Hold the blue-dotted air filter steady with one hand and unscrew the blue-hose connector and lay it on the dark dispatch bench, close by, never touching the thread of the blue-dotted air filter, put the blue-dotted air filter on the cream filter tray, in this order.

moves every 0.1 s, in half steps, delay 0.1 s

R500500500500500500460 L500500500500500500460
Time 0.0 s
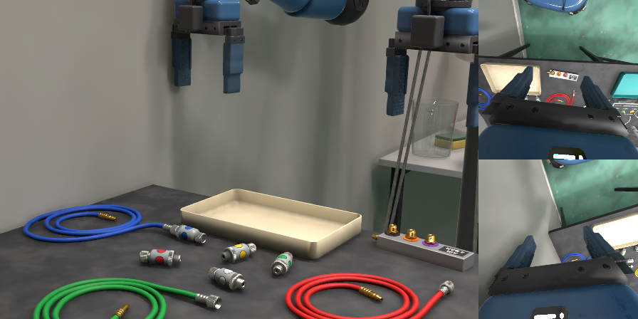C513 R489537524500600500575500434094e546502575 L561537466500600500575500434094e625502507

R500498484499490498460 L480502498504492502460
R497494458499474498460 L450506494508478509460
R493492435496458498500 L423506491515464514500
R488488419495448496500 L406504489521456516500
R485484414495444496460 L399500489522452515500
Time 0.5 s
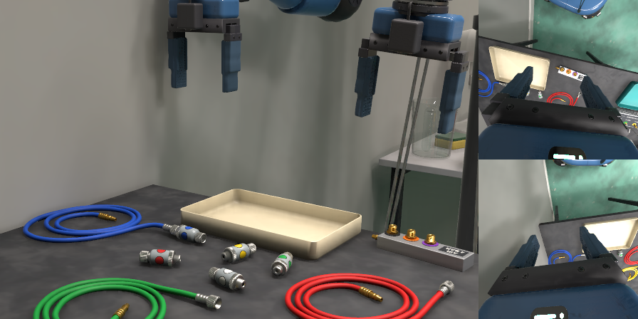C513 R488536514502600499589498454073e542501570 L548538465492599508586510451094e619501504

R486480416494444497460 L401496492524452514500
R488474419494442497470 L406488494527452515460
R488470422494442497500 L412482495528452512460
R489468424492444498500 L416480495528452509471
R488466426492444498500 L418476494530452508500
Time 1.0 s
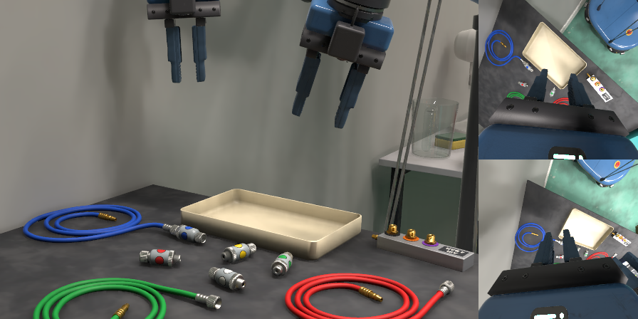C513 R484530491507600496600493507021e531492554 L523536463475594524596526498034e605493493

R487462429491442496500 L422472492532452507500
R488458431489442497500 L424468493533452504500
R488456435490444499500 L429466492534454503500
R490454439490444499500 L433462492536456502500
R490454446490448499500 L438460492537456500500
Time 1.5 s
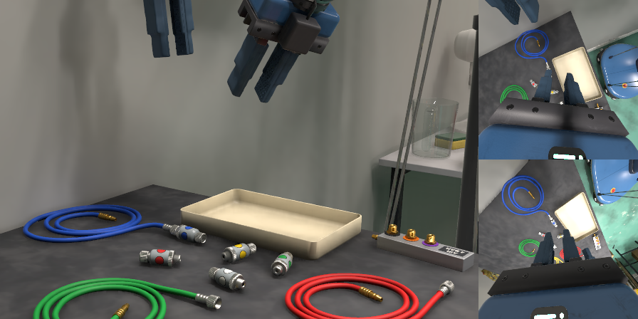C513 R480519472513599493581494558021e522479539 L502529461458583536585522547027e594484485

R490460458492456498500 L439458491537456500500
R492472474495470499500 L446460490534462499500
L456464491529468497500
L472476495520478498500
R501500502 L488490500
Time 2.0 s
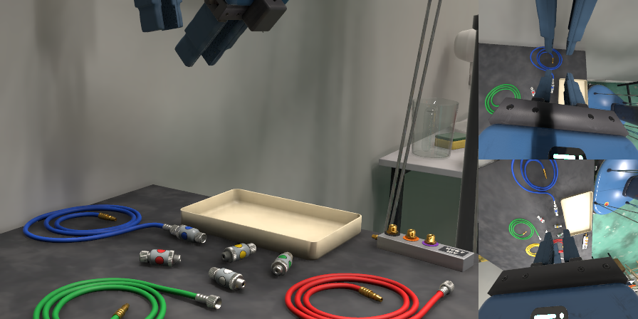C513 R478512464516598492561496579021e517469531 L487518458445572543563501578027e585474479

hold
hold
hold
R500502500 L500502500
R500510500e501514502 L500512500e500514500
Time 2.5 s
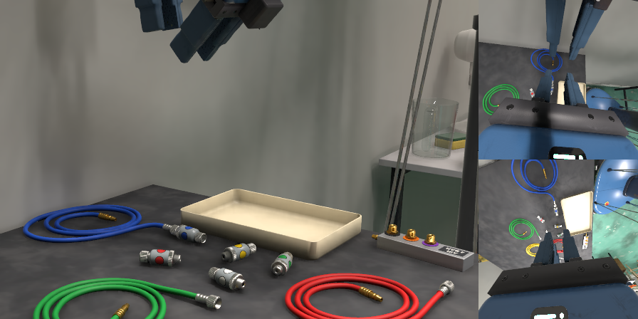C513 R478512464516598492562496579021e517469531 L487518458445571544562500579027e585473478

R501524502e501528502 L501522502e501528502
R501534502e501538502 L501534502e503538501
R500542500e501542502 L500542500e500540500
R500552500e501546502 L500552500e500542500
R500550500e501544502 L500550500e500542500
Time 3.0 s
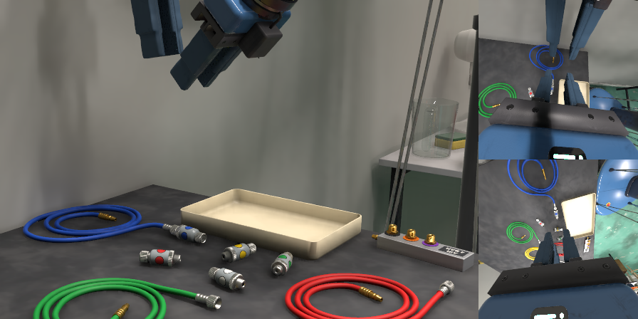C513 R479521464516598492562496579021e517477532 L487527458445571544562500579027e585480478

R500542500e500542500 L500544500e500542500
R500542500e500544500 L500542500e500542500
R500542500e501544502 L501542502e500544500
R500542500e501544502 L501542502e500544500
R500540500e500544500 L500542500e500544500
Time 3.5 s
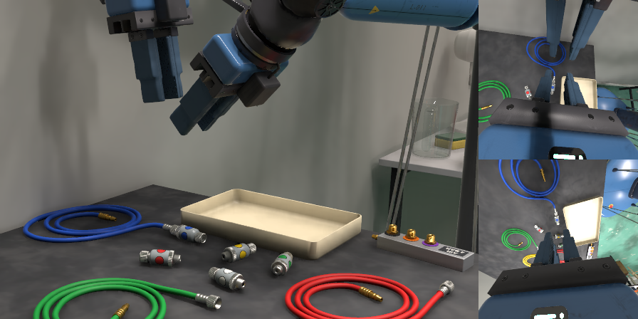C513 R478534464516598492562496579021e517489532 L486540458445571544562500579027e585492478

R500544500e501546502 L500544500e500544500
R500546500e501546502 L500544500e502544499
R501542502e501544502 L500542500e502544499
R500542500e501544502 L500542500e502544499
R500542500e500544500 L503542501e502544499
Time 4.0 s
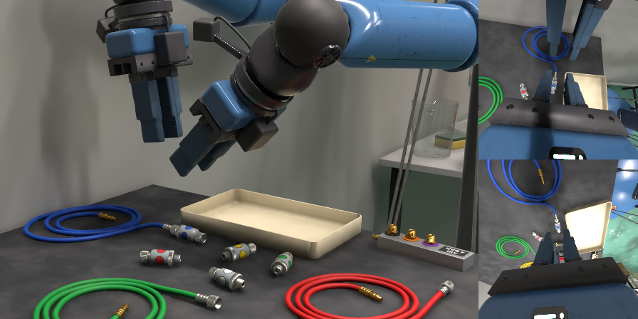C513 R478546464516598492562496579021e517501532 L486552458445571544562500579027e585504478

R500542500e501544502 L503542501e502544499
R500538500e500542500 L500538500e500542500
R502530499e500542500 L500530500e500542500
R502520499e500532500 L500520500e500532500
R501508502
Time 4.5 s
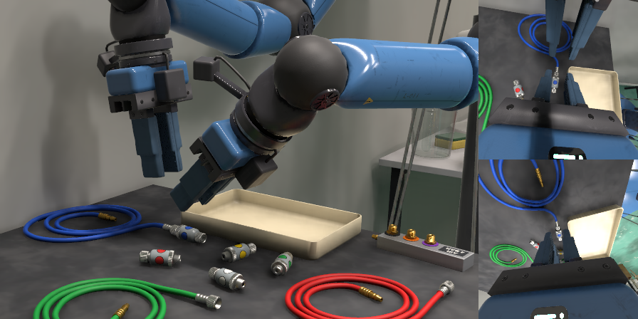C513 R478556464516598492562496579021e517513531 L487562458445571544562500579027e585516478

hold
hold
hold
hold
R502502496 L499516498500500500497
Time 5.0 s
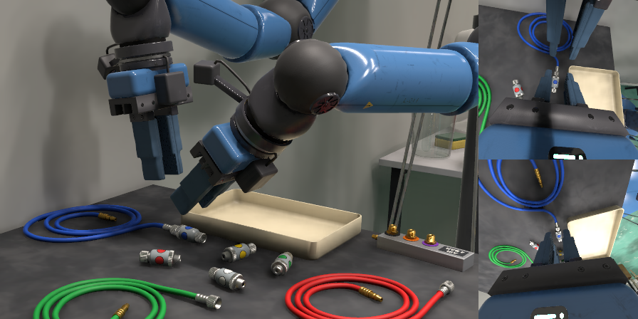C513 R478557465516598492562496579021e517514531 L487563458445571544562500579027e585518478

R505502493 L499532498
R503500494 L499536498
L499534498
L500524500
L501514502
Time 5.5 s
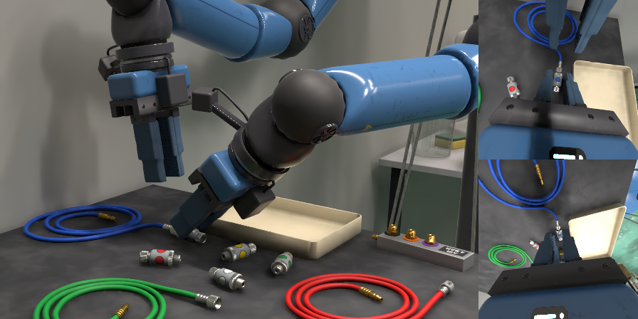C513 R479557463516598492562496579021e517514531 L486571458445571544562500579024e584516477

L500506500
hold
hold
L501500502500502500476
hold
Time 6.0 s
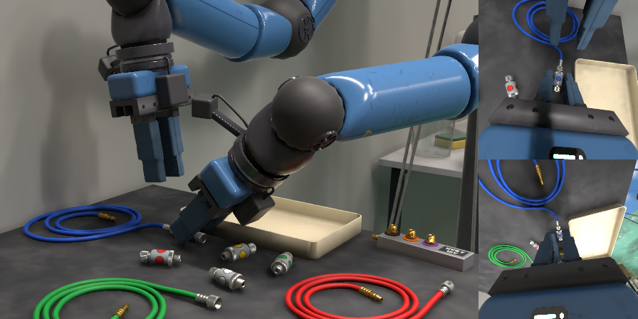C513 R479557463516598492562496579021e517514531 L486572458445571544562500579024e583516477

hold
hold
hold
hold
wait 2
L500478500
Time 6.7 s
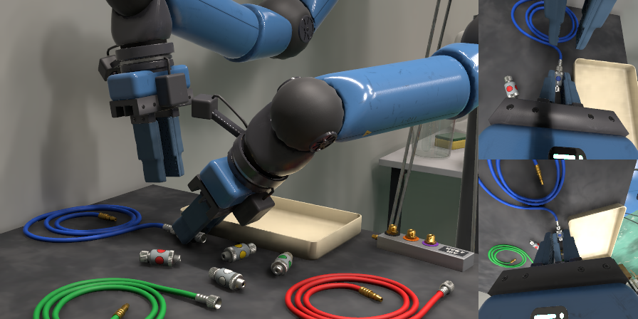C513 R479557463516598492562496579021e517514531 L486572458445571544562500578016e583515477

L500456500
R500500500498500501500 L503448501
L501452502501500502500
L500470500
L500490500
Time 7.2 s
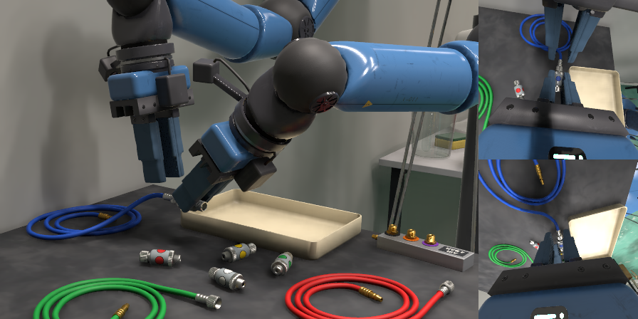C513 R479557463516598492562497579021e517514531 L486561458444571544562500578016e584517478

L500498500
hold
R503500501
R504510500502500496500
R505522497506500494500
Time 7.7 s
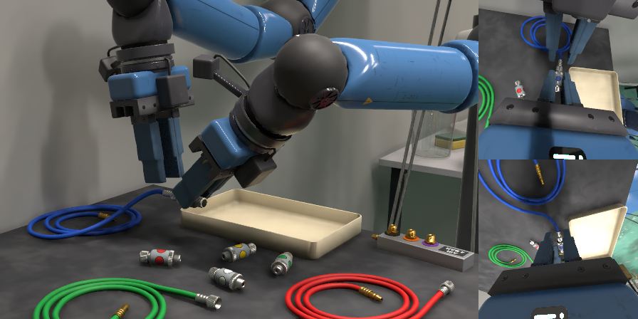C513 R479557463516598492562497579021e517514531 L486561458444570544562500578016e585517478

R507526496504500495500
R508524498502500496500
R504518500
R502510499500500500478
hold
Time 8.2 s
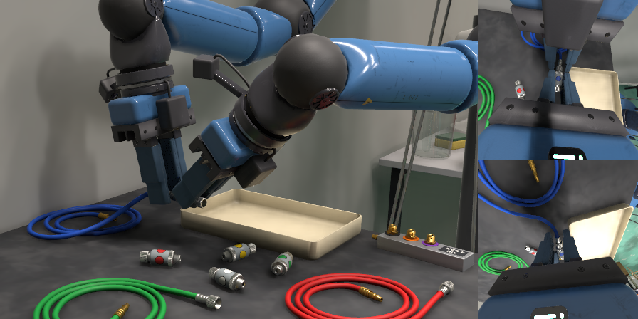C513 R480564463520598495562492578021e517512530 L486561458444570544562500578016e585517478

hold
hold
hold
hold
R500500500498500501500
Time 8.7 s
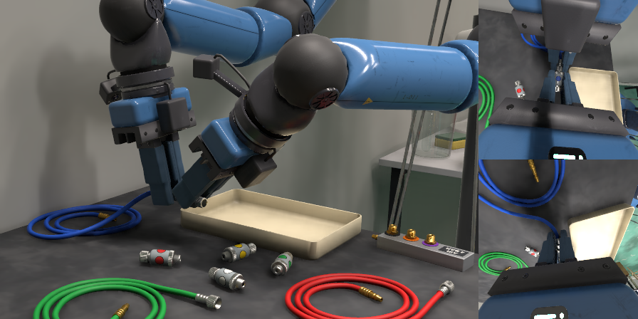C513 R481564462520598495561492578012e517512530 L486561458444570544562500578016e585517478

R499500498489500509500
R499500498478500517500
R499498498472500523500
R499498498472500523500
R499498498471500521500
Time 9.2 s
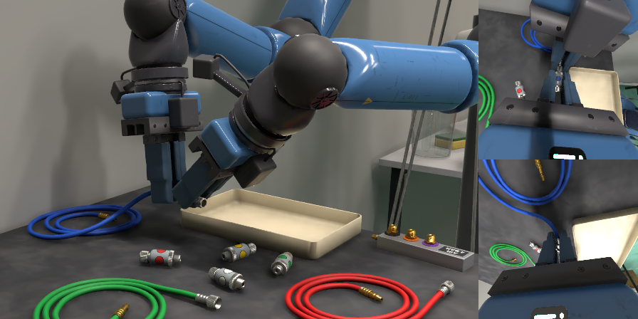C513 R480564462507598479561513578012e522522536 L486561458444570544562500578016e584517478

R499500498471500521500
R499500498472500523500
R499498498468500525500
R498498497455500535500
R498496497441502545500
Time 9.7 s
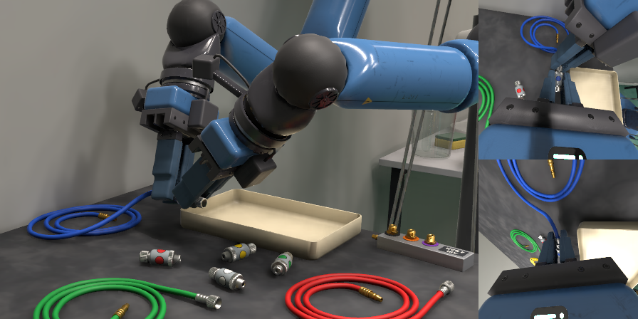C513 R480564461485586451554548569012e532536550 L486561458445571544562500578016e584517478

R499496498439502546500
R499494498448500541510
R499496498464500530506
R499500498481500515500
R499502498494500506500
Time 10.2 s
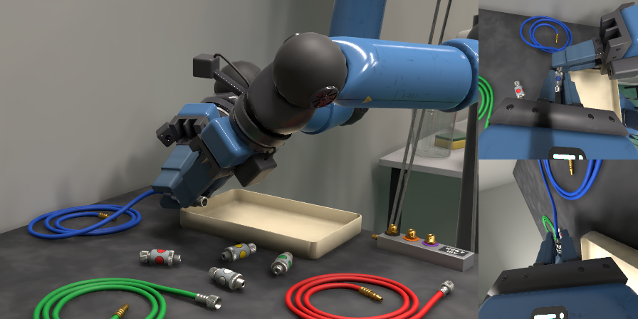C513 R479562461461547421531588537022e548547571 L486561458445571544562500578016e584517478

hold
hold
R501500502500500500500
hold
hold
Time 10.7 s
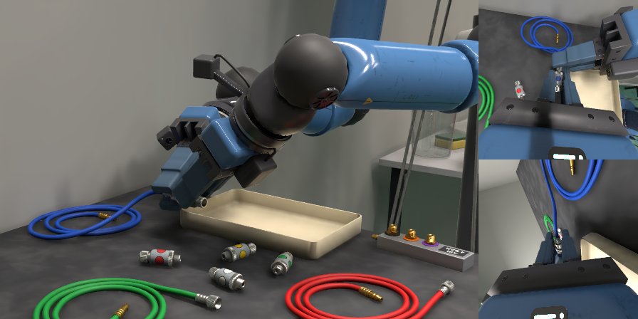C513 R479563461460545420529589536018e549547572 L486561458444570544562500578016e585517478

R499500503517500486500
R500502504535500473500
R500502504550500462500
R502504503559498455500
R502500503562498451500
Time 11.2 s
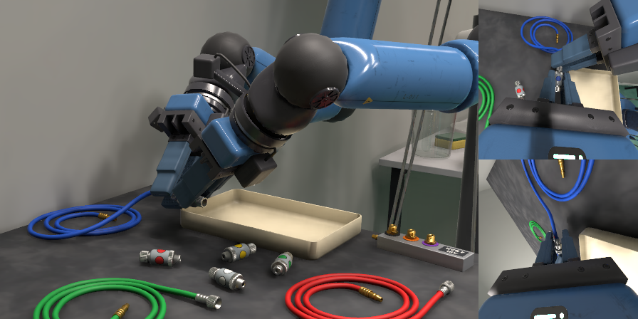C513 R479564462477578441549561562018e538541558 L486561458444570544562500578016e585517478

R502500503563500450500
R503498505563500453500
R503496505553498460500
R504496502543498466482
R504496502528500477500
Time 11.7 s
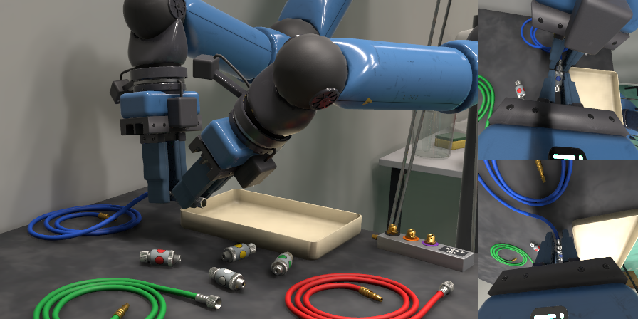C513 R480564462512598485561505579018e522522537 L486561458444570544562500578016e585517478

R502496503513500490500
R499498503491500508500
R497498499472500523500
R497498499457500534500
R497498499449502540500
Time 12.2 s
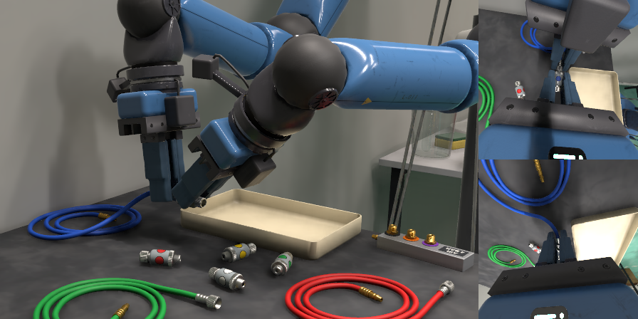C513 R480563462508598480561511578011e520520535 L486561458444570544562500578016e584517478

R499498498446502542500
R498498497439500546500
R498496497435500551500
R497496499440500548500
R499496498449500540510
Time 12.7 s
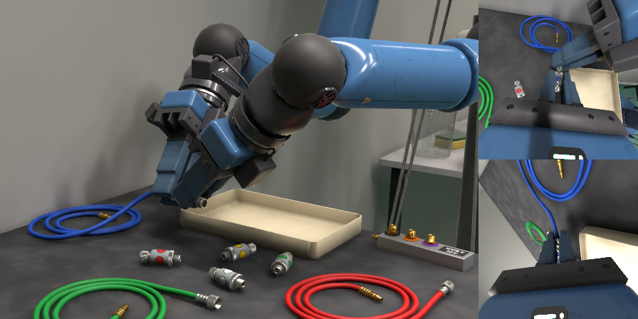C513 R479563462471568432543572554011e540543561 L486561458445571544563500578016e584517478

R500496500465502527507
R500498500485502513500
R499502498510500494500
R502504499531498478500
R500502500546498464500
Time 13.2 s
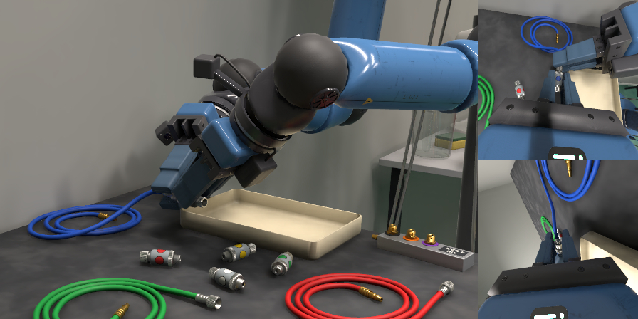C513 R479563461464554424535583543018e547547571 L486561458444570544562500578016e585517478

R502504503558500456500
R502504503563500453500
R504502502563498450500
R503498505562498451500
R503496505555500459500
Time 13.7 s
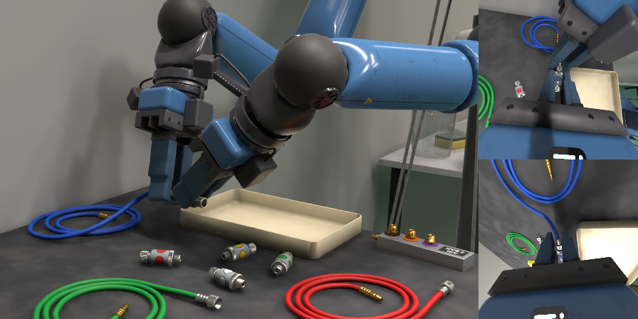C513 R480564462497594465559530575018e530533547 L486561458444570544562500578016e585517478

R503496505545500465482
R505496504530500476500
R502496503515500489500
R500498500494500506500
R497498499473500522500
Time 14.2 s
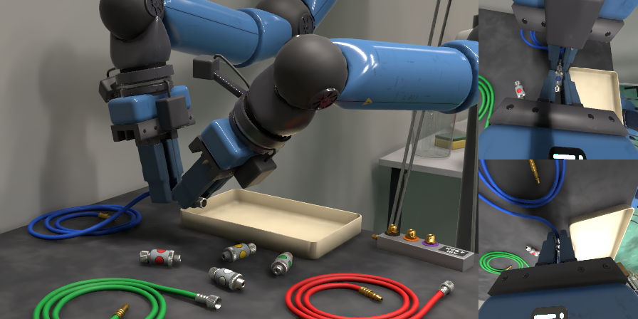C513 R480563463518598493562494579012e517513530 L486561458444570544562500578016e585517478

R497498499457500534500
R497498499448500539500
R499498498446500542500
R498498497442500547500
R498496497437500550500
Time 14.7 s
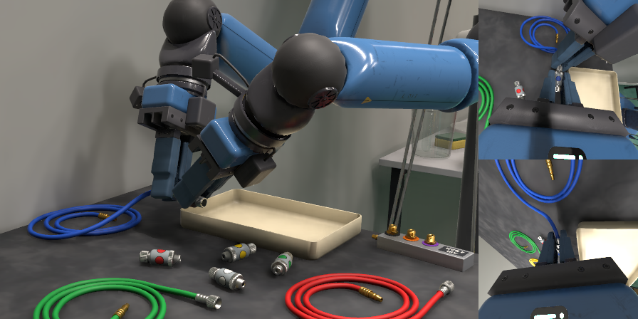C513 R480563462486587452555547569011e531535549 L486561458445571544563500578016e584517478

R499496498439502546500
R499496498448502541510
R499496498464500530507
R500498500481500515500
R500502500507500496500
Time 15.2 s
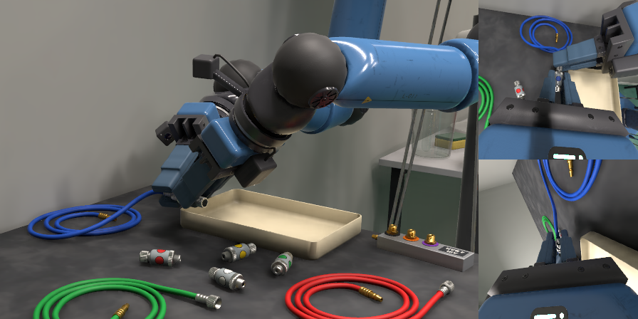C513 R479562462461547421531587537021e548547571 L486561458445571544562500578016e584517478

R502506499529500479500
R500502500546500464500
R501504502558498456500
R502502503562498451500
R503502505563500450500
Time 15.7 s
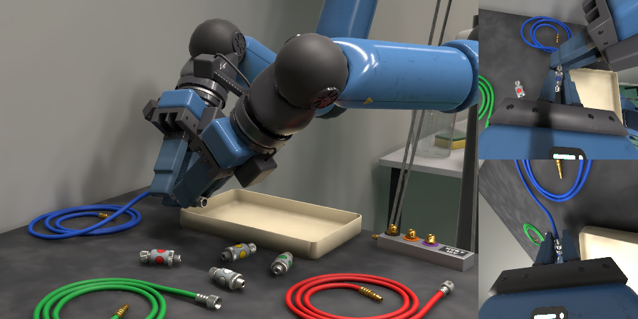C513 R479564462484584449553551567018e534538553 L486561458444570544562500578016e585517478

R503500505563500453500
R503498505555498459500
R503496505546498464482
R502496503532500475500
R502494503515500487500
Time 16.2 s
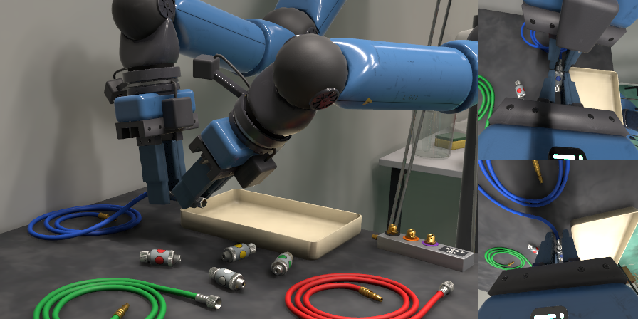C513 R480564463516598490561498579018e519518534 L486561458444570544562500578016e585517478

R501498502495500503500
R499498498475500521500
R499498498459500533500
R499498498450502538500
R499498498446502542500
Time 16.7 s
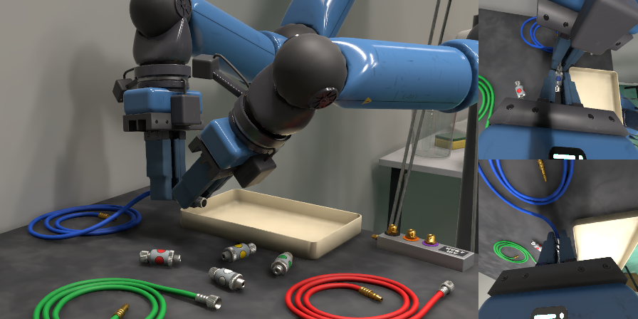C513 R480563462502596473560521577011e523524538 L486561458445571544562500578016e584517478

R498498497442500547500
R498498497437500550500
R498496497438500549500
R499496498446502542510
R500496500462502531507
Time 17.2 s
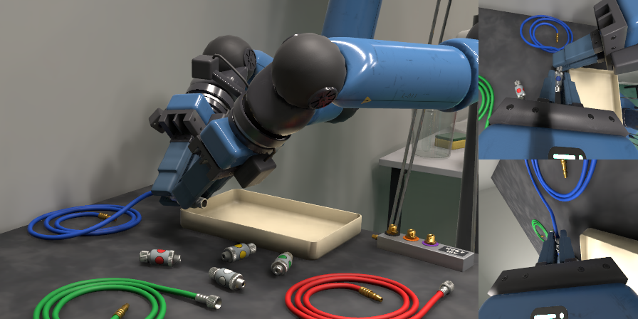C513 R479563462467560427539579548011e543545565 L486561458445571544563500578016e584517478

R500498500479500516500
R501502497503500498500
R502504499528500480500
R500502500545498465500
R501504502556498457500
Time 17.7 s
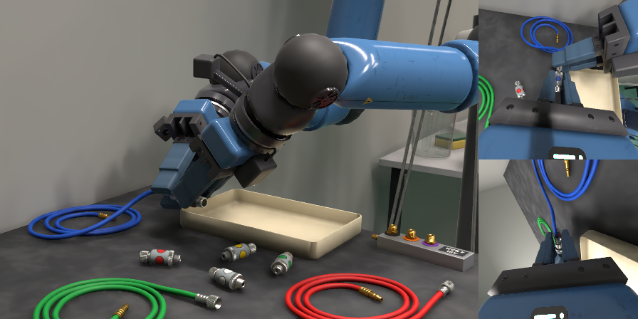C513 R479563461467561428539579548018e546546569 L486561458444570544562500578016e585517478

R502504503563500453500
R503502505564500452500
R503498505564498452500
R503496505556498457500
R503496505546500464482
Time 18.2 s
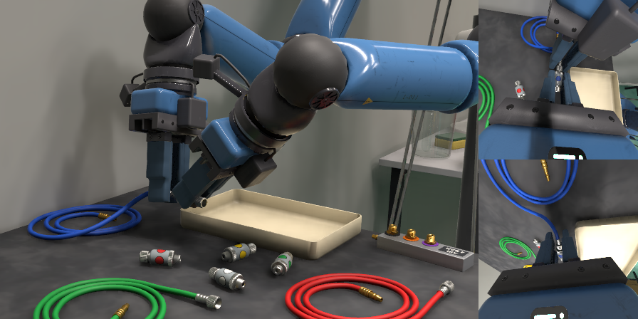C513 R480564462503597474560519577018e526529542 L486561458444570544562500578016e585517478

R503496505533500474500
R502496503517500486500
R501498502497500502500
R499498498476500518500
R499498498461500532500
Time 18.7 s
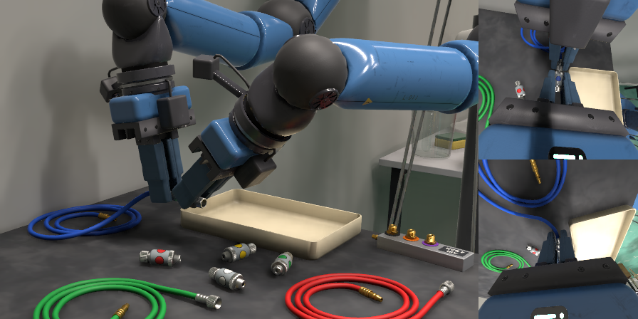C513 R480563463516598490562499579011e517514531 L486561458444570544562500578016e584517478

R499498498451500539500
R499498498448500541500
R498498497441502545500
R498498497437500550500
R498496497438500549500
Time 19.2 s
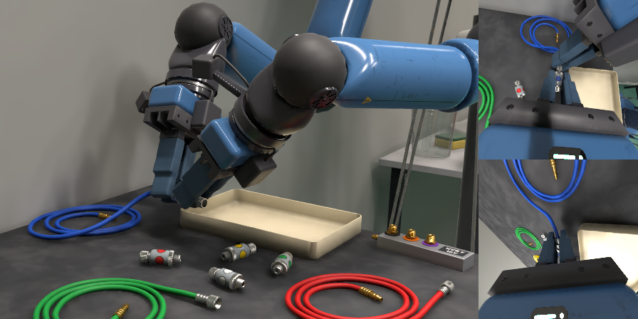C513 R479563462476576439548563560011e539542559 L486561458445571544563500578016e584517478

R499496498444500543510
R499496498461502532507
R500498500478502517500
R500500500491500508500
R500502500498500504500
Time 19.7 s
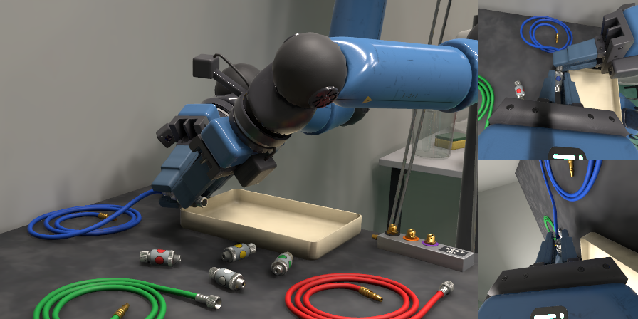C513 R479562462461546420530588536018e548547572 L486561458445571544562500578016e584517478

hold
hold
hold
hold
R502500499517500486500
R502502499537498472500
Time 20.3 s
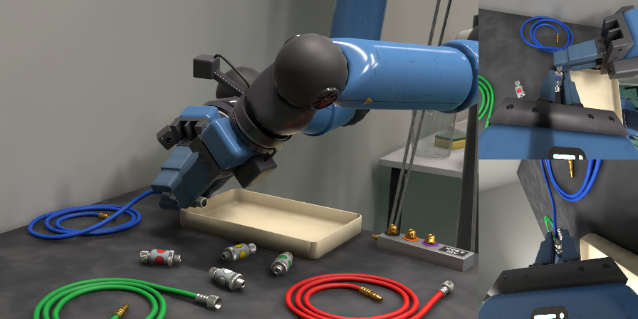C513 R479563462461547421531588537018e549547573 L486561458444570544562500578016e585517478

R500502500550498462500
R501504502558500456500
R502502503562500451500
R503502505565500449500
R503498505563498453500
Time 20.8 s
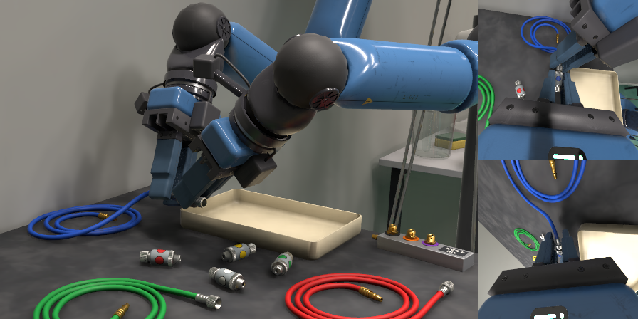C513 R479564462489589456557542571018e534537552 L486561458444570544562500578016e585517478

R503496505553498460500
R503496505543500466482
R502496503528500477500
R501496502513500490500
R500498500491500508500
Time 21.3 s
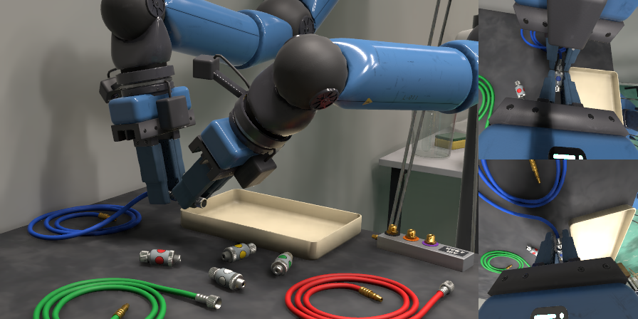C513 R480564463519598494562493579018e517514531 L486561458444570544562500578016e585517478

R499496498470500524500
R497498499457500534500
R497498499449500540500
R499498498444500543500
R498498497439502546500
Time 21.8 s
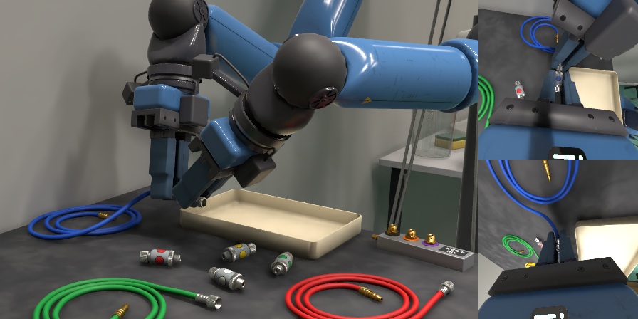C513 R480563462493592461558535573011e527530544 L486561458445571544562500578016e584517478

R498498497437502550500
R499496498440500548500
R499496498448500541510
R499496498465500527507
R500498500485500513500
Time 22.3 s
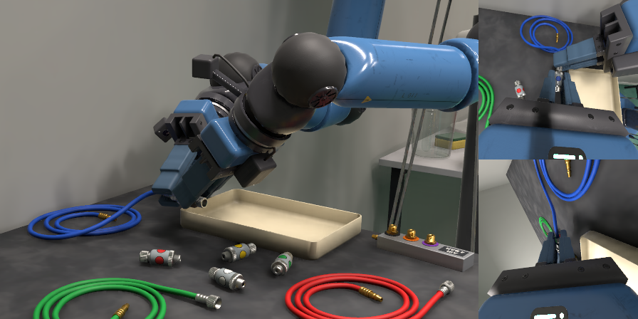C513 R479563462463551422533586540011e546546570 L486561458445571544563500578016e584517478

R499502498509500495500
R502504499530500476500
R503502501548500463500
R502504503558498456500
R502502503563498453500
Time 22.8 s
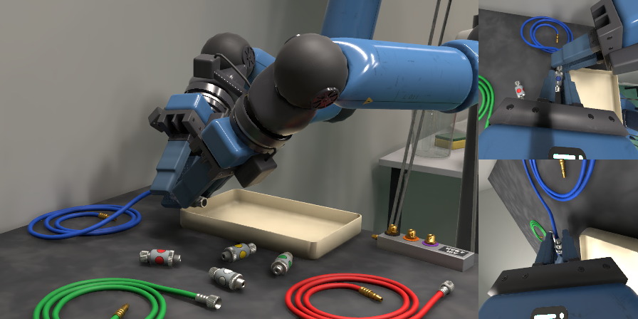C513 R479563462473572436546568557018e542544564 L486561458444570544562500578016e585517478

R502502503566500451500
R503500505563500453500
R503496505552498459500
R503496505545498465482
R503496505530500476500
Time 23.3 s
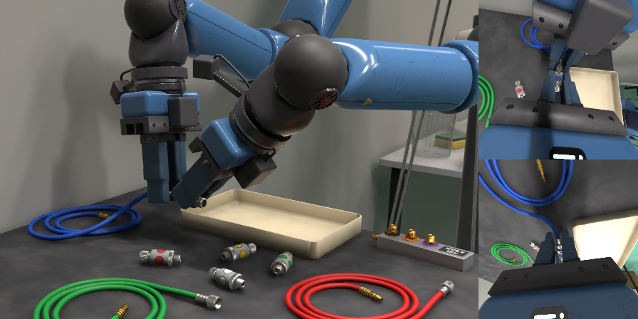C513 R480564462511598484561506579018e522523537 L486561458444570544562500578016e585517478

R502496503515500489500
R500498500494500506500
R499498498473500522500
R499498498459500533500
R497498499448500539500
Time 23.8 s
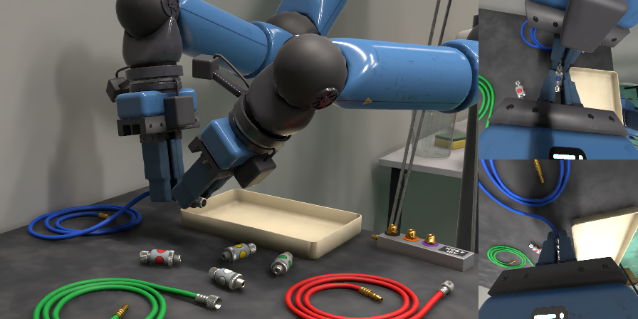C513 R480563462508598481561510578011e520520535 L486561458445570544562500578016e584517478

R499496498445500541500
R498498497441502545500
R498498497437502550500
R499496498440500548500
R499496498448500541510
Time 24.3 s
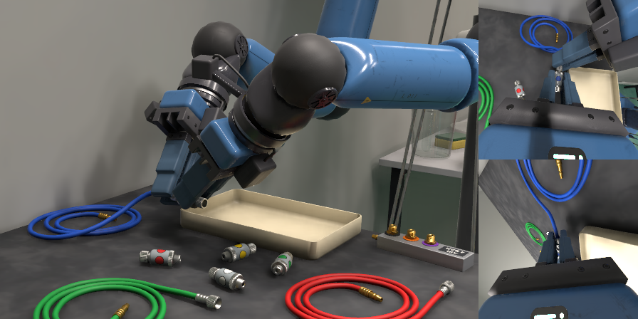C513 R479563462469564430541576551011e543545565 L486561458445571545563500578016e584517478

R499498498464500530507
R500500500483500514500
R501502497507500496500
R502504499529500479500
R500502500546500464500
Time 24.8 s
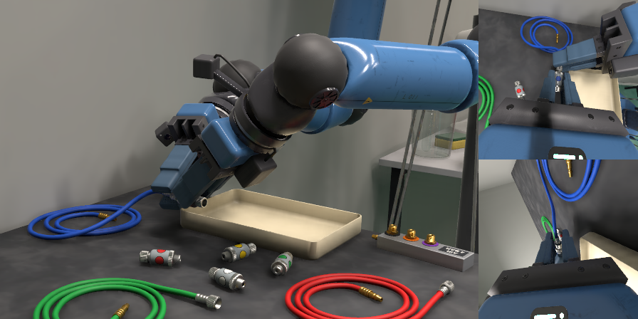C513 R479563461463553424534584542018e548547571 L486561458444570544562500578016e584517478

R502504503558500456500
R502504503562498451500
R502502503563498450500
R503500505563498453500
R503498505557500458500
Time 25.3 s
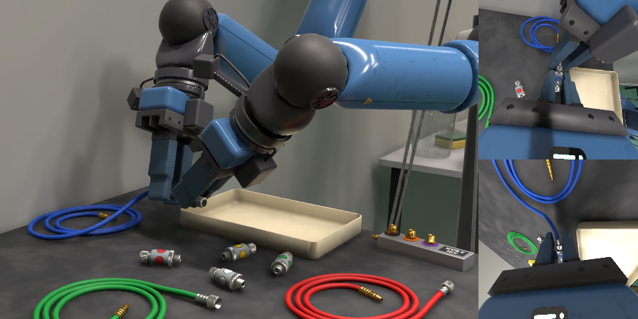C513 R479564462496593464559531575018e530534548 L486561458444570544562500578016e585517478

R503496505546500464482
R503494505532500475500
R502496503516500488500
R500498500496500505500
R499498498474500519500
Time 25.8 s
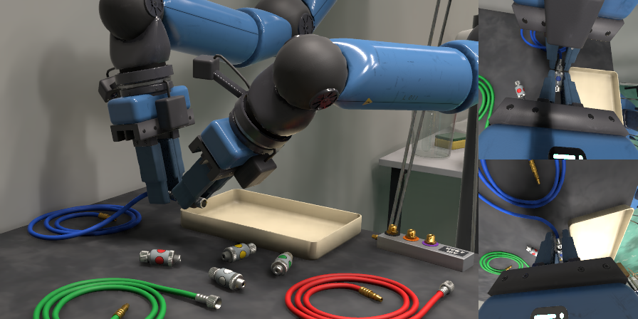C513 R480563463518598494562493579014e517513530 L486561458444570544562500578016e585517478

R499498498458500531500
R499498498450500538500
R499498498446500542500
R498498497441500545500
R498498497435502551500
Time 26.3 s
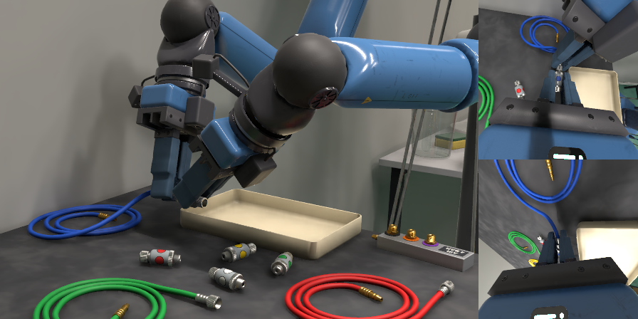C513 R479563462487588453555545570011e530534548 L486561458445571544563500578016e584517478

R498496497438502549500
R499496498446500542510
R500496500462500531507
R500500500479500516500
R501500497503500498500
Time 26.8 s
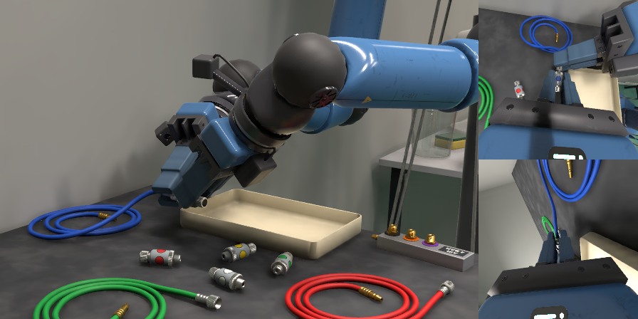C513 R479562462461548421531587537011e548547571 L486561458445571544563500578016e584517478

R502504499528500480500
R502504499545500465500
R501506502556500457500 L500498500500500500500
R502506503563498453500
R502502503563498450500
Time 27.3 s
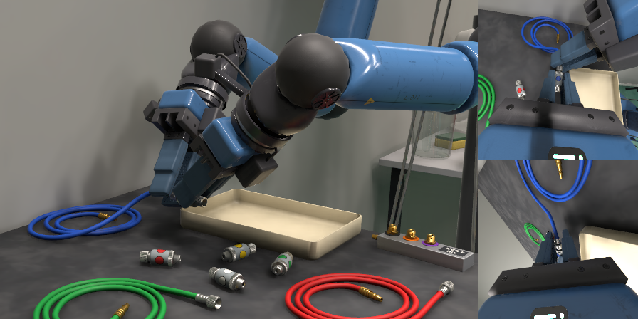C513 R479564462479579443550559563018e539542560 L486561458444570544562501579016e585518478

R503498505563500450500
R503496505557500458500 L501500502
R503494505546500464482
R505496504533500474500
R502494503517500486500
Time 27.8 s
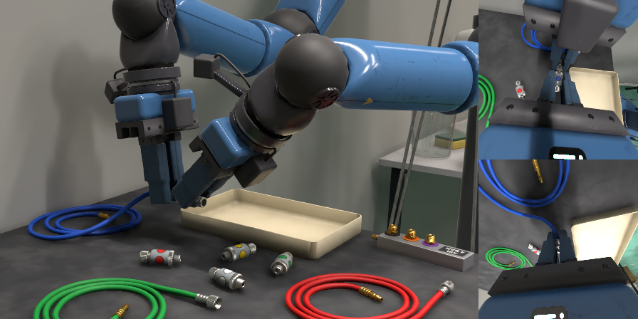C513 R480564463516598490562498579011e519519534 L486561458444570544562501579016e585518478

R500496500497500502500
R497496499476500518500
R497496499461500532500
R499496498451500539500
R499494498448500541500
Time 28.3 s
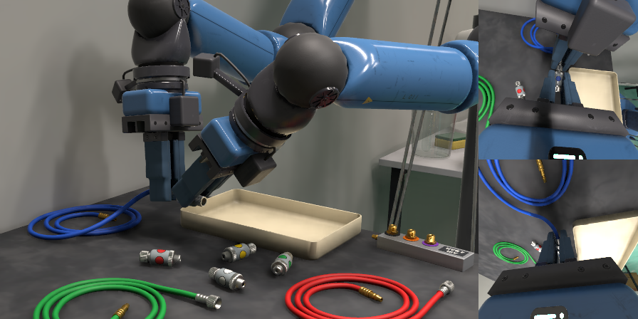C513 R480564462498595468560526576011e526529543 L486561458444570544562500578016e585517478

R498496497442500544500
R498496497436500548500
R499496498437500547500
R499494498446500542510
R500496500462500531507
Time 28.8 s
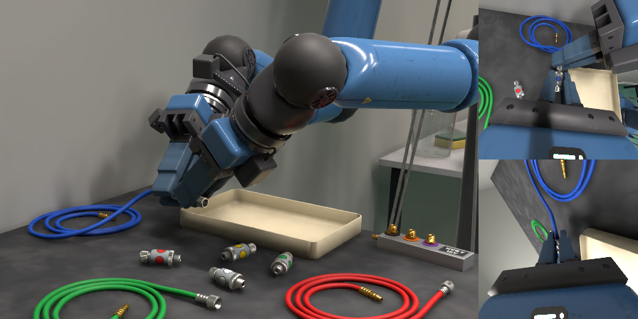C513 R479563462467561428539579548011e543545565 L487561458445571545563500578016e584517478

R500498500479502516500
R500500500491500508500
hold
hold
hold
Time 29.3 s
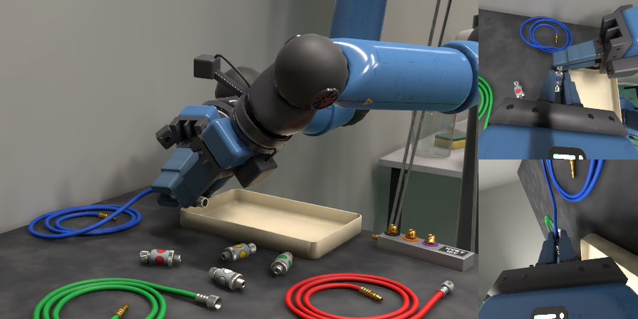C513 R479562462460545420529589535011e549547573 L486561458444570545563500578016e585518478

hold
hold
hold
hold
R501502497517500486500
R502504499537500472500
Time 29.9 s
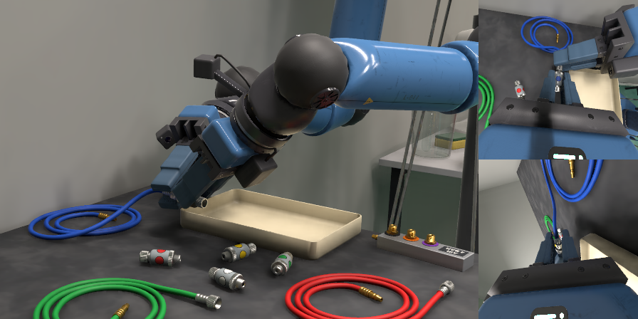C513 R479563462461547421530588537018e549547573 L486561458444570544562500578016e585518478

R500504500550500462500
R501504502558500456500
R502502503562500451500
R503502505565498449500
R503498505563498453500
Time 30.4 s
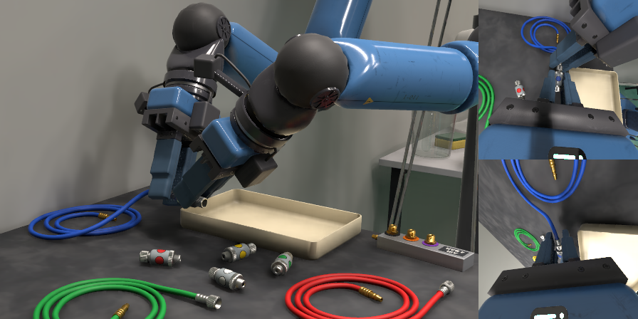C513 R479564462489589456557542571018e534538552 L486561458444570544562500579016e585518478

R503496505553498460500
R505496504543500466482
R502494503528500477500
R502496503513500490500
R498498501491500508500
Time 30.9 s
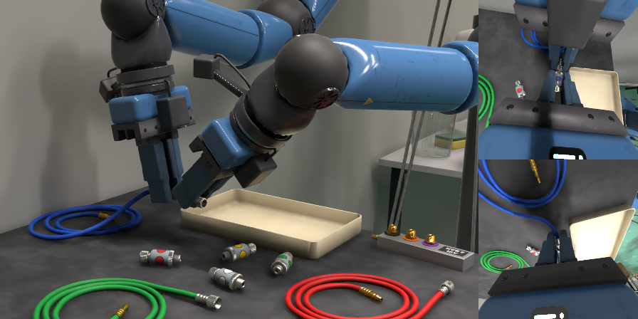C513 R480563463519598494561493579012e517514531 L486561458444570544562501579016e585518478

R497498499472500523500
R497498499457500534500
R499498498449502540500
R499498498444502543500 L502500499500500500500
R498498497439500546500
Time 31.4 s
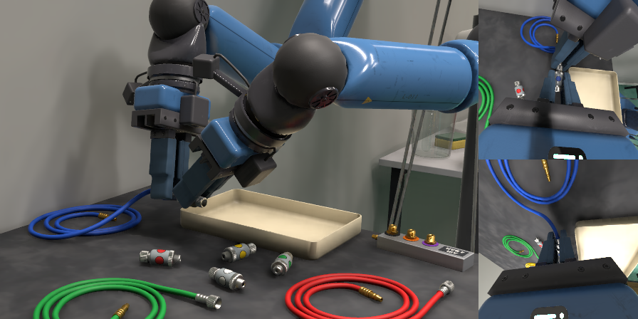C513 R480563462493592461558536573011e527531544 L486561458445571544563500578016e584517478

R496496498437500550500 L499498498
R496496498440500548500
R499496498449500540510
R500498500467502526507
R500500500485502513500
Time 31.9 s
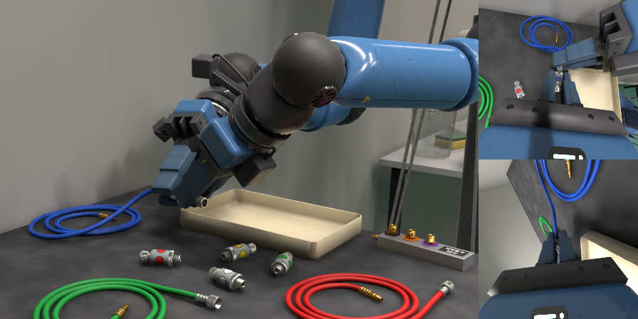C513 R479562462463551422533586540012e546546570 L486561458445571544563500578016e584517478

R502502499509500495500
R502506499530498476500
R500504500547498461500
R501504502559500455500
R502502503563500453500
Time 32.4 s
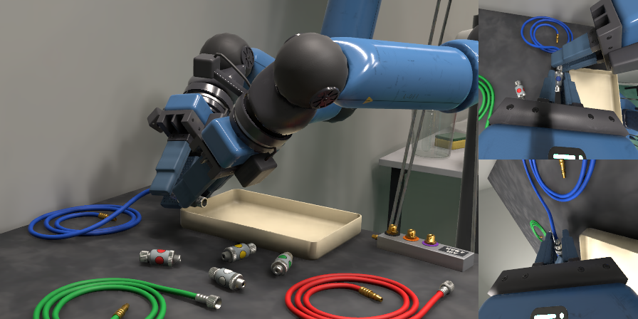C513 R479563462474572436546568557018e542544564 L486561458444571544562500578016e585517478

R503502505564498452500
R503500505563498453500
R503496505554500458500
R505496504545500465482
R504496502530500476500
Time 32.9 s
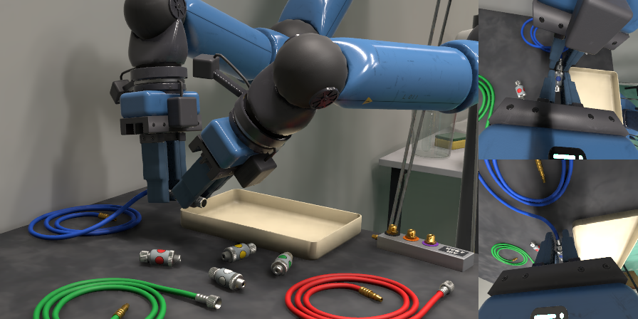C513 R480564463511598484562506578018e522523537 L486561458444571544562500578016e585517478

R501496502515500489500
R498498501494500506500
R497498499473500522500
R499498498457500534500
R499498498448500539500
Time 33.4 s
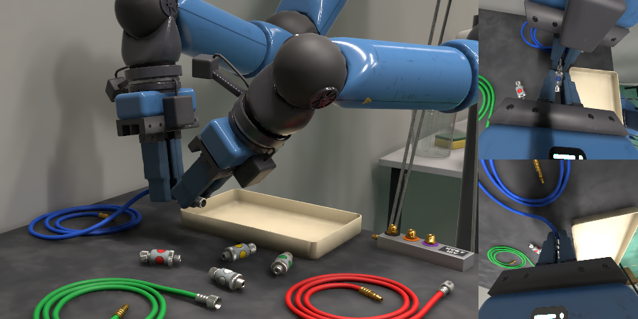C513 R480563463509598481562510578011e520519534 L486561458445571544562500578016e584517478

R499496498446500542500
R498498497440502548500
R498498497435502551500
R499496498439500546500
R500494500448500541510
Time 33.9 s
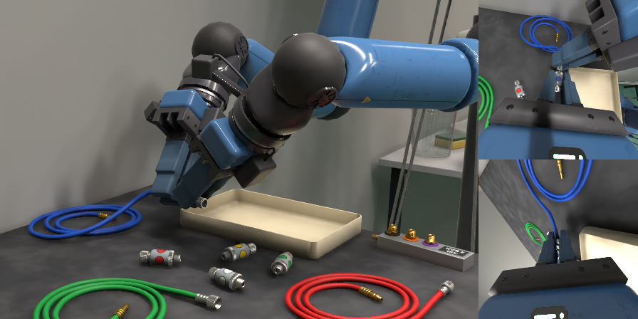C513 R479563462471569433544571554011e540542560 L486561458446571545563499578016e584517478

R500496500464500530507
R500500500483500514500
R502502499506500494500
R503504501528500477500
R500502500545500465500
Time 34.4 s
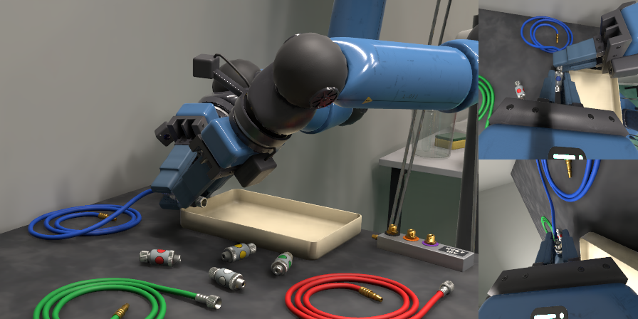C513 R479563462464553424535584542018e548547571 L486561458444571544562500578016e584517478

R501504502556498457500
R502502503563498453500
R502502503566498451500
R503500505564500452500
R503496505554500458500
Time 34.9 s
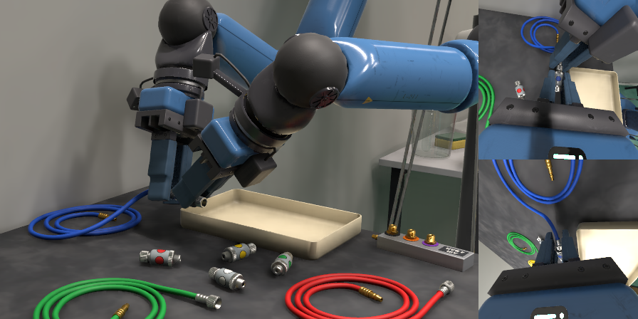C513 R479564462496594465559531575018e530534547 L486561458444571544562500578016e585517478

R503496505545498465482
R503496505532498475500
R504496502516500488500
R500498500496500505500
R499498498474500519500
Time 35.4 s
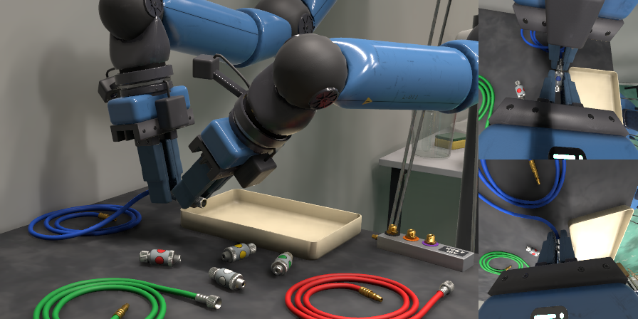C513 R480564463518598494561494579012e517513530 L486561458444571544562500578016e584517478

R499498498458502531500
R499498498450502538500
R499496498446500542500
R498498497442500547500
R498498497437500550500
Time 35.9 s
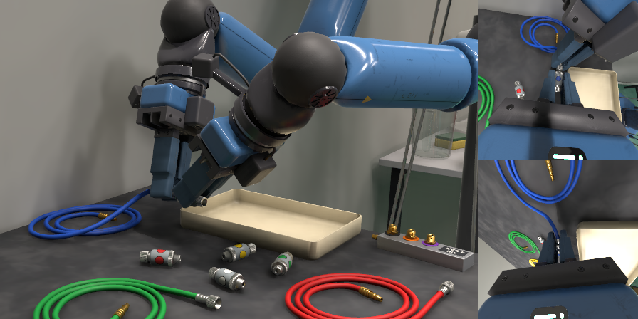C513 R479563462487587453555546570011e530534548 L486561458445571544563500578016e584517478

R499496498440502548500 L500498500499496503500
R499496498446502542510
R499498498462500531507
R500500500479500516500
R502502499503500498500
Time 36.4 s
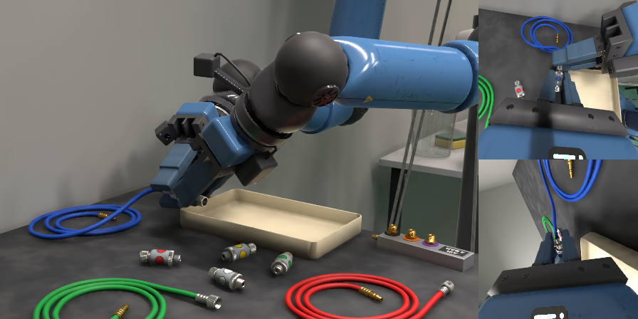C513 R479562462461547421531587538021e548547571 L486561458444571543562501579016e585518478

R502504499528500480500
R500504500545500465500 L500500500500502500500
R501504502556498457500
R502504503562498451500
R503502505565500449500
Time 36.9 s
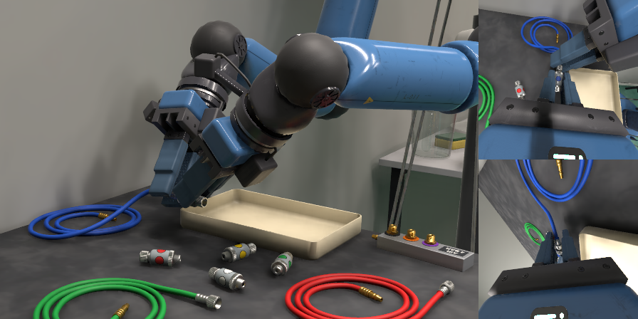C513 R479563462479579442550559563018e539542560 L486561458444570544562501578016e585518478

R503500505564500452500
R503496505557498458500
R503496505546498464482
R502496503533500474500
R502496503517500486500
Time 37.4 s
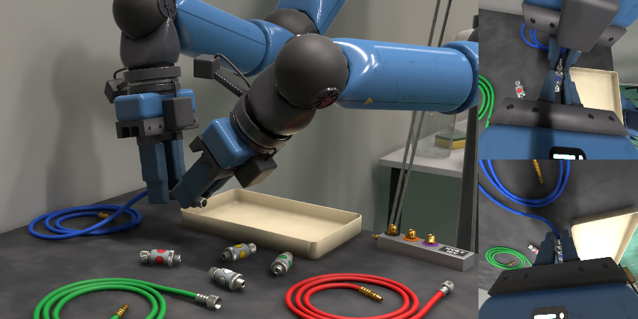C513 R480564463515598490561499579018e519519534 L486561458444570544562501578016e585518478

R501498502497500502500
R499498498476500518500
R497498499461500532500
R497498499451502539500
R499498498446502542500
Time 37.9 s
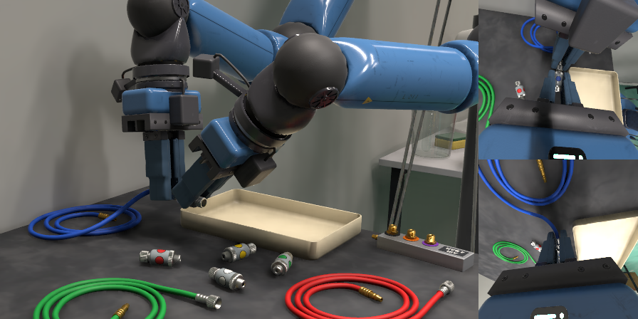C513 R480563463503596474560519577012e522524538 L486561458444571544562500578016e585517478

R498498497441500545500
R498496497437500550500
R498496497438502549500
R499496498444502543510
R500496500459500533507
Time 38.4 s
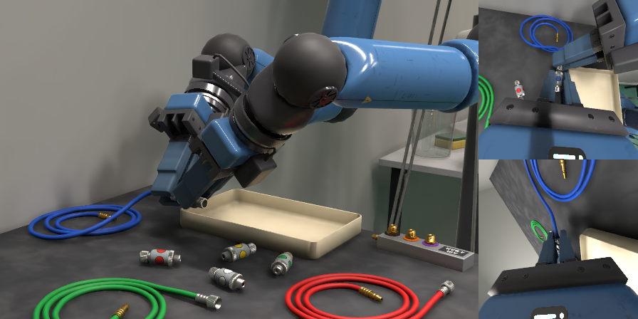C513 R479563462467562428540578549011e543544564 L486561458445571544562500578016e584517478

R500498500479500519500
R500500500491500508500
L499500498502500499500
L500500500
hold
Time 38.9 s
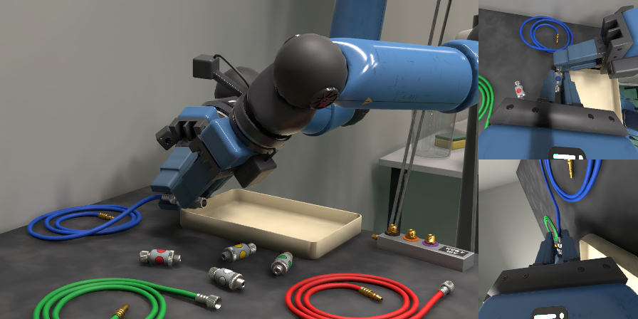C513 R479563462461545420530589536018e549547573 L486561458445570544562500578016e584517478

hold
R502498499
hold
R500498500
hold
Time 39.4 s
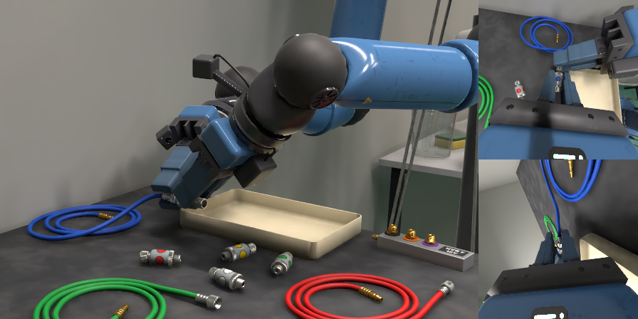C513 R479563462461545420529589536018e549547573 L486561458445571544562500578016e584517478

hold
R500502500516500488500
R502502499535500473500
R502502499550500462500
R501504502559498455500
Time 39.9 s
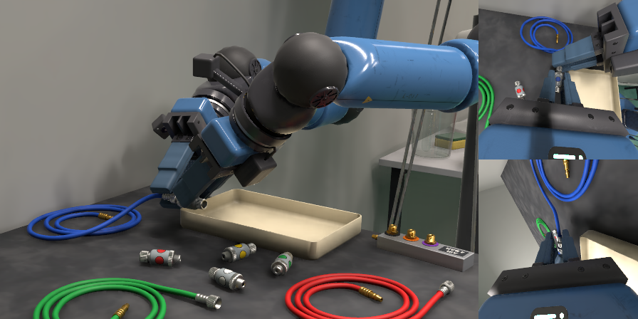C513 R479563462468563429540577550018e545546568 L486561458444570544562500578016e584517478

R502502503563498450500
R503500505565500449500
R503498505561500454500
R503496505553498460500
R503496505543498466482
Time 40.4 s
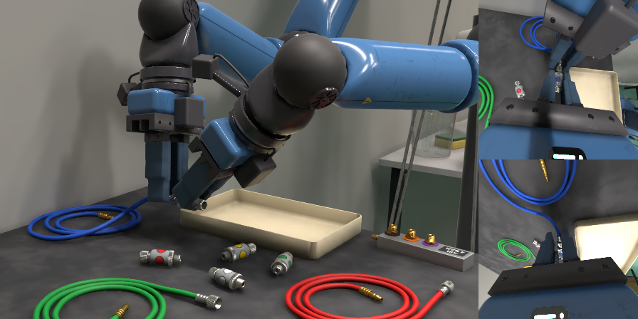C513 R480564462505597476561516578018e525527541 L486561458445571544562500578016e584517478

R502494503528500477500
R502496503513500490500
R500498500491500508500
R499498498472500523500
R497498499457500534500
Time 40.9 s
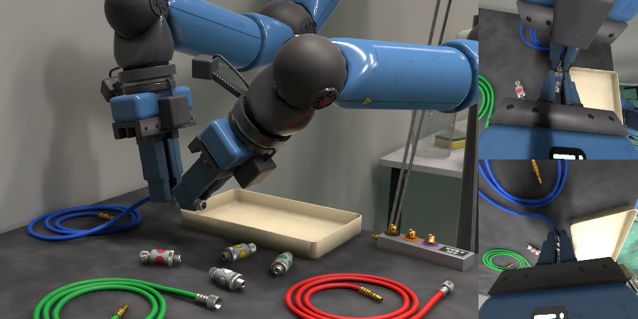C513 R480563463514598488562501579012e518515532 L486561458445571544562500578016e584517478

R497498499449500540500
R497498499444502543500
R498498497439502546500
R497498495435500551500
R497496495438500549500
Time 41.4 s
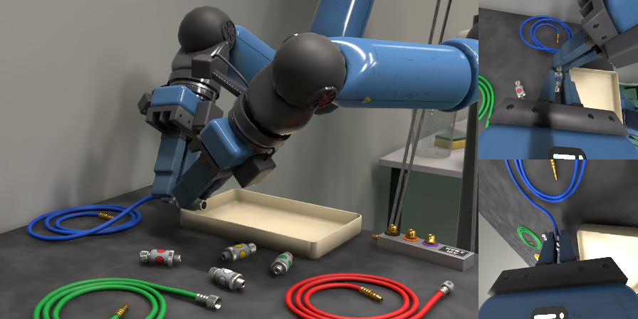C513 R479563462478578442550560562012e535539555 L486561458445571544562500578016e584517478

R498494497448502541510
R498494497464502530506
R498496497484500516500
R498498497509500495500
R499500498528500477500
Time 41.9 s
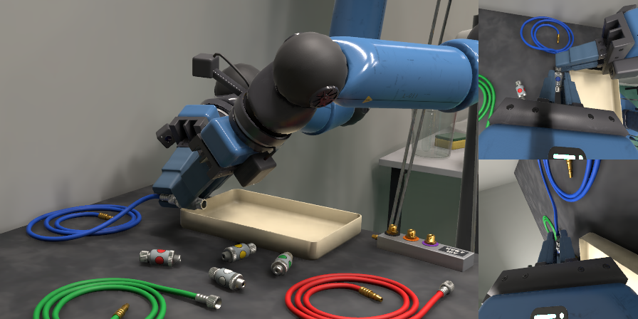C513 R479563462462548421531587538018e548547572 L486561458444571544562500579016e584517478

R500502500546500464500
R501504502558498456500
R504502502563498453500
R503500505564500452500
R503498505563500453500
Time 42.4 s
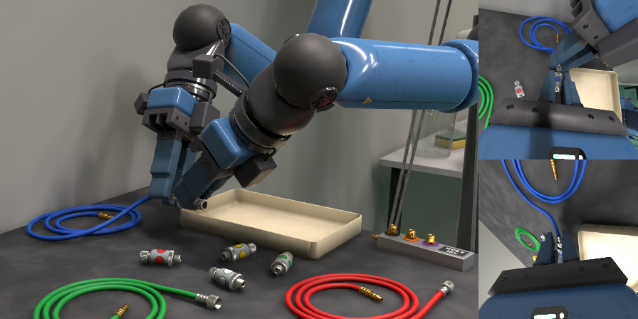C513 R479564462488588455556543571018e534538553 L486561458445571544562500578016e584517478

R503496505552498459500
R503496505545498465482
R503496505530500476500
R504496502515500489500
R500500500494500506500
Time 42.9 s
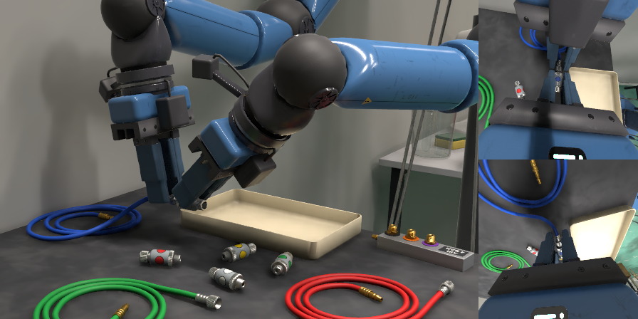C513 R480563463519598493562494579018e517514531 L486561458445571544562500578016e584517478

R499498498473500522500
R497498499457500534500
R499498498448500539500
R499498498446502542500
R498498497440502548500
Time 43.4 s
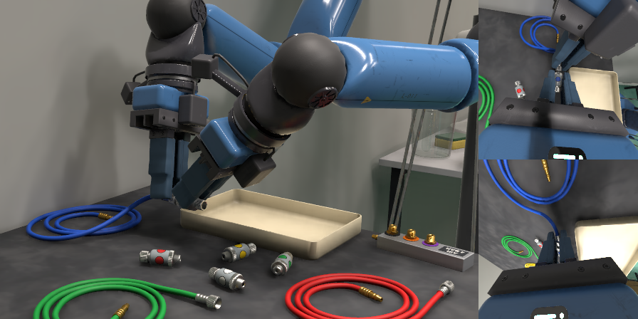C513 R480563463494592462558534574012e527530544 L486561458445571544562500578016e584517478

R497498495435500551500
R496496498438500549500
R496494498446500542510
R499494498462502531506
R499496498481502515500
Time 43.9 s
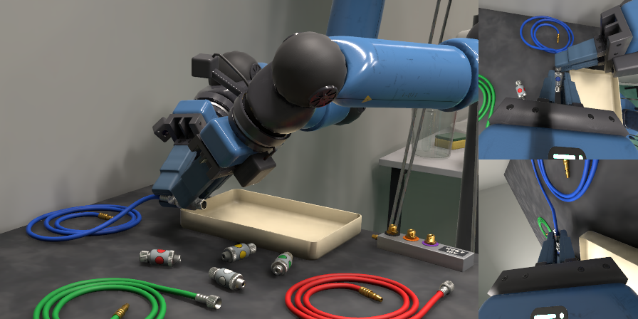C513 R479563462463552423534585541012e546546569 L486561458445571544562500579016e584517478

R498498497505500497500
R499502498528500480500
R500502500545500465500
R504502502556498457500
R502502503563498453500
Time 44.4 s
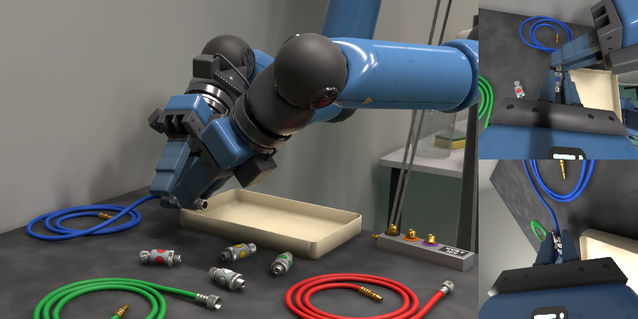C513 R479563462473571435546569556018e543544564 L486561458445571544562500578016e584517478

R502502503564498452500
R503498505563500453500
R503496505554500458500
R503496505546498464482
R505496504532498475500
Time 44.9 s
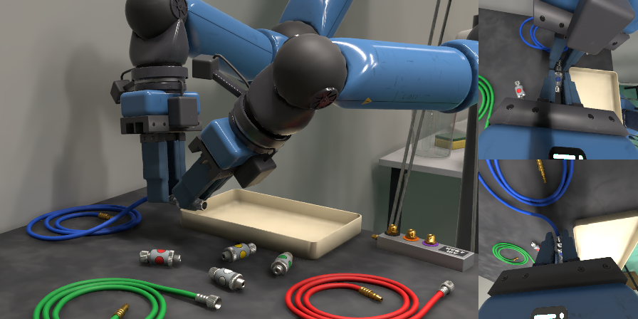C513 R479564463511598483562507578018e522523537 L486561458445571544562500578016e584517478

R504496502516500488500
R501500502496500505500
R500498500474500519500
R498498501460502530500
R497498499450502538500
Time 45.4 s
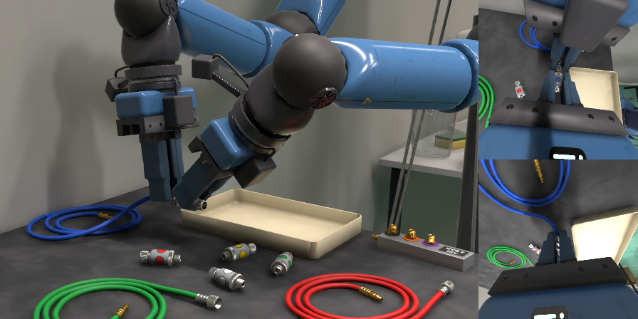C513 R480563463509598482561509578012e520519534 L486561458445571544562500578016e584517478

R497498499446500542500
R498498497440500548500
R497498495435500551500
R497496495438502549500
R496494498446502542510
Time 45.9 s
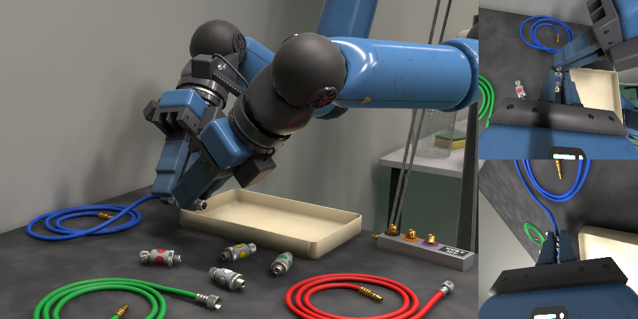C513 R479563462472570434545570556012e539542560 L486561458445571544562500578016e584517478

R498496497461500532506
R499498498479500519500
R498500497503500498500
R500504500528500480500
R500502500545500465500
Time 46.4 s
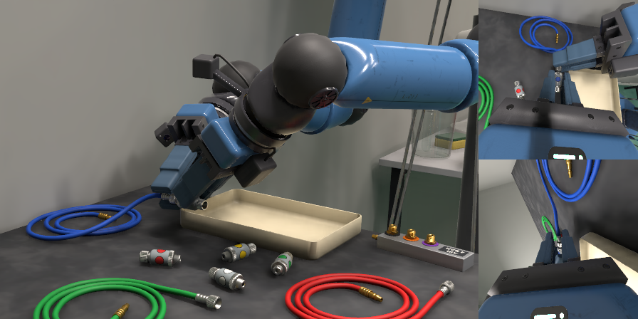C513 R479563462463552423534585541018e548547571 L486561458445571544562500578016e584517478

R501504502556500457500
R502502503563500453500
R503502505564498452500
R503500505564498452500
R503498505556500457500
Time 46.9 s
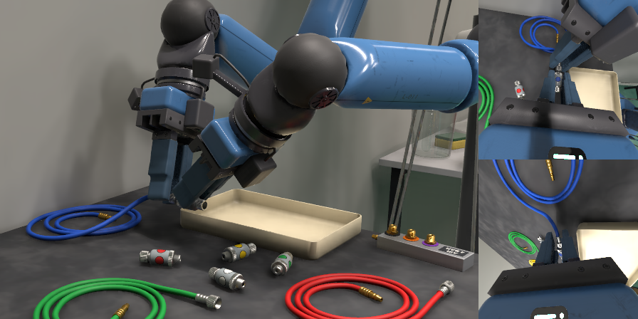C513 R479564462495593463558532574018e530534548 L486561458445571544562500578016e584517478

R503494505546500464482
R503496505533498474500
R504496502517500486500
R501498502497500502500
R500498500476500518500
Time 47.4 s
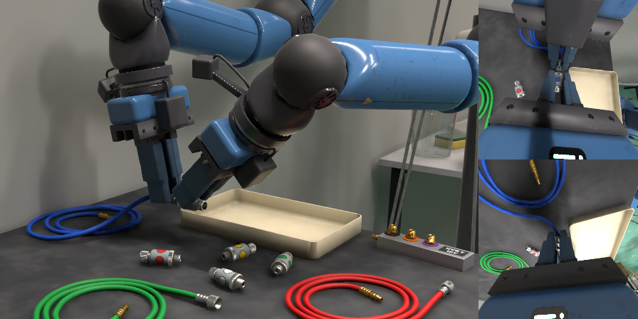C513 R480563463519598494562493578012e517513530 L486561458445571544562500578016e584517478

R499498498461500532500
R499498498451500539500
R497498499448500541500
R496498498442502544500
R497498495437502550500
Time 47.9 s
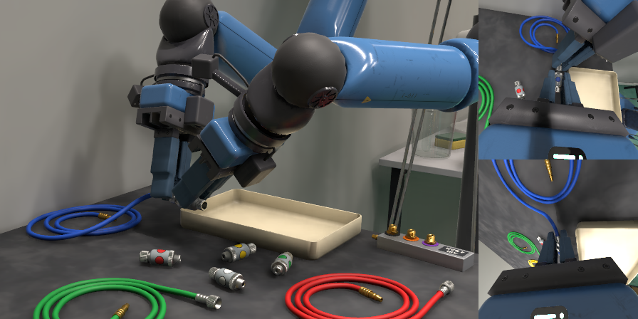C513 R479563463488588454556544571012e530534548 L486561458445571544562500578016e584517478

R497496495437500550500
R498494497442500544510
R497494499459502533506
R499496498479502519500
R499500498491500508500
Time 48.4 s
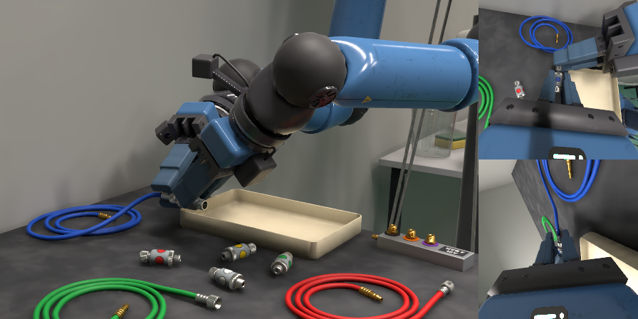C513 R479562462461548421531587538022e548547571 L486561458445571544562500578016e584517478

hold
R500500500
hold
hold
hold
R501504497
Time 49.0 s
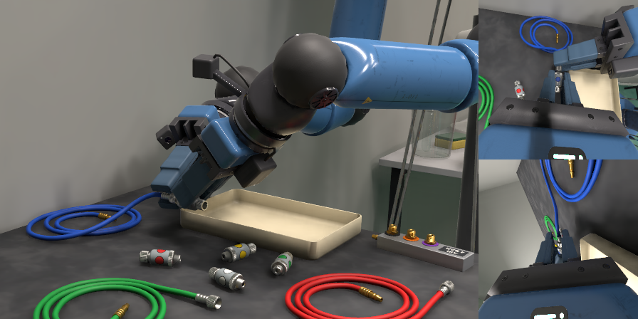C513 R479562462460545420529589536018e549547573 L486561458445571544562500578016e584517478

R500506496500500500482
hold
R500500500
R500500500
hold
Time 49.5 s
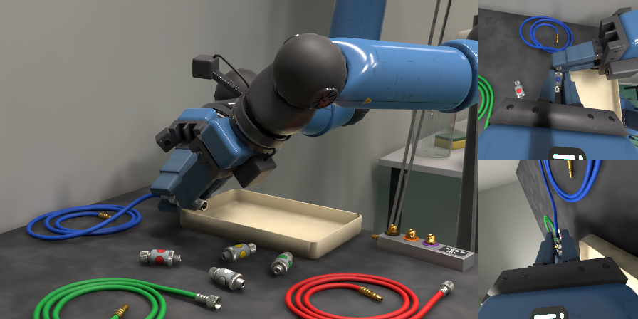C513 R479563461460545420529589536013e549547572 L486561458445571544562500578016e584517478

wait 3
L500498500500500500510
L500498500500500500506
hold
hold
R500498500
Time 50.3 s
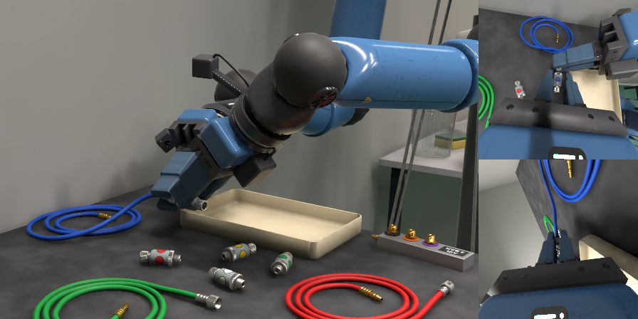C513 R479563461460545420529589536012e548547572 L486561458445571544562500578022e584517478

R501494502
R501492502
R501494502
hold
hold
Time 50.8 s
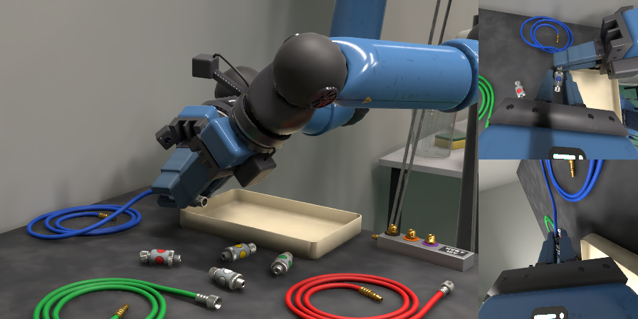C513 R479562461460545420529589536012e548547572 L486561458445571544562500578022e584517478

L501500502500500500478
hold
hold
hold
hold
hold
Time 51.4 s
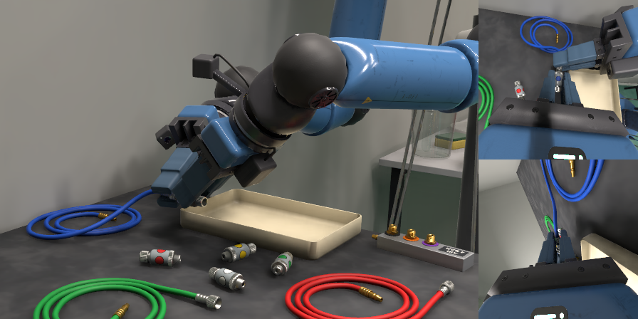C513 R479562461460545420529589536012e549547572 L486561458444571544562500578016e584517478

hold
hold
R500498500500500500510
R500498500500500500506
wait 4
R501500502509500492500
R503502505526500481500
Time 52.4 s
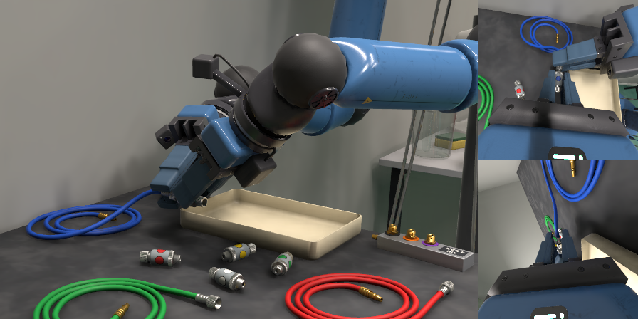C513 R479562461461546421530588537018e548547572 L486561458445571544562500578016e584517478

R502502503542498469500
R502502503554498458500
R502502503561500454500
R502502503564500452500
R502500503563498450500
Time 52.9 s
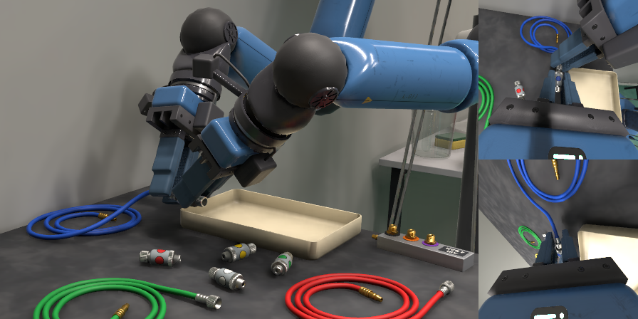C513 R479563462485586451554549568018e536540555 L486561458445571544562500578016e584517478

R502496503558498456500
R502496503548500463500
R502498503537500472482
R502498503522500483500
R501498502502500499500
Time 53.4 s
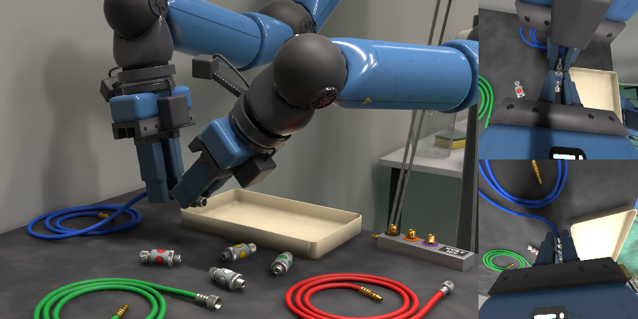C513 R480563463519598494561493579014e516513530 L486561458445571544562500578016e584517478

R500498500479500516500
R499498498463500528500
R499498498452500537500
R499498498448500541500
R499498498442502544500
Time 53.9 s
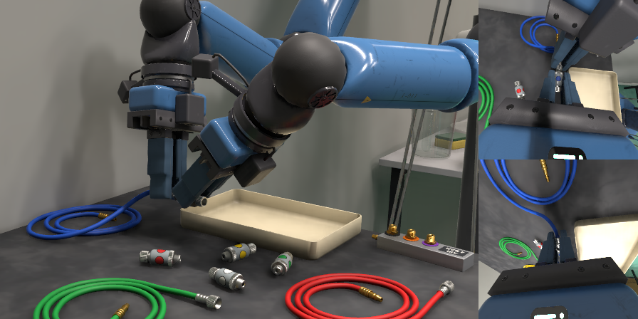C513 R479563463493592461558535573012e529533547 L486561458445571544562499578016e584517478

R498498497438500549500
R498496497438500549500
R498496497443500546500
R499496498455502535510
R500498500474502519506
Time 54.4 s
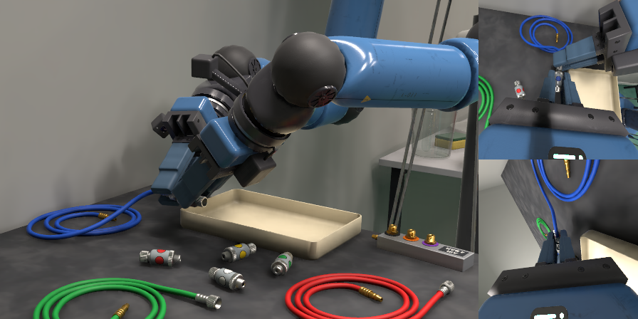C513 R479562462464554424535583543012e545546568 L486561458445571544562499578016e584517478

R499500498498500504500
R502502499522498485500
R501502502540498470500
R501502502552500459500
R502502503560500452500
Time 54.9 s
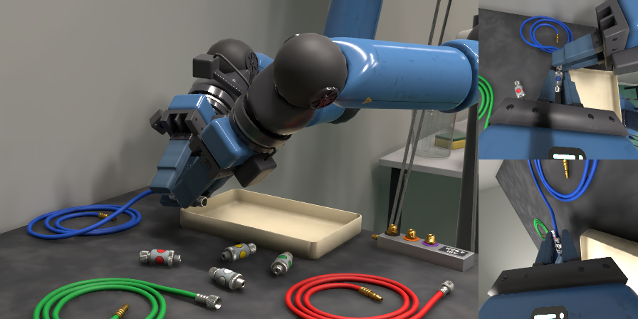C513 R479563462470567432543573553018e544545566 L486561458445571544562500578016e584517478

R502502503564500452500
R502500503566498451500
R503498505559498455500
R503498505550500462500
R503498505539500471482
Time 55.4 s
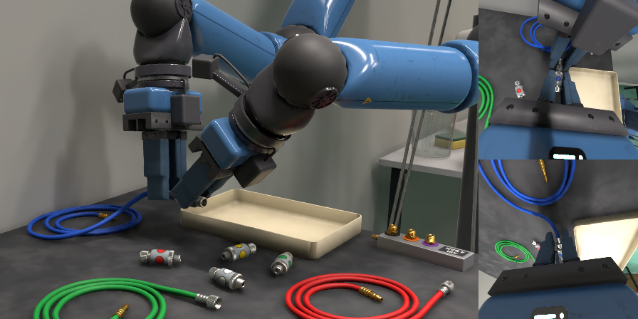C513 R480564463511598485562505579018e520520535 L486561458445571544562500578016e584517478

R504496502522500483500
R501498502502500496500
R500500500482500513500
R497500499465500527500
R497500499453500539500
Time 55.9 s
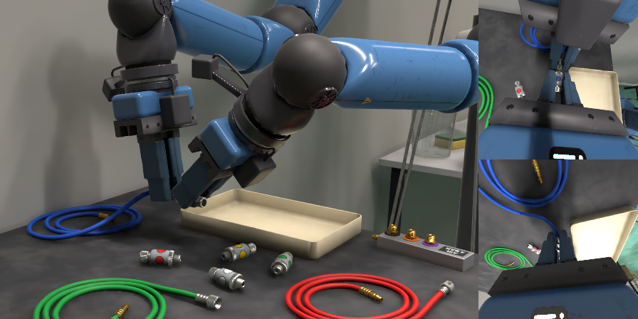C513 R480563463512598485562504579012e519517533 L486561458445571544562500578016e584517478

R497498499448502541500
R499498498442502544500 L502498499
R498498497438500549500
R498496497437500550500
R496496498442502547500
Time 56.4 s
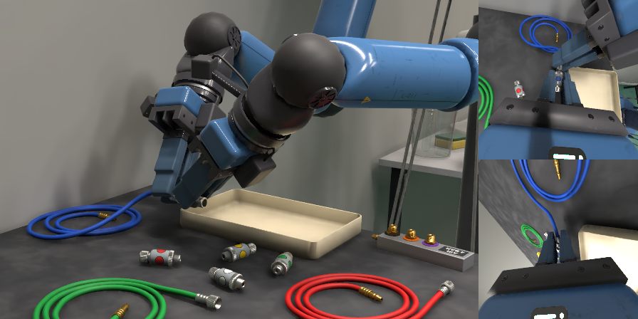C513 R479563462475574438547565559012e537541557 L486561458445571544562499578016e584517478

R497496499455502538510
R498498501473500522506
R500500500494500506500
R500500500518500487500
R503500501537500472500
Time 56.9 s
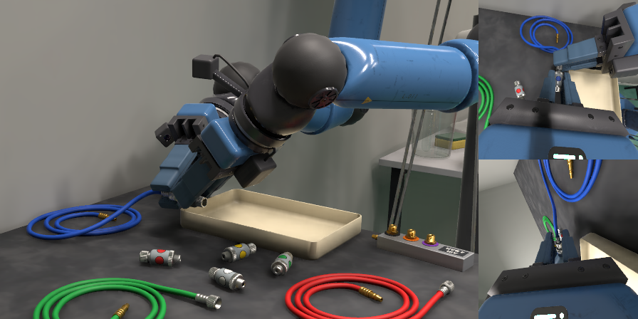C513 R479563462462550422532586539018e548547572 L486561458445571544562500578016e584517478

R501500502552500461500
R502502503561500454500
R502502503563498450500
R502502503565498449500
R502498503559500455500
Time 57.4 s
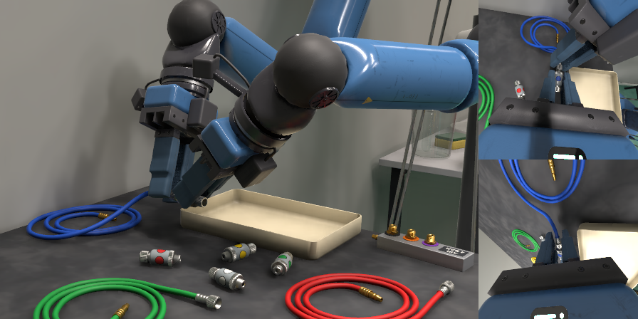C513 R479563462492591459557538573018e532536551 L486561458445571544562500578016e584517478

R503496505550500462500
R505498504540500470482
R504498502524498482500
R501498502506500494500
R498500501484500512500
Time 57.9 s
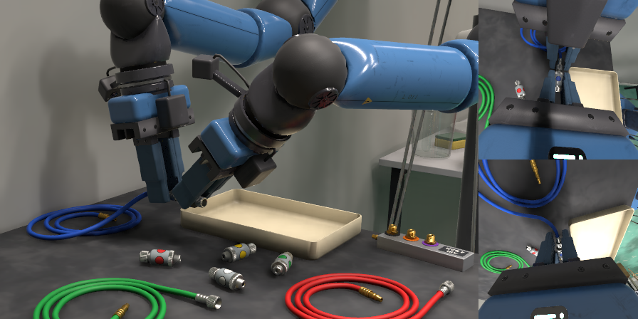C513 R480563463519598494561493579018e517513530 L486561458445571544562500578016e584517478

R497498499467500526500
R500500500454500536500
R499498498448502541500
R499498498442502544500
R498498497437500547500
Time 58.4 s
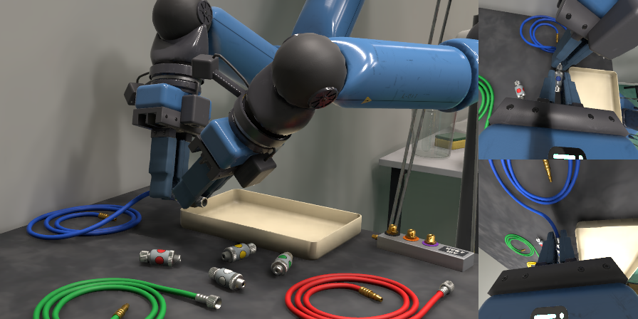C513 R479563462487587453556546570011e532536551 L486561458445571544562499578016e584517478

R498498497437500550500
R498496497442500547500
R501496497453500539510
R502498499470500524507
R502498499486500512500
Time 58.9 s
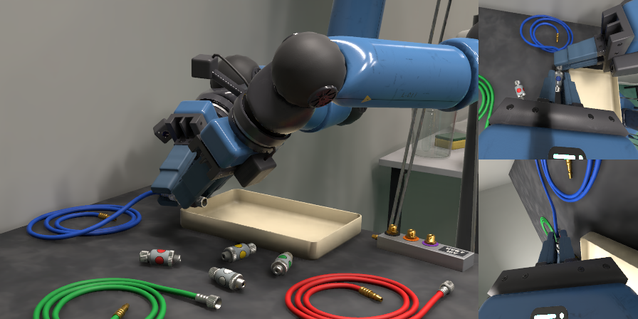C513 R479562462462549422532586539012e547547570 L486561458445571544562500578016e584517478

hold
R500500500
hold
hold
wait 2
R501500502515500487500
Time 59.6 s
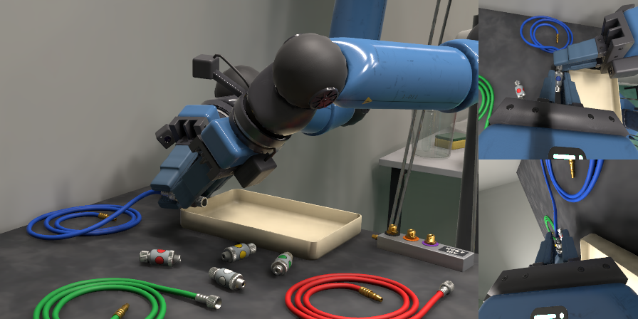C513 R479562462460545420529589536018e549547573 L486561458445571544562500578016e584517478

R503502501534500471500
R501500502550500462500
R502502503559500455500
R502502503563500450500
R502500503564498452500
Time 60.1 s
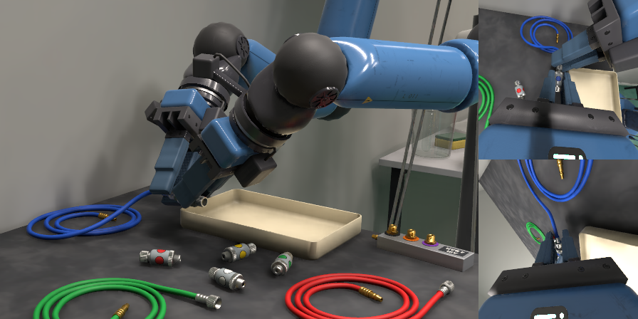C513 R479563462477577441550561561018e538541558 L486561458445571544562500578016e584517478

R502498503561498454500
R502498503552498459500
R502498503545500465482
R502496503529500479500
R502496503513500490500
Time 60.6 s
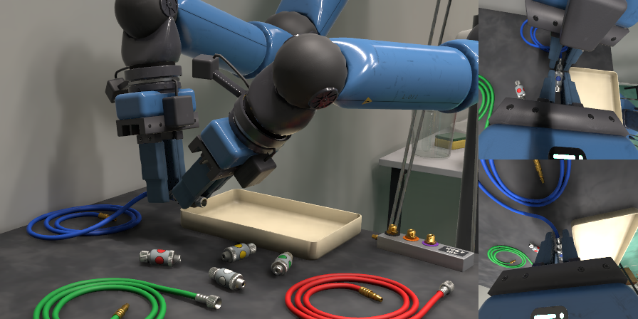C513 R480564463515598488562500579018e519517533 L486561458445571544562500578016e584517478

R501500502491500508500
R500498500472500523500
R497498499457500534500
R499498498448500539500
R499498498444500543500
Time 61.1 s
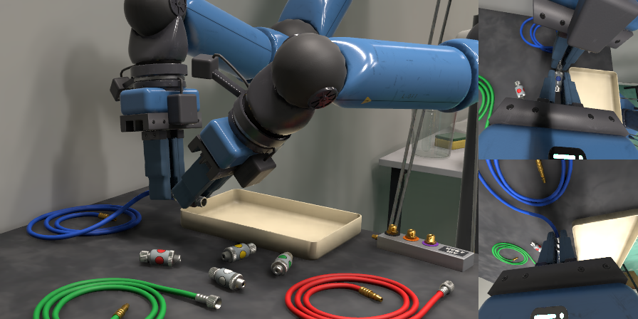C513 R479563463504597475561517577012e523525539 L486561458445571544562500578016e584517478

R498498497440500548500
R498498497437500550500
R499496498440500548500
R499496498448502541510
R499496498465502527506
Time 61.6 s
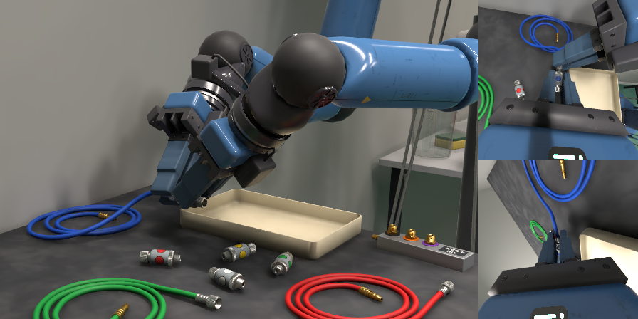C513 R479563462468563429540577550012e544545566 L486561458445571544562499578016e584517478

R500498500485500513500
R500500500510498494500
R501504502533500477500
R501502502548500463500
R504502502558500456500
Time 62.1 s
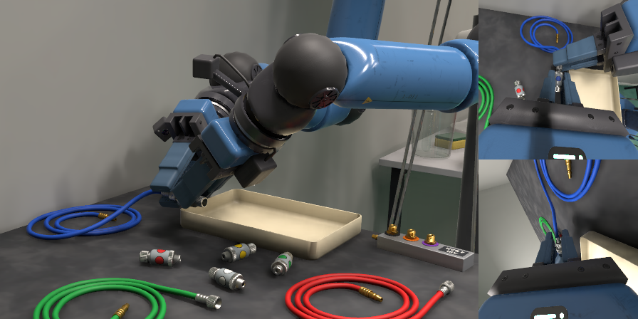C513 R479562462465558426537581546018e545546568 L486561458445571544562500578016e584517478

R502502503562498451500
R502502503563498450500
R502498503563498453500
R502498503555500459500
R502498503545500465482
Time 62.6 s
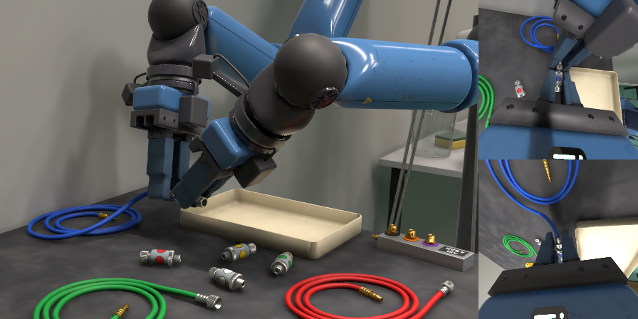C513 R479563462501596471560523577018e525528542 L486561458445571544562500578016e584517478

R505498504530500476500
R502496503515500489500
R500500500494500506500 L501498502
R499498498473500522500
R500500500457500534500
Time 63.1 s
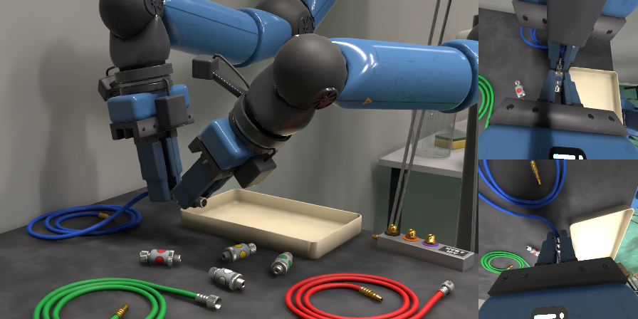C513 R480563463515598489562500579012e520519534 L486561458445571544562500578016e584517478

R499498498448500539500
R499498498444500543500
R498498497439500546500
R498498497435500551500
R498496497440502548500
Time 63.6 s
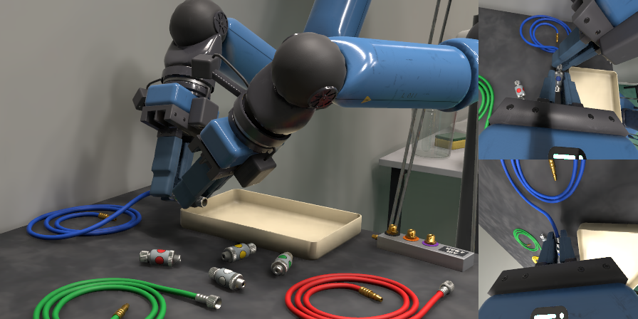C513 R479563462483583447553553566012e535539554 L486561458445571544562499578016e584517478

R499496498448502541510
R499496498464500530506
R500498500481500515500
R502500499505500497500
R502502499529500479500
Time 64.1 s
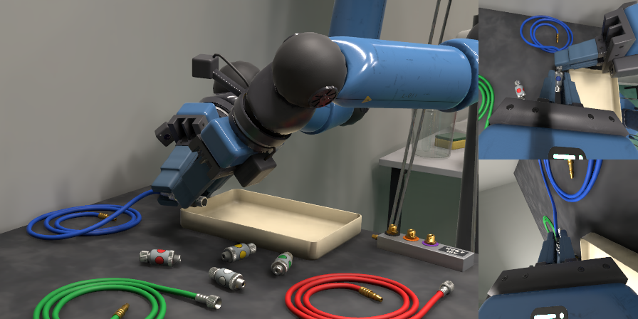C513 R479562462461547421531588537012e548547572 L486561458445571544562500578016e584517478

R501500502546500464500
R502502503556498457500
R502502503563498453500
R502502503566500451500
R503498505563500453500
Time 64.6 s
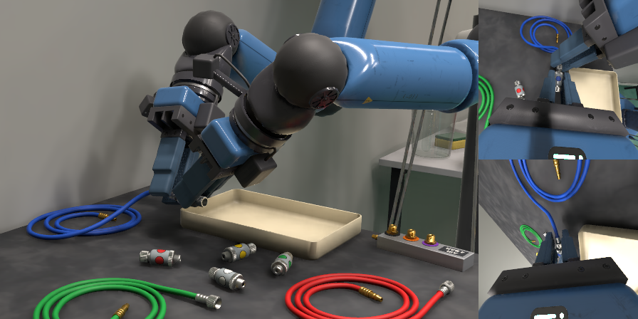C513 R479563462484584448553552567018e534538553 L486561458445571544562500578016e584517478

R503498505554498458500
R502498503546498464482
R502496503532500475500
R502496503516500488500
R501500502496500505500
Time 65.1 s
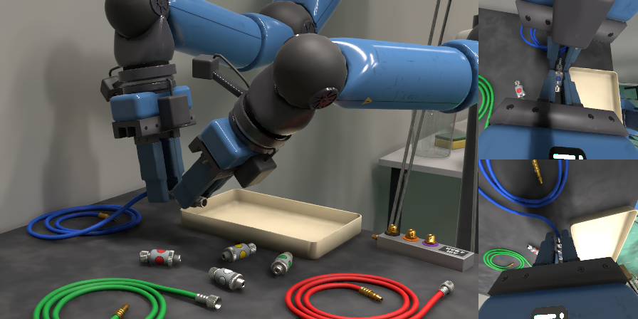C513 R480563463519598493561494579012e517513530 L486561458445571544562500578016e584517478

R500500500474500519500
R497500499458500531500
R497498499450500538500
R497498499446502542500
R498498497440502548500
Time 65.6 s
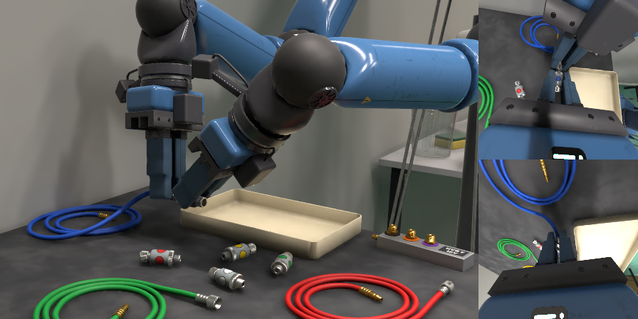C513 R479563463499595468560526576012e526529543 L486561458445571544562500578016e584517478

R498498497435500551500
R498496497438500549500
R497496499446502542510
R499496498462502531506
R500498500480502518500
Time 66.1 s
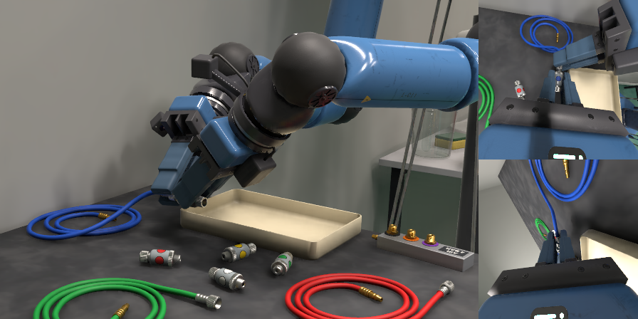C513 R479562462465556425536582544012e546546569 L486561458445571544562500578016e584517478

R500500500503500498500
R500502500528498480500
R501500502546498467500
R502502503556500457500
R502502503562500451500
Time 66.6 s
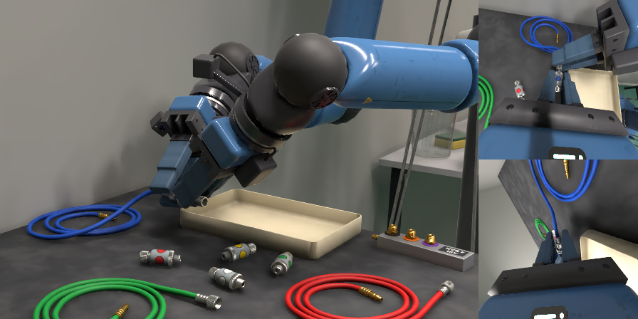C513 R479563462469565431541575552018e543545565 L486561458445571544562500578016e584517478

R502502503564500452500
R502500503564498452500
R503498505556498457500
R503496505546500464482
R505498504533500474500
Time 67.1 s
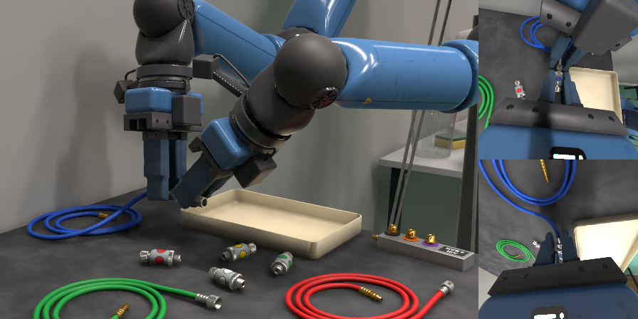C513 R479563463507597479561513578018e522524538 L486561458445571544562500578016e584517478

R504496502517500486500
R500498500498500504500
R497498499477500520500
R497500499460500530500
R497498499450500538500
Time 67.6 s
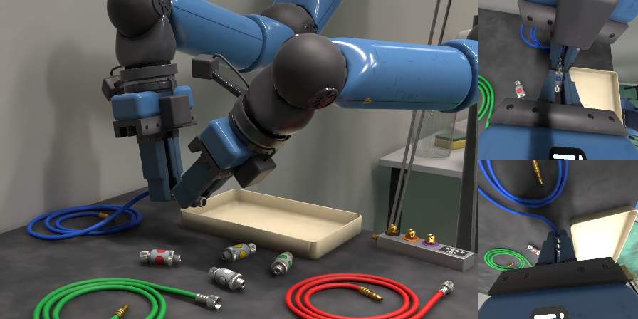C513 R480563463513598487562503579012e520519534 L486561458445571544562500578016e584517478

R497498499448502541500
R499498498442502544500
R498498497437500550500
R498496497438500549500
R496496498445500545500
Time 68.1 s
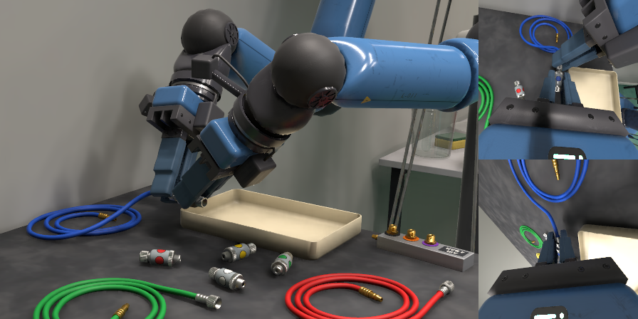C513 R479563462476576439549563560012e539542559 L486561458445571544562499578016e584517478

R496496500459502533500
R493498504478502517500
R493500504491500508500
hold
hold
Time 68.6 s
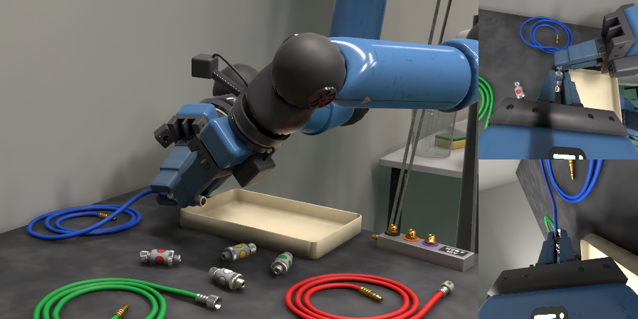C513 R478562462461545420530589536012e548547573 L486561458444570544562500578016e584517478

R497500502501502502500
hold
R497500502500502500510
R498500501500502500506
R502500499502502499500
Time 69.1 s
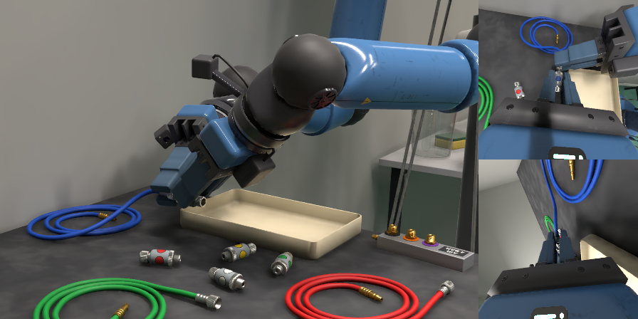C513 R478562462461545420529589535012e549547573 L486561458444570544562500578016e584517478

R503500498511500491500
R502500499528500480500
R503502501544500468500
R501502502555500459500
R502502503561498454500
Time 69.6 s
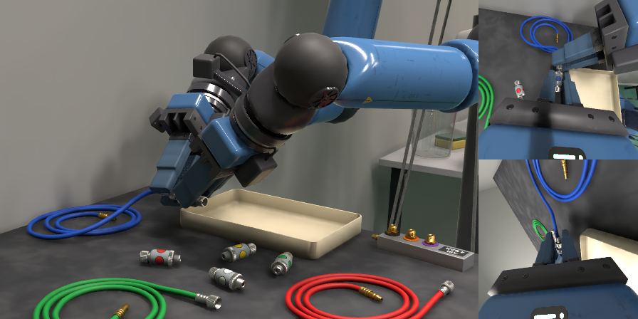C513 R479563462471569434544571555018e543545565 L486561458445571544562500578016e584517478

R502502503563498450500
R502500503563500450500
R502498503558500456500
R504498502548498463500
R505498504535498473482
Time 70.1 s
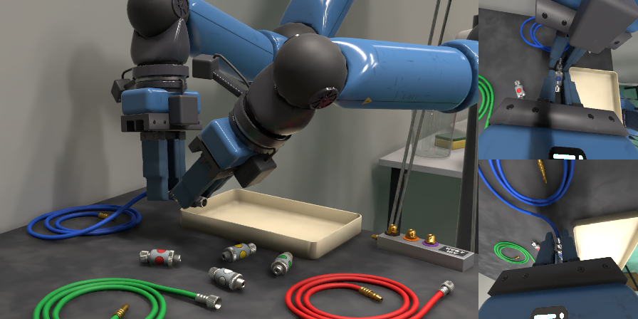C513 R479563463510598482562509578018e523524538 L486561458445571544562500578016e584517478

R503496505519500485500
R501498502500500500500
R499500498478500517500
R499500498462500531500
R497500499453502539500
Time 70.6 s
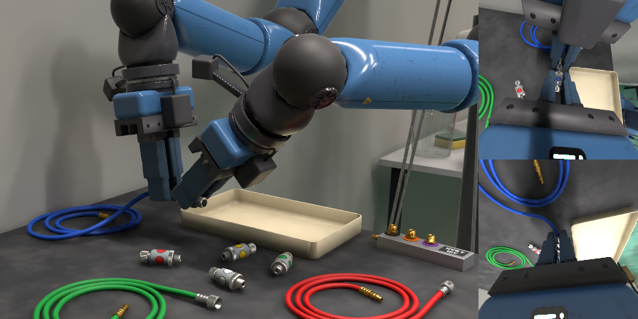C513 R479563463511598483561507579012e519518534 L486561458445571544562500578016e584517478

R499498498446502542500
R498498497441500545500
R498498497437500550500
R498498497436500548500
R499496498442502544500
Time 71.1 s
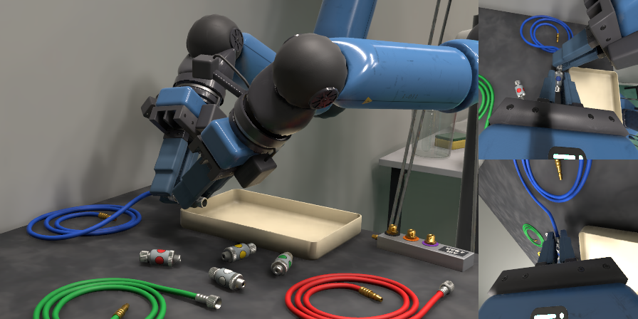C513 R479563462474572436546567558012e538541558 L486561458445571544562500578016e584517478

R497496499457502534500
R495498503474500519500
R493500504487500510500
hold
hold
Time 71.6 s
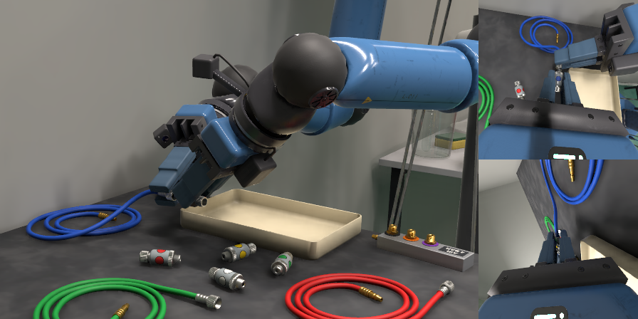C513 R478562462461545420529589536012e548547573 L486561458445571544562500578016e584517478

hold
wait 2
R496500505511500491500
R490500510524500482500
R490502510535500473500
R492504507545500465500
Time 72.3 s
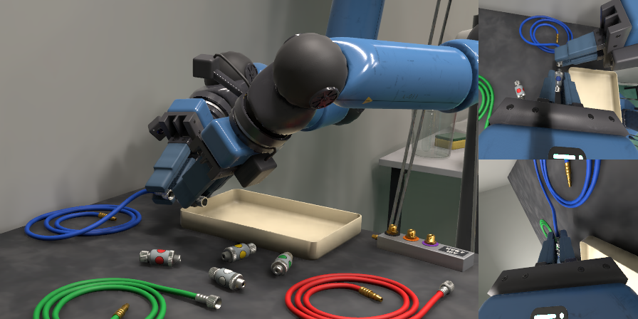C513 R476563464465557426537581545012e546546570 L486561458445571544562500578016e584517478

R496508505550500462500
R499510503551500464500
R500514500551500464500
R500516500551500464500
R500520500548500468500
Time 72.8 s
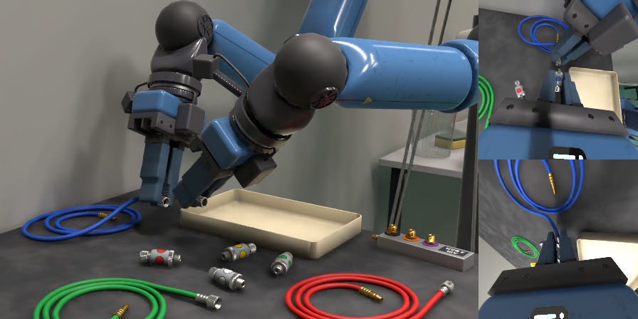C513 R476566465491592461558536573012e530535550 L486561458445571544562500578016e584517478

R500524500544500472500
R499524498535500480500
R499524498522500490500
R500520500
R500514500503500501510
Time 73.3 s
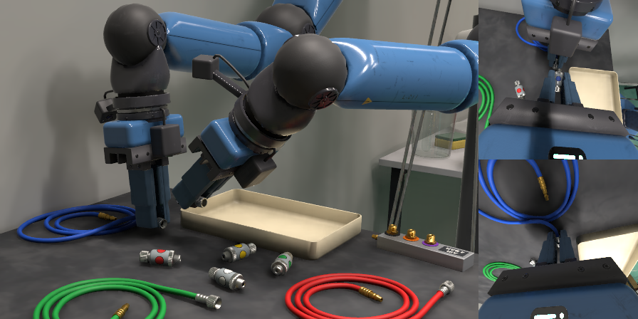C513 R475573464510599492561500579012e518517533 L486561458445571544562500578016e584517478

R500508500500500500508
hold
hold
hold
hold
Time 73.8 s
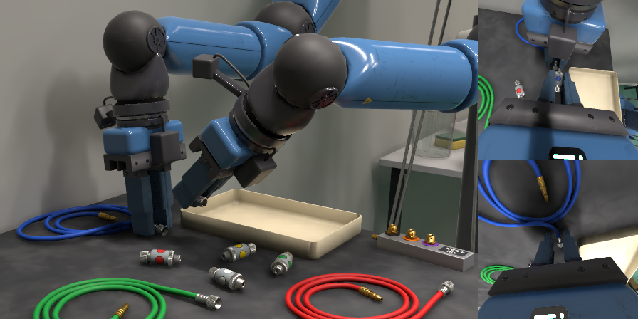C513 R475574464510599492562500579020e518516532 L486561458445571544562500578016e584517478

hold
hold
hold
hold
hold
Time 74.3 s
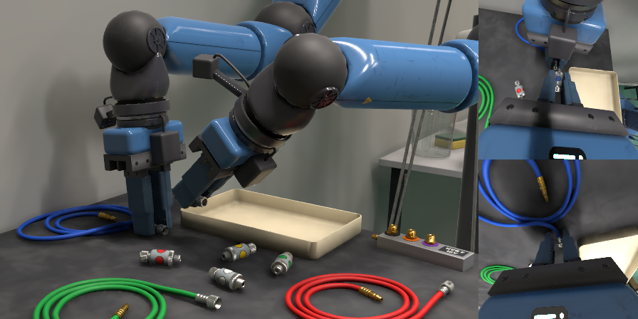C513 R475574464510599492562500579020e518516532 L486561458445571544562500578016e584517478

hold
hold
hold
hold
hold
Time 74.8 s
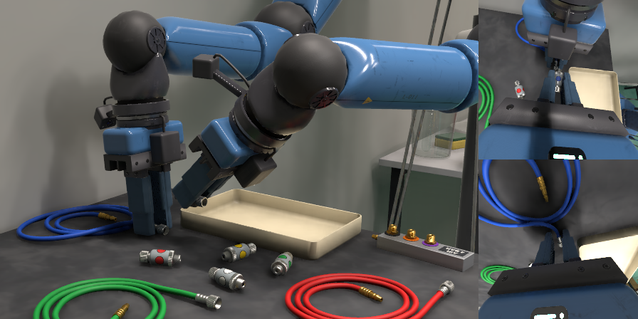C513 R475574464510599492562500579020e518516532 L486561458445571544562500578016e584517478

R500496500
R500484500
R500466500 L505498501
R500452500 L525488504
R501444502 L549482509
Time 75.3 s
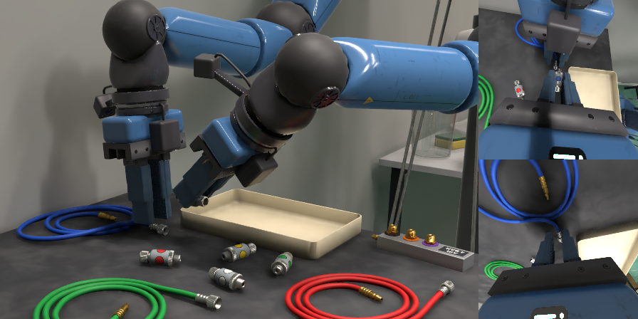C513 R475569464510599492562500579020e518516532 L487560458445571544562500578016e585518478

R503442501 L569486525
R502442499 L580498539501500502500
R500448500 L580518547
R500460500 L570538545
R500478500 L543552531503502501500
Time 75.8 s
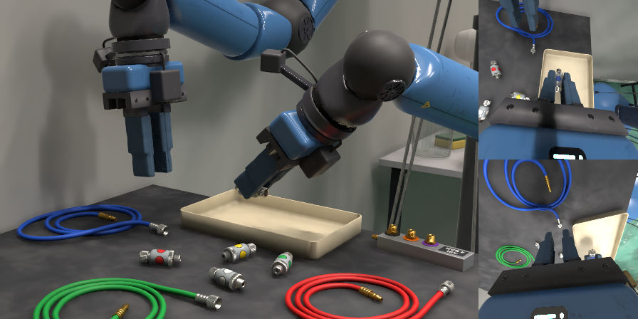C513 R475555464510599492562500579020e517514531 L507561467444570543562501579016e600534487

L520556514
L506542503
L503522501
hold
hold
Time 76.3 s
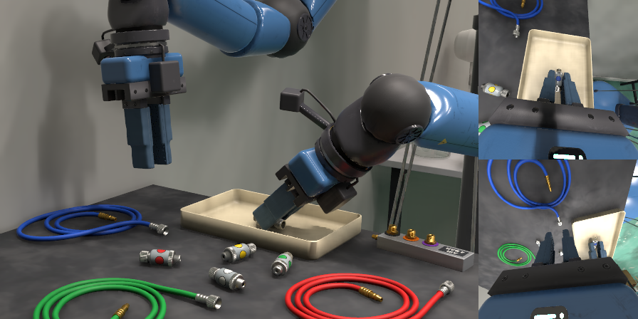C513 R475553464510599492562500579020e516513531 L511571469444569545562500578016e607539491

hold
hold
L500500500500500500512
hold
hold
hold
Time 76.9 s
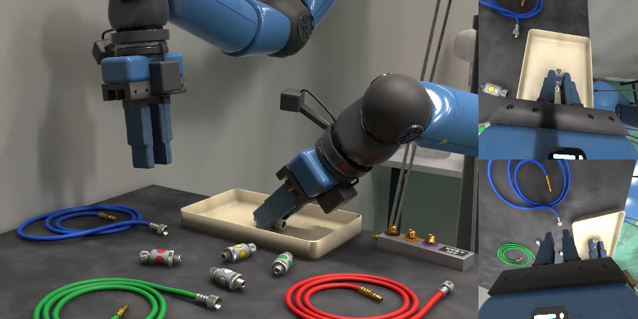C513 R475553464510599492562500579020e516513531 L511571470444570545562500578023e607539492

L500496500
L502480499
L504464495
L513450490
L520442486
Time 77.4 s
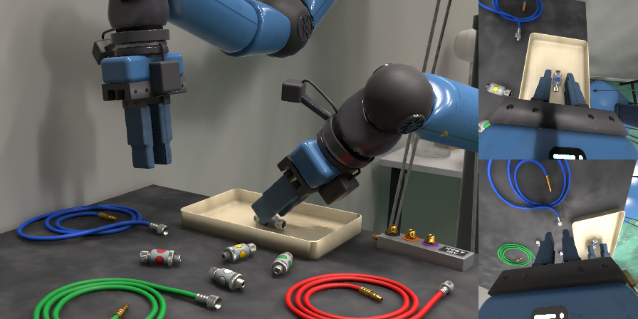C513 R475553464510599492562500579020e516513531 L511567469444570545562500578028e607538491

L522442483
L524446482
L522454483
L520464486
L512478493
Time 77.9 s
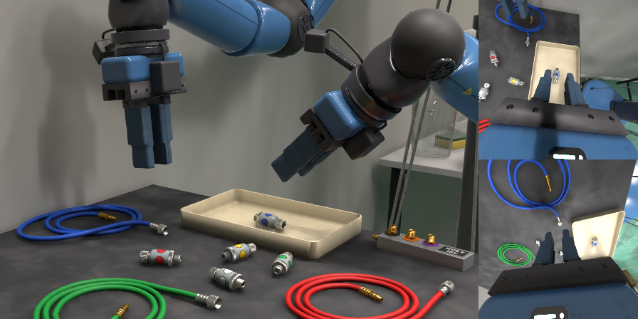C513 R475553464510599492562500579020e516513531 L517553464444570544562500579028e607538488

L503492498
hold
hold
hold
hold
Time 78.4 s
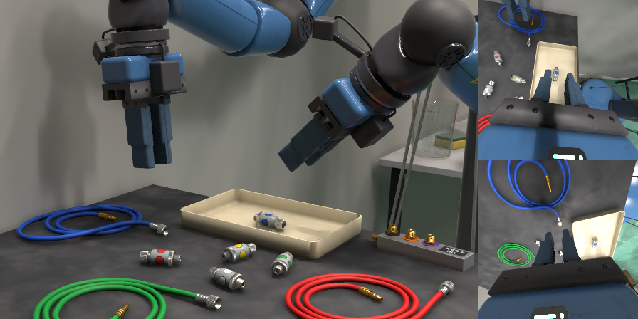C513 R475553464510599492562500579020e516513531 L519550463444570545562500578028e607537487

hold
hold
hold
hold
hold
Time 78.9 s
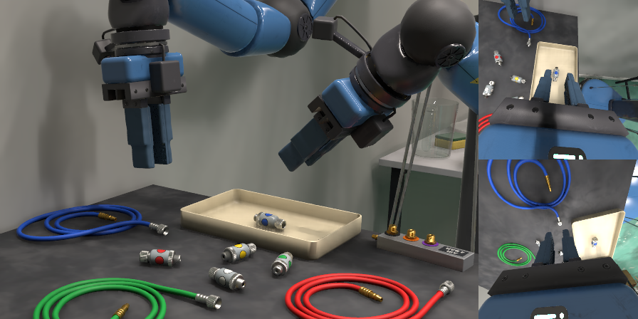C513 R475553464510599492562500579020e516513531 L519550463444570545562500578028e607537487

done
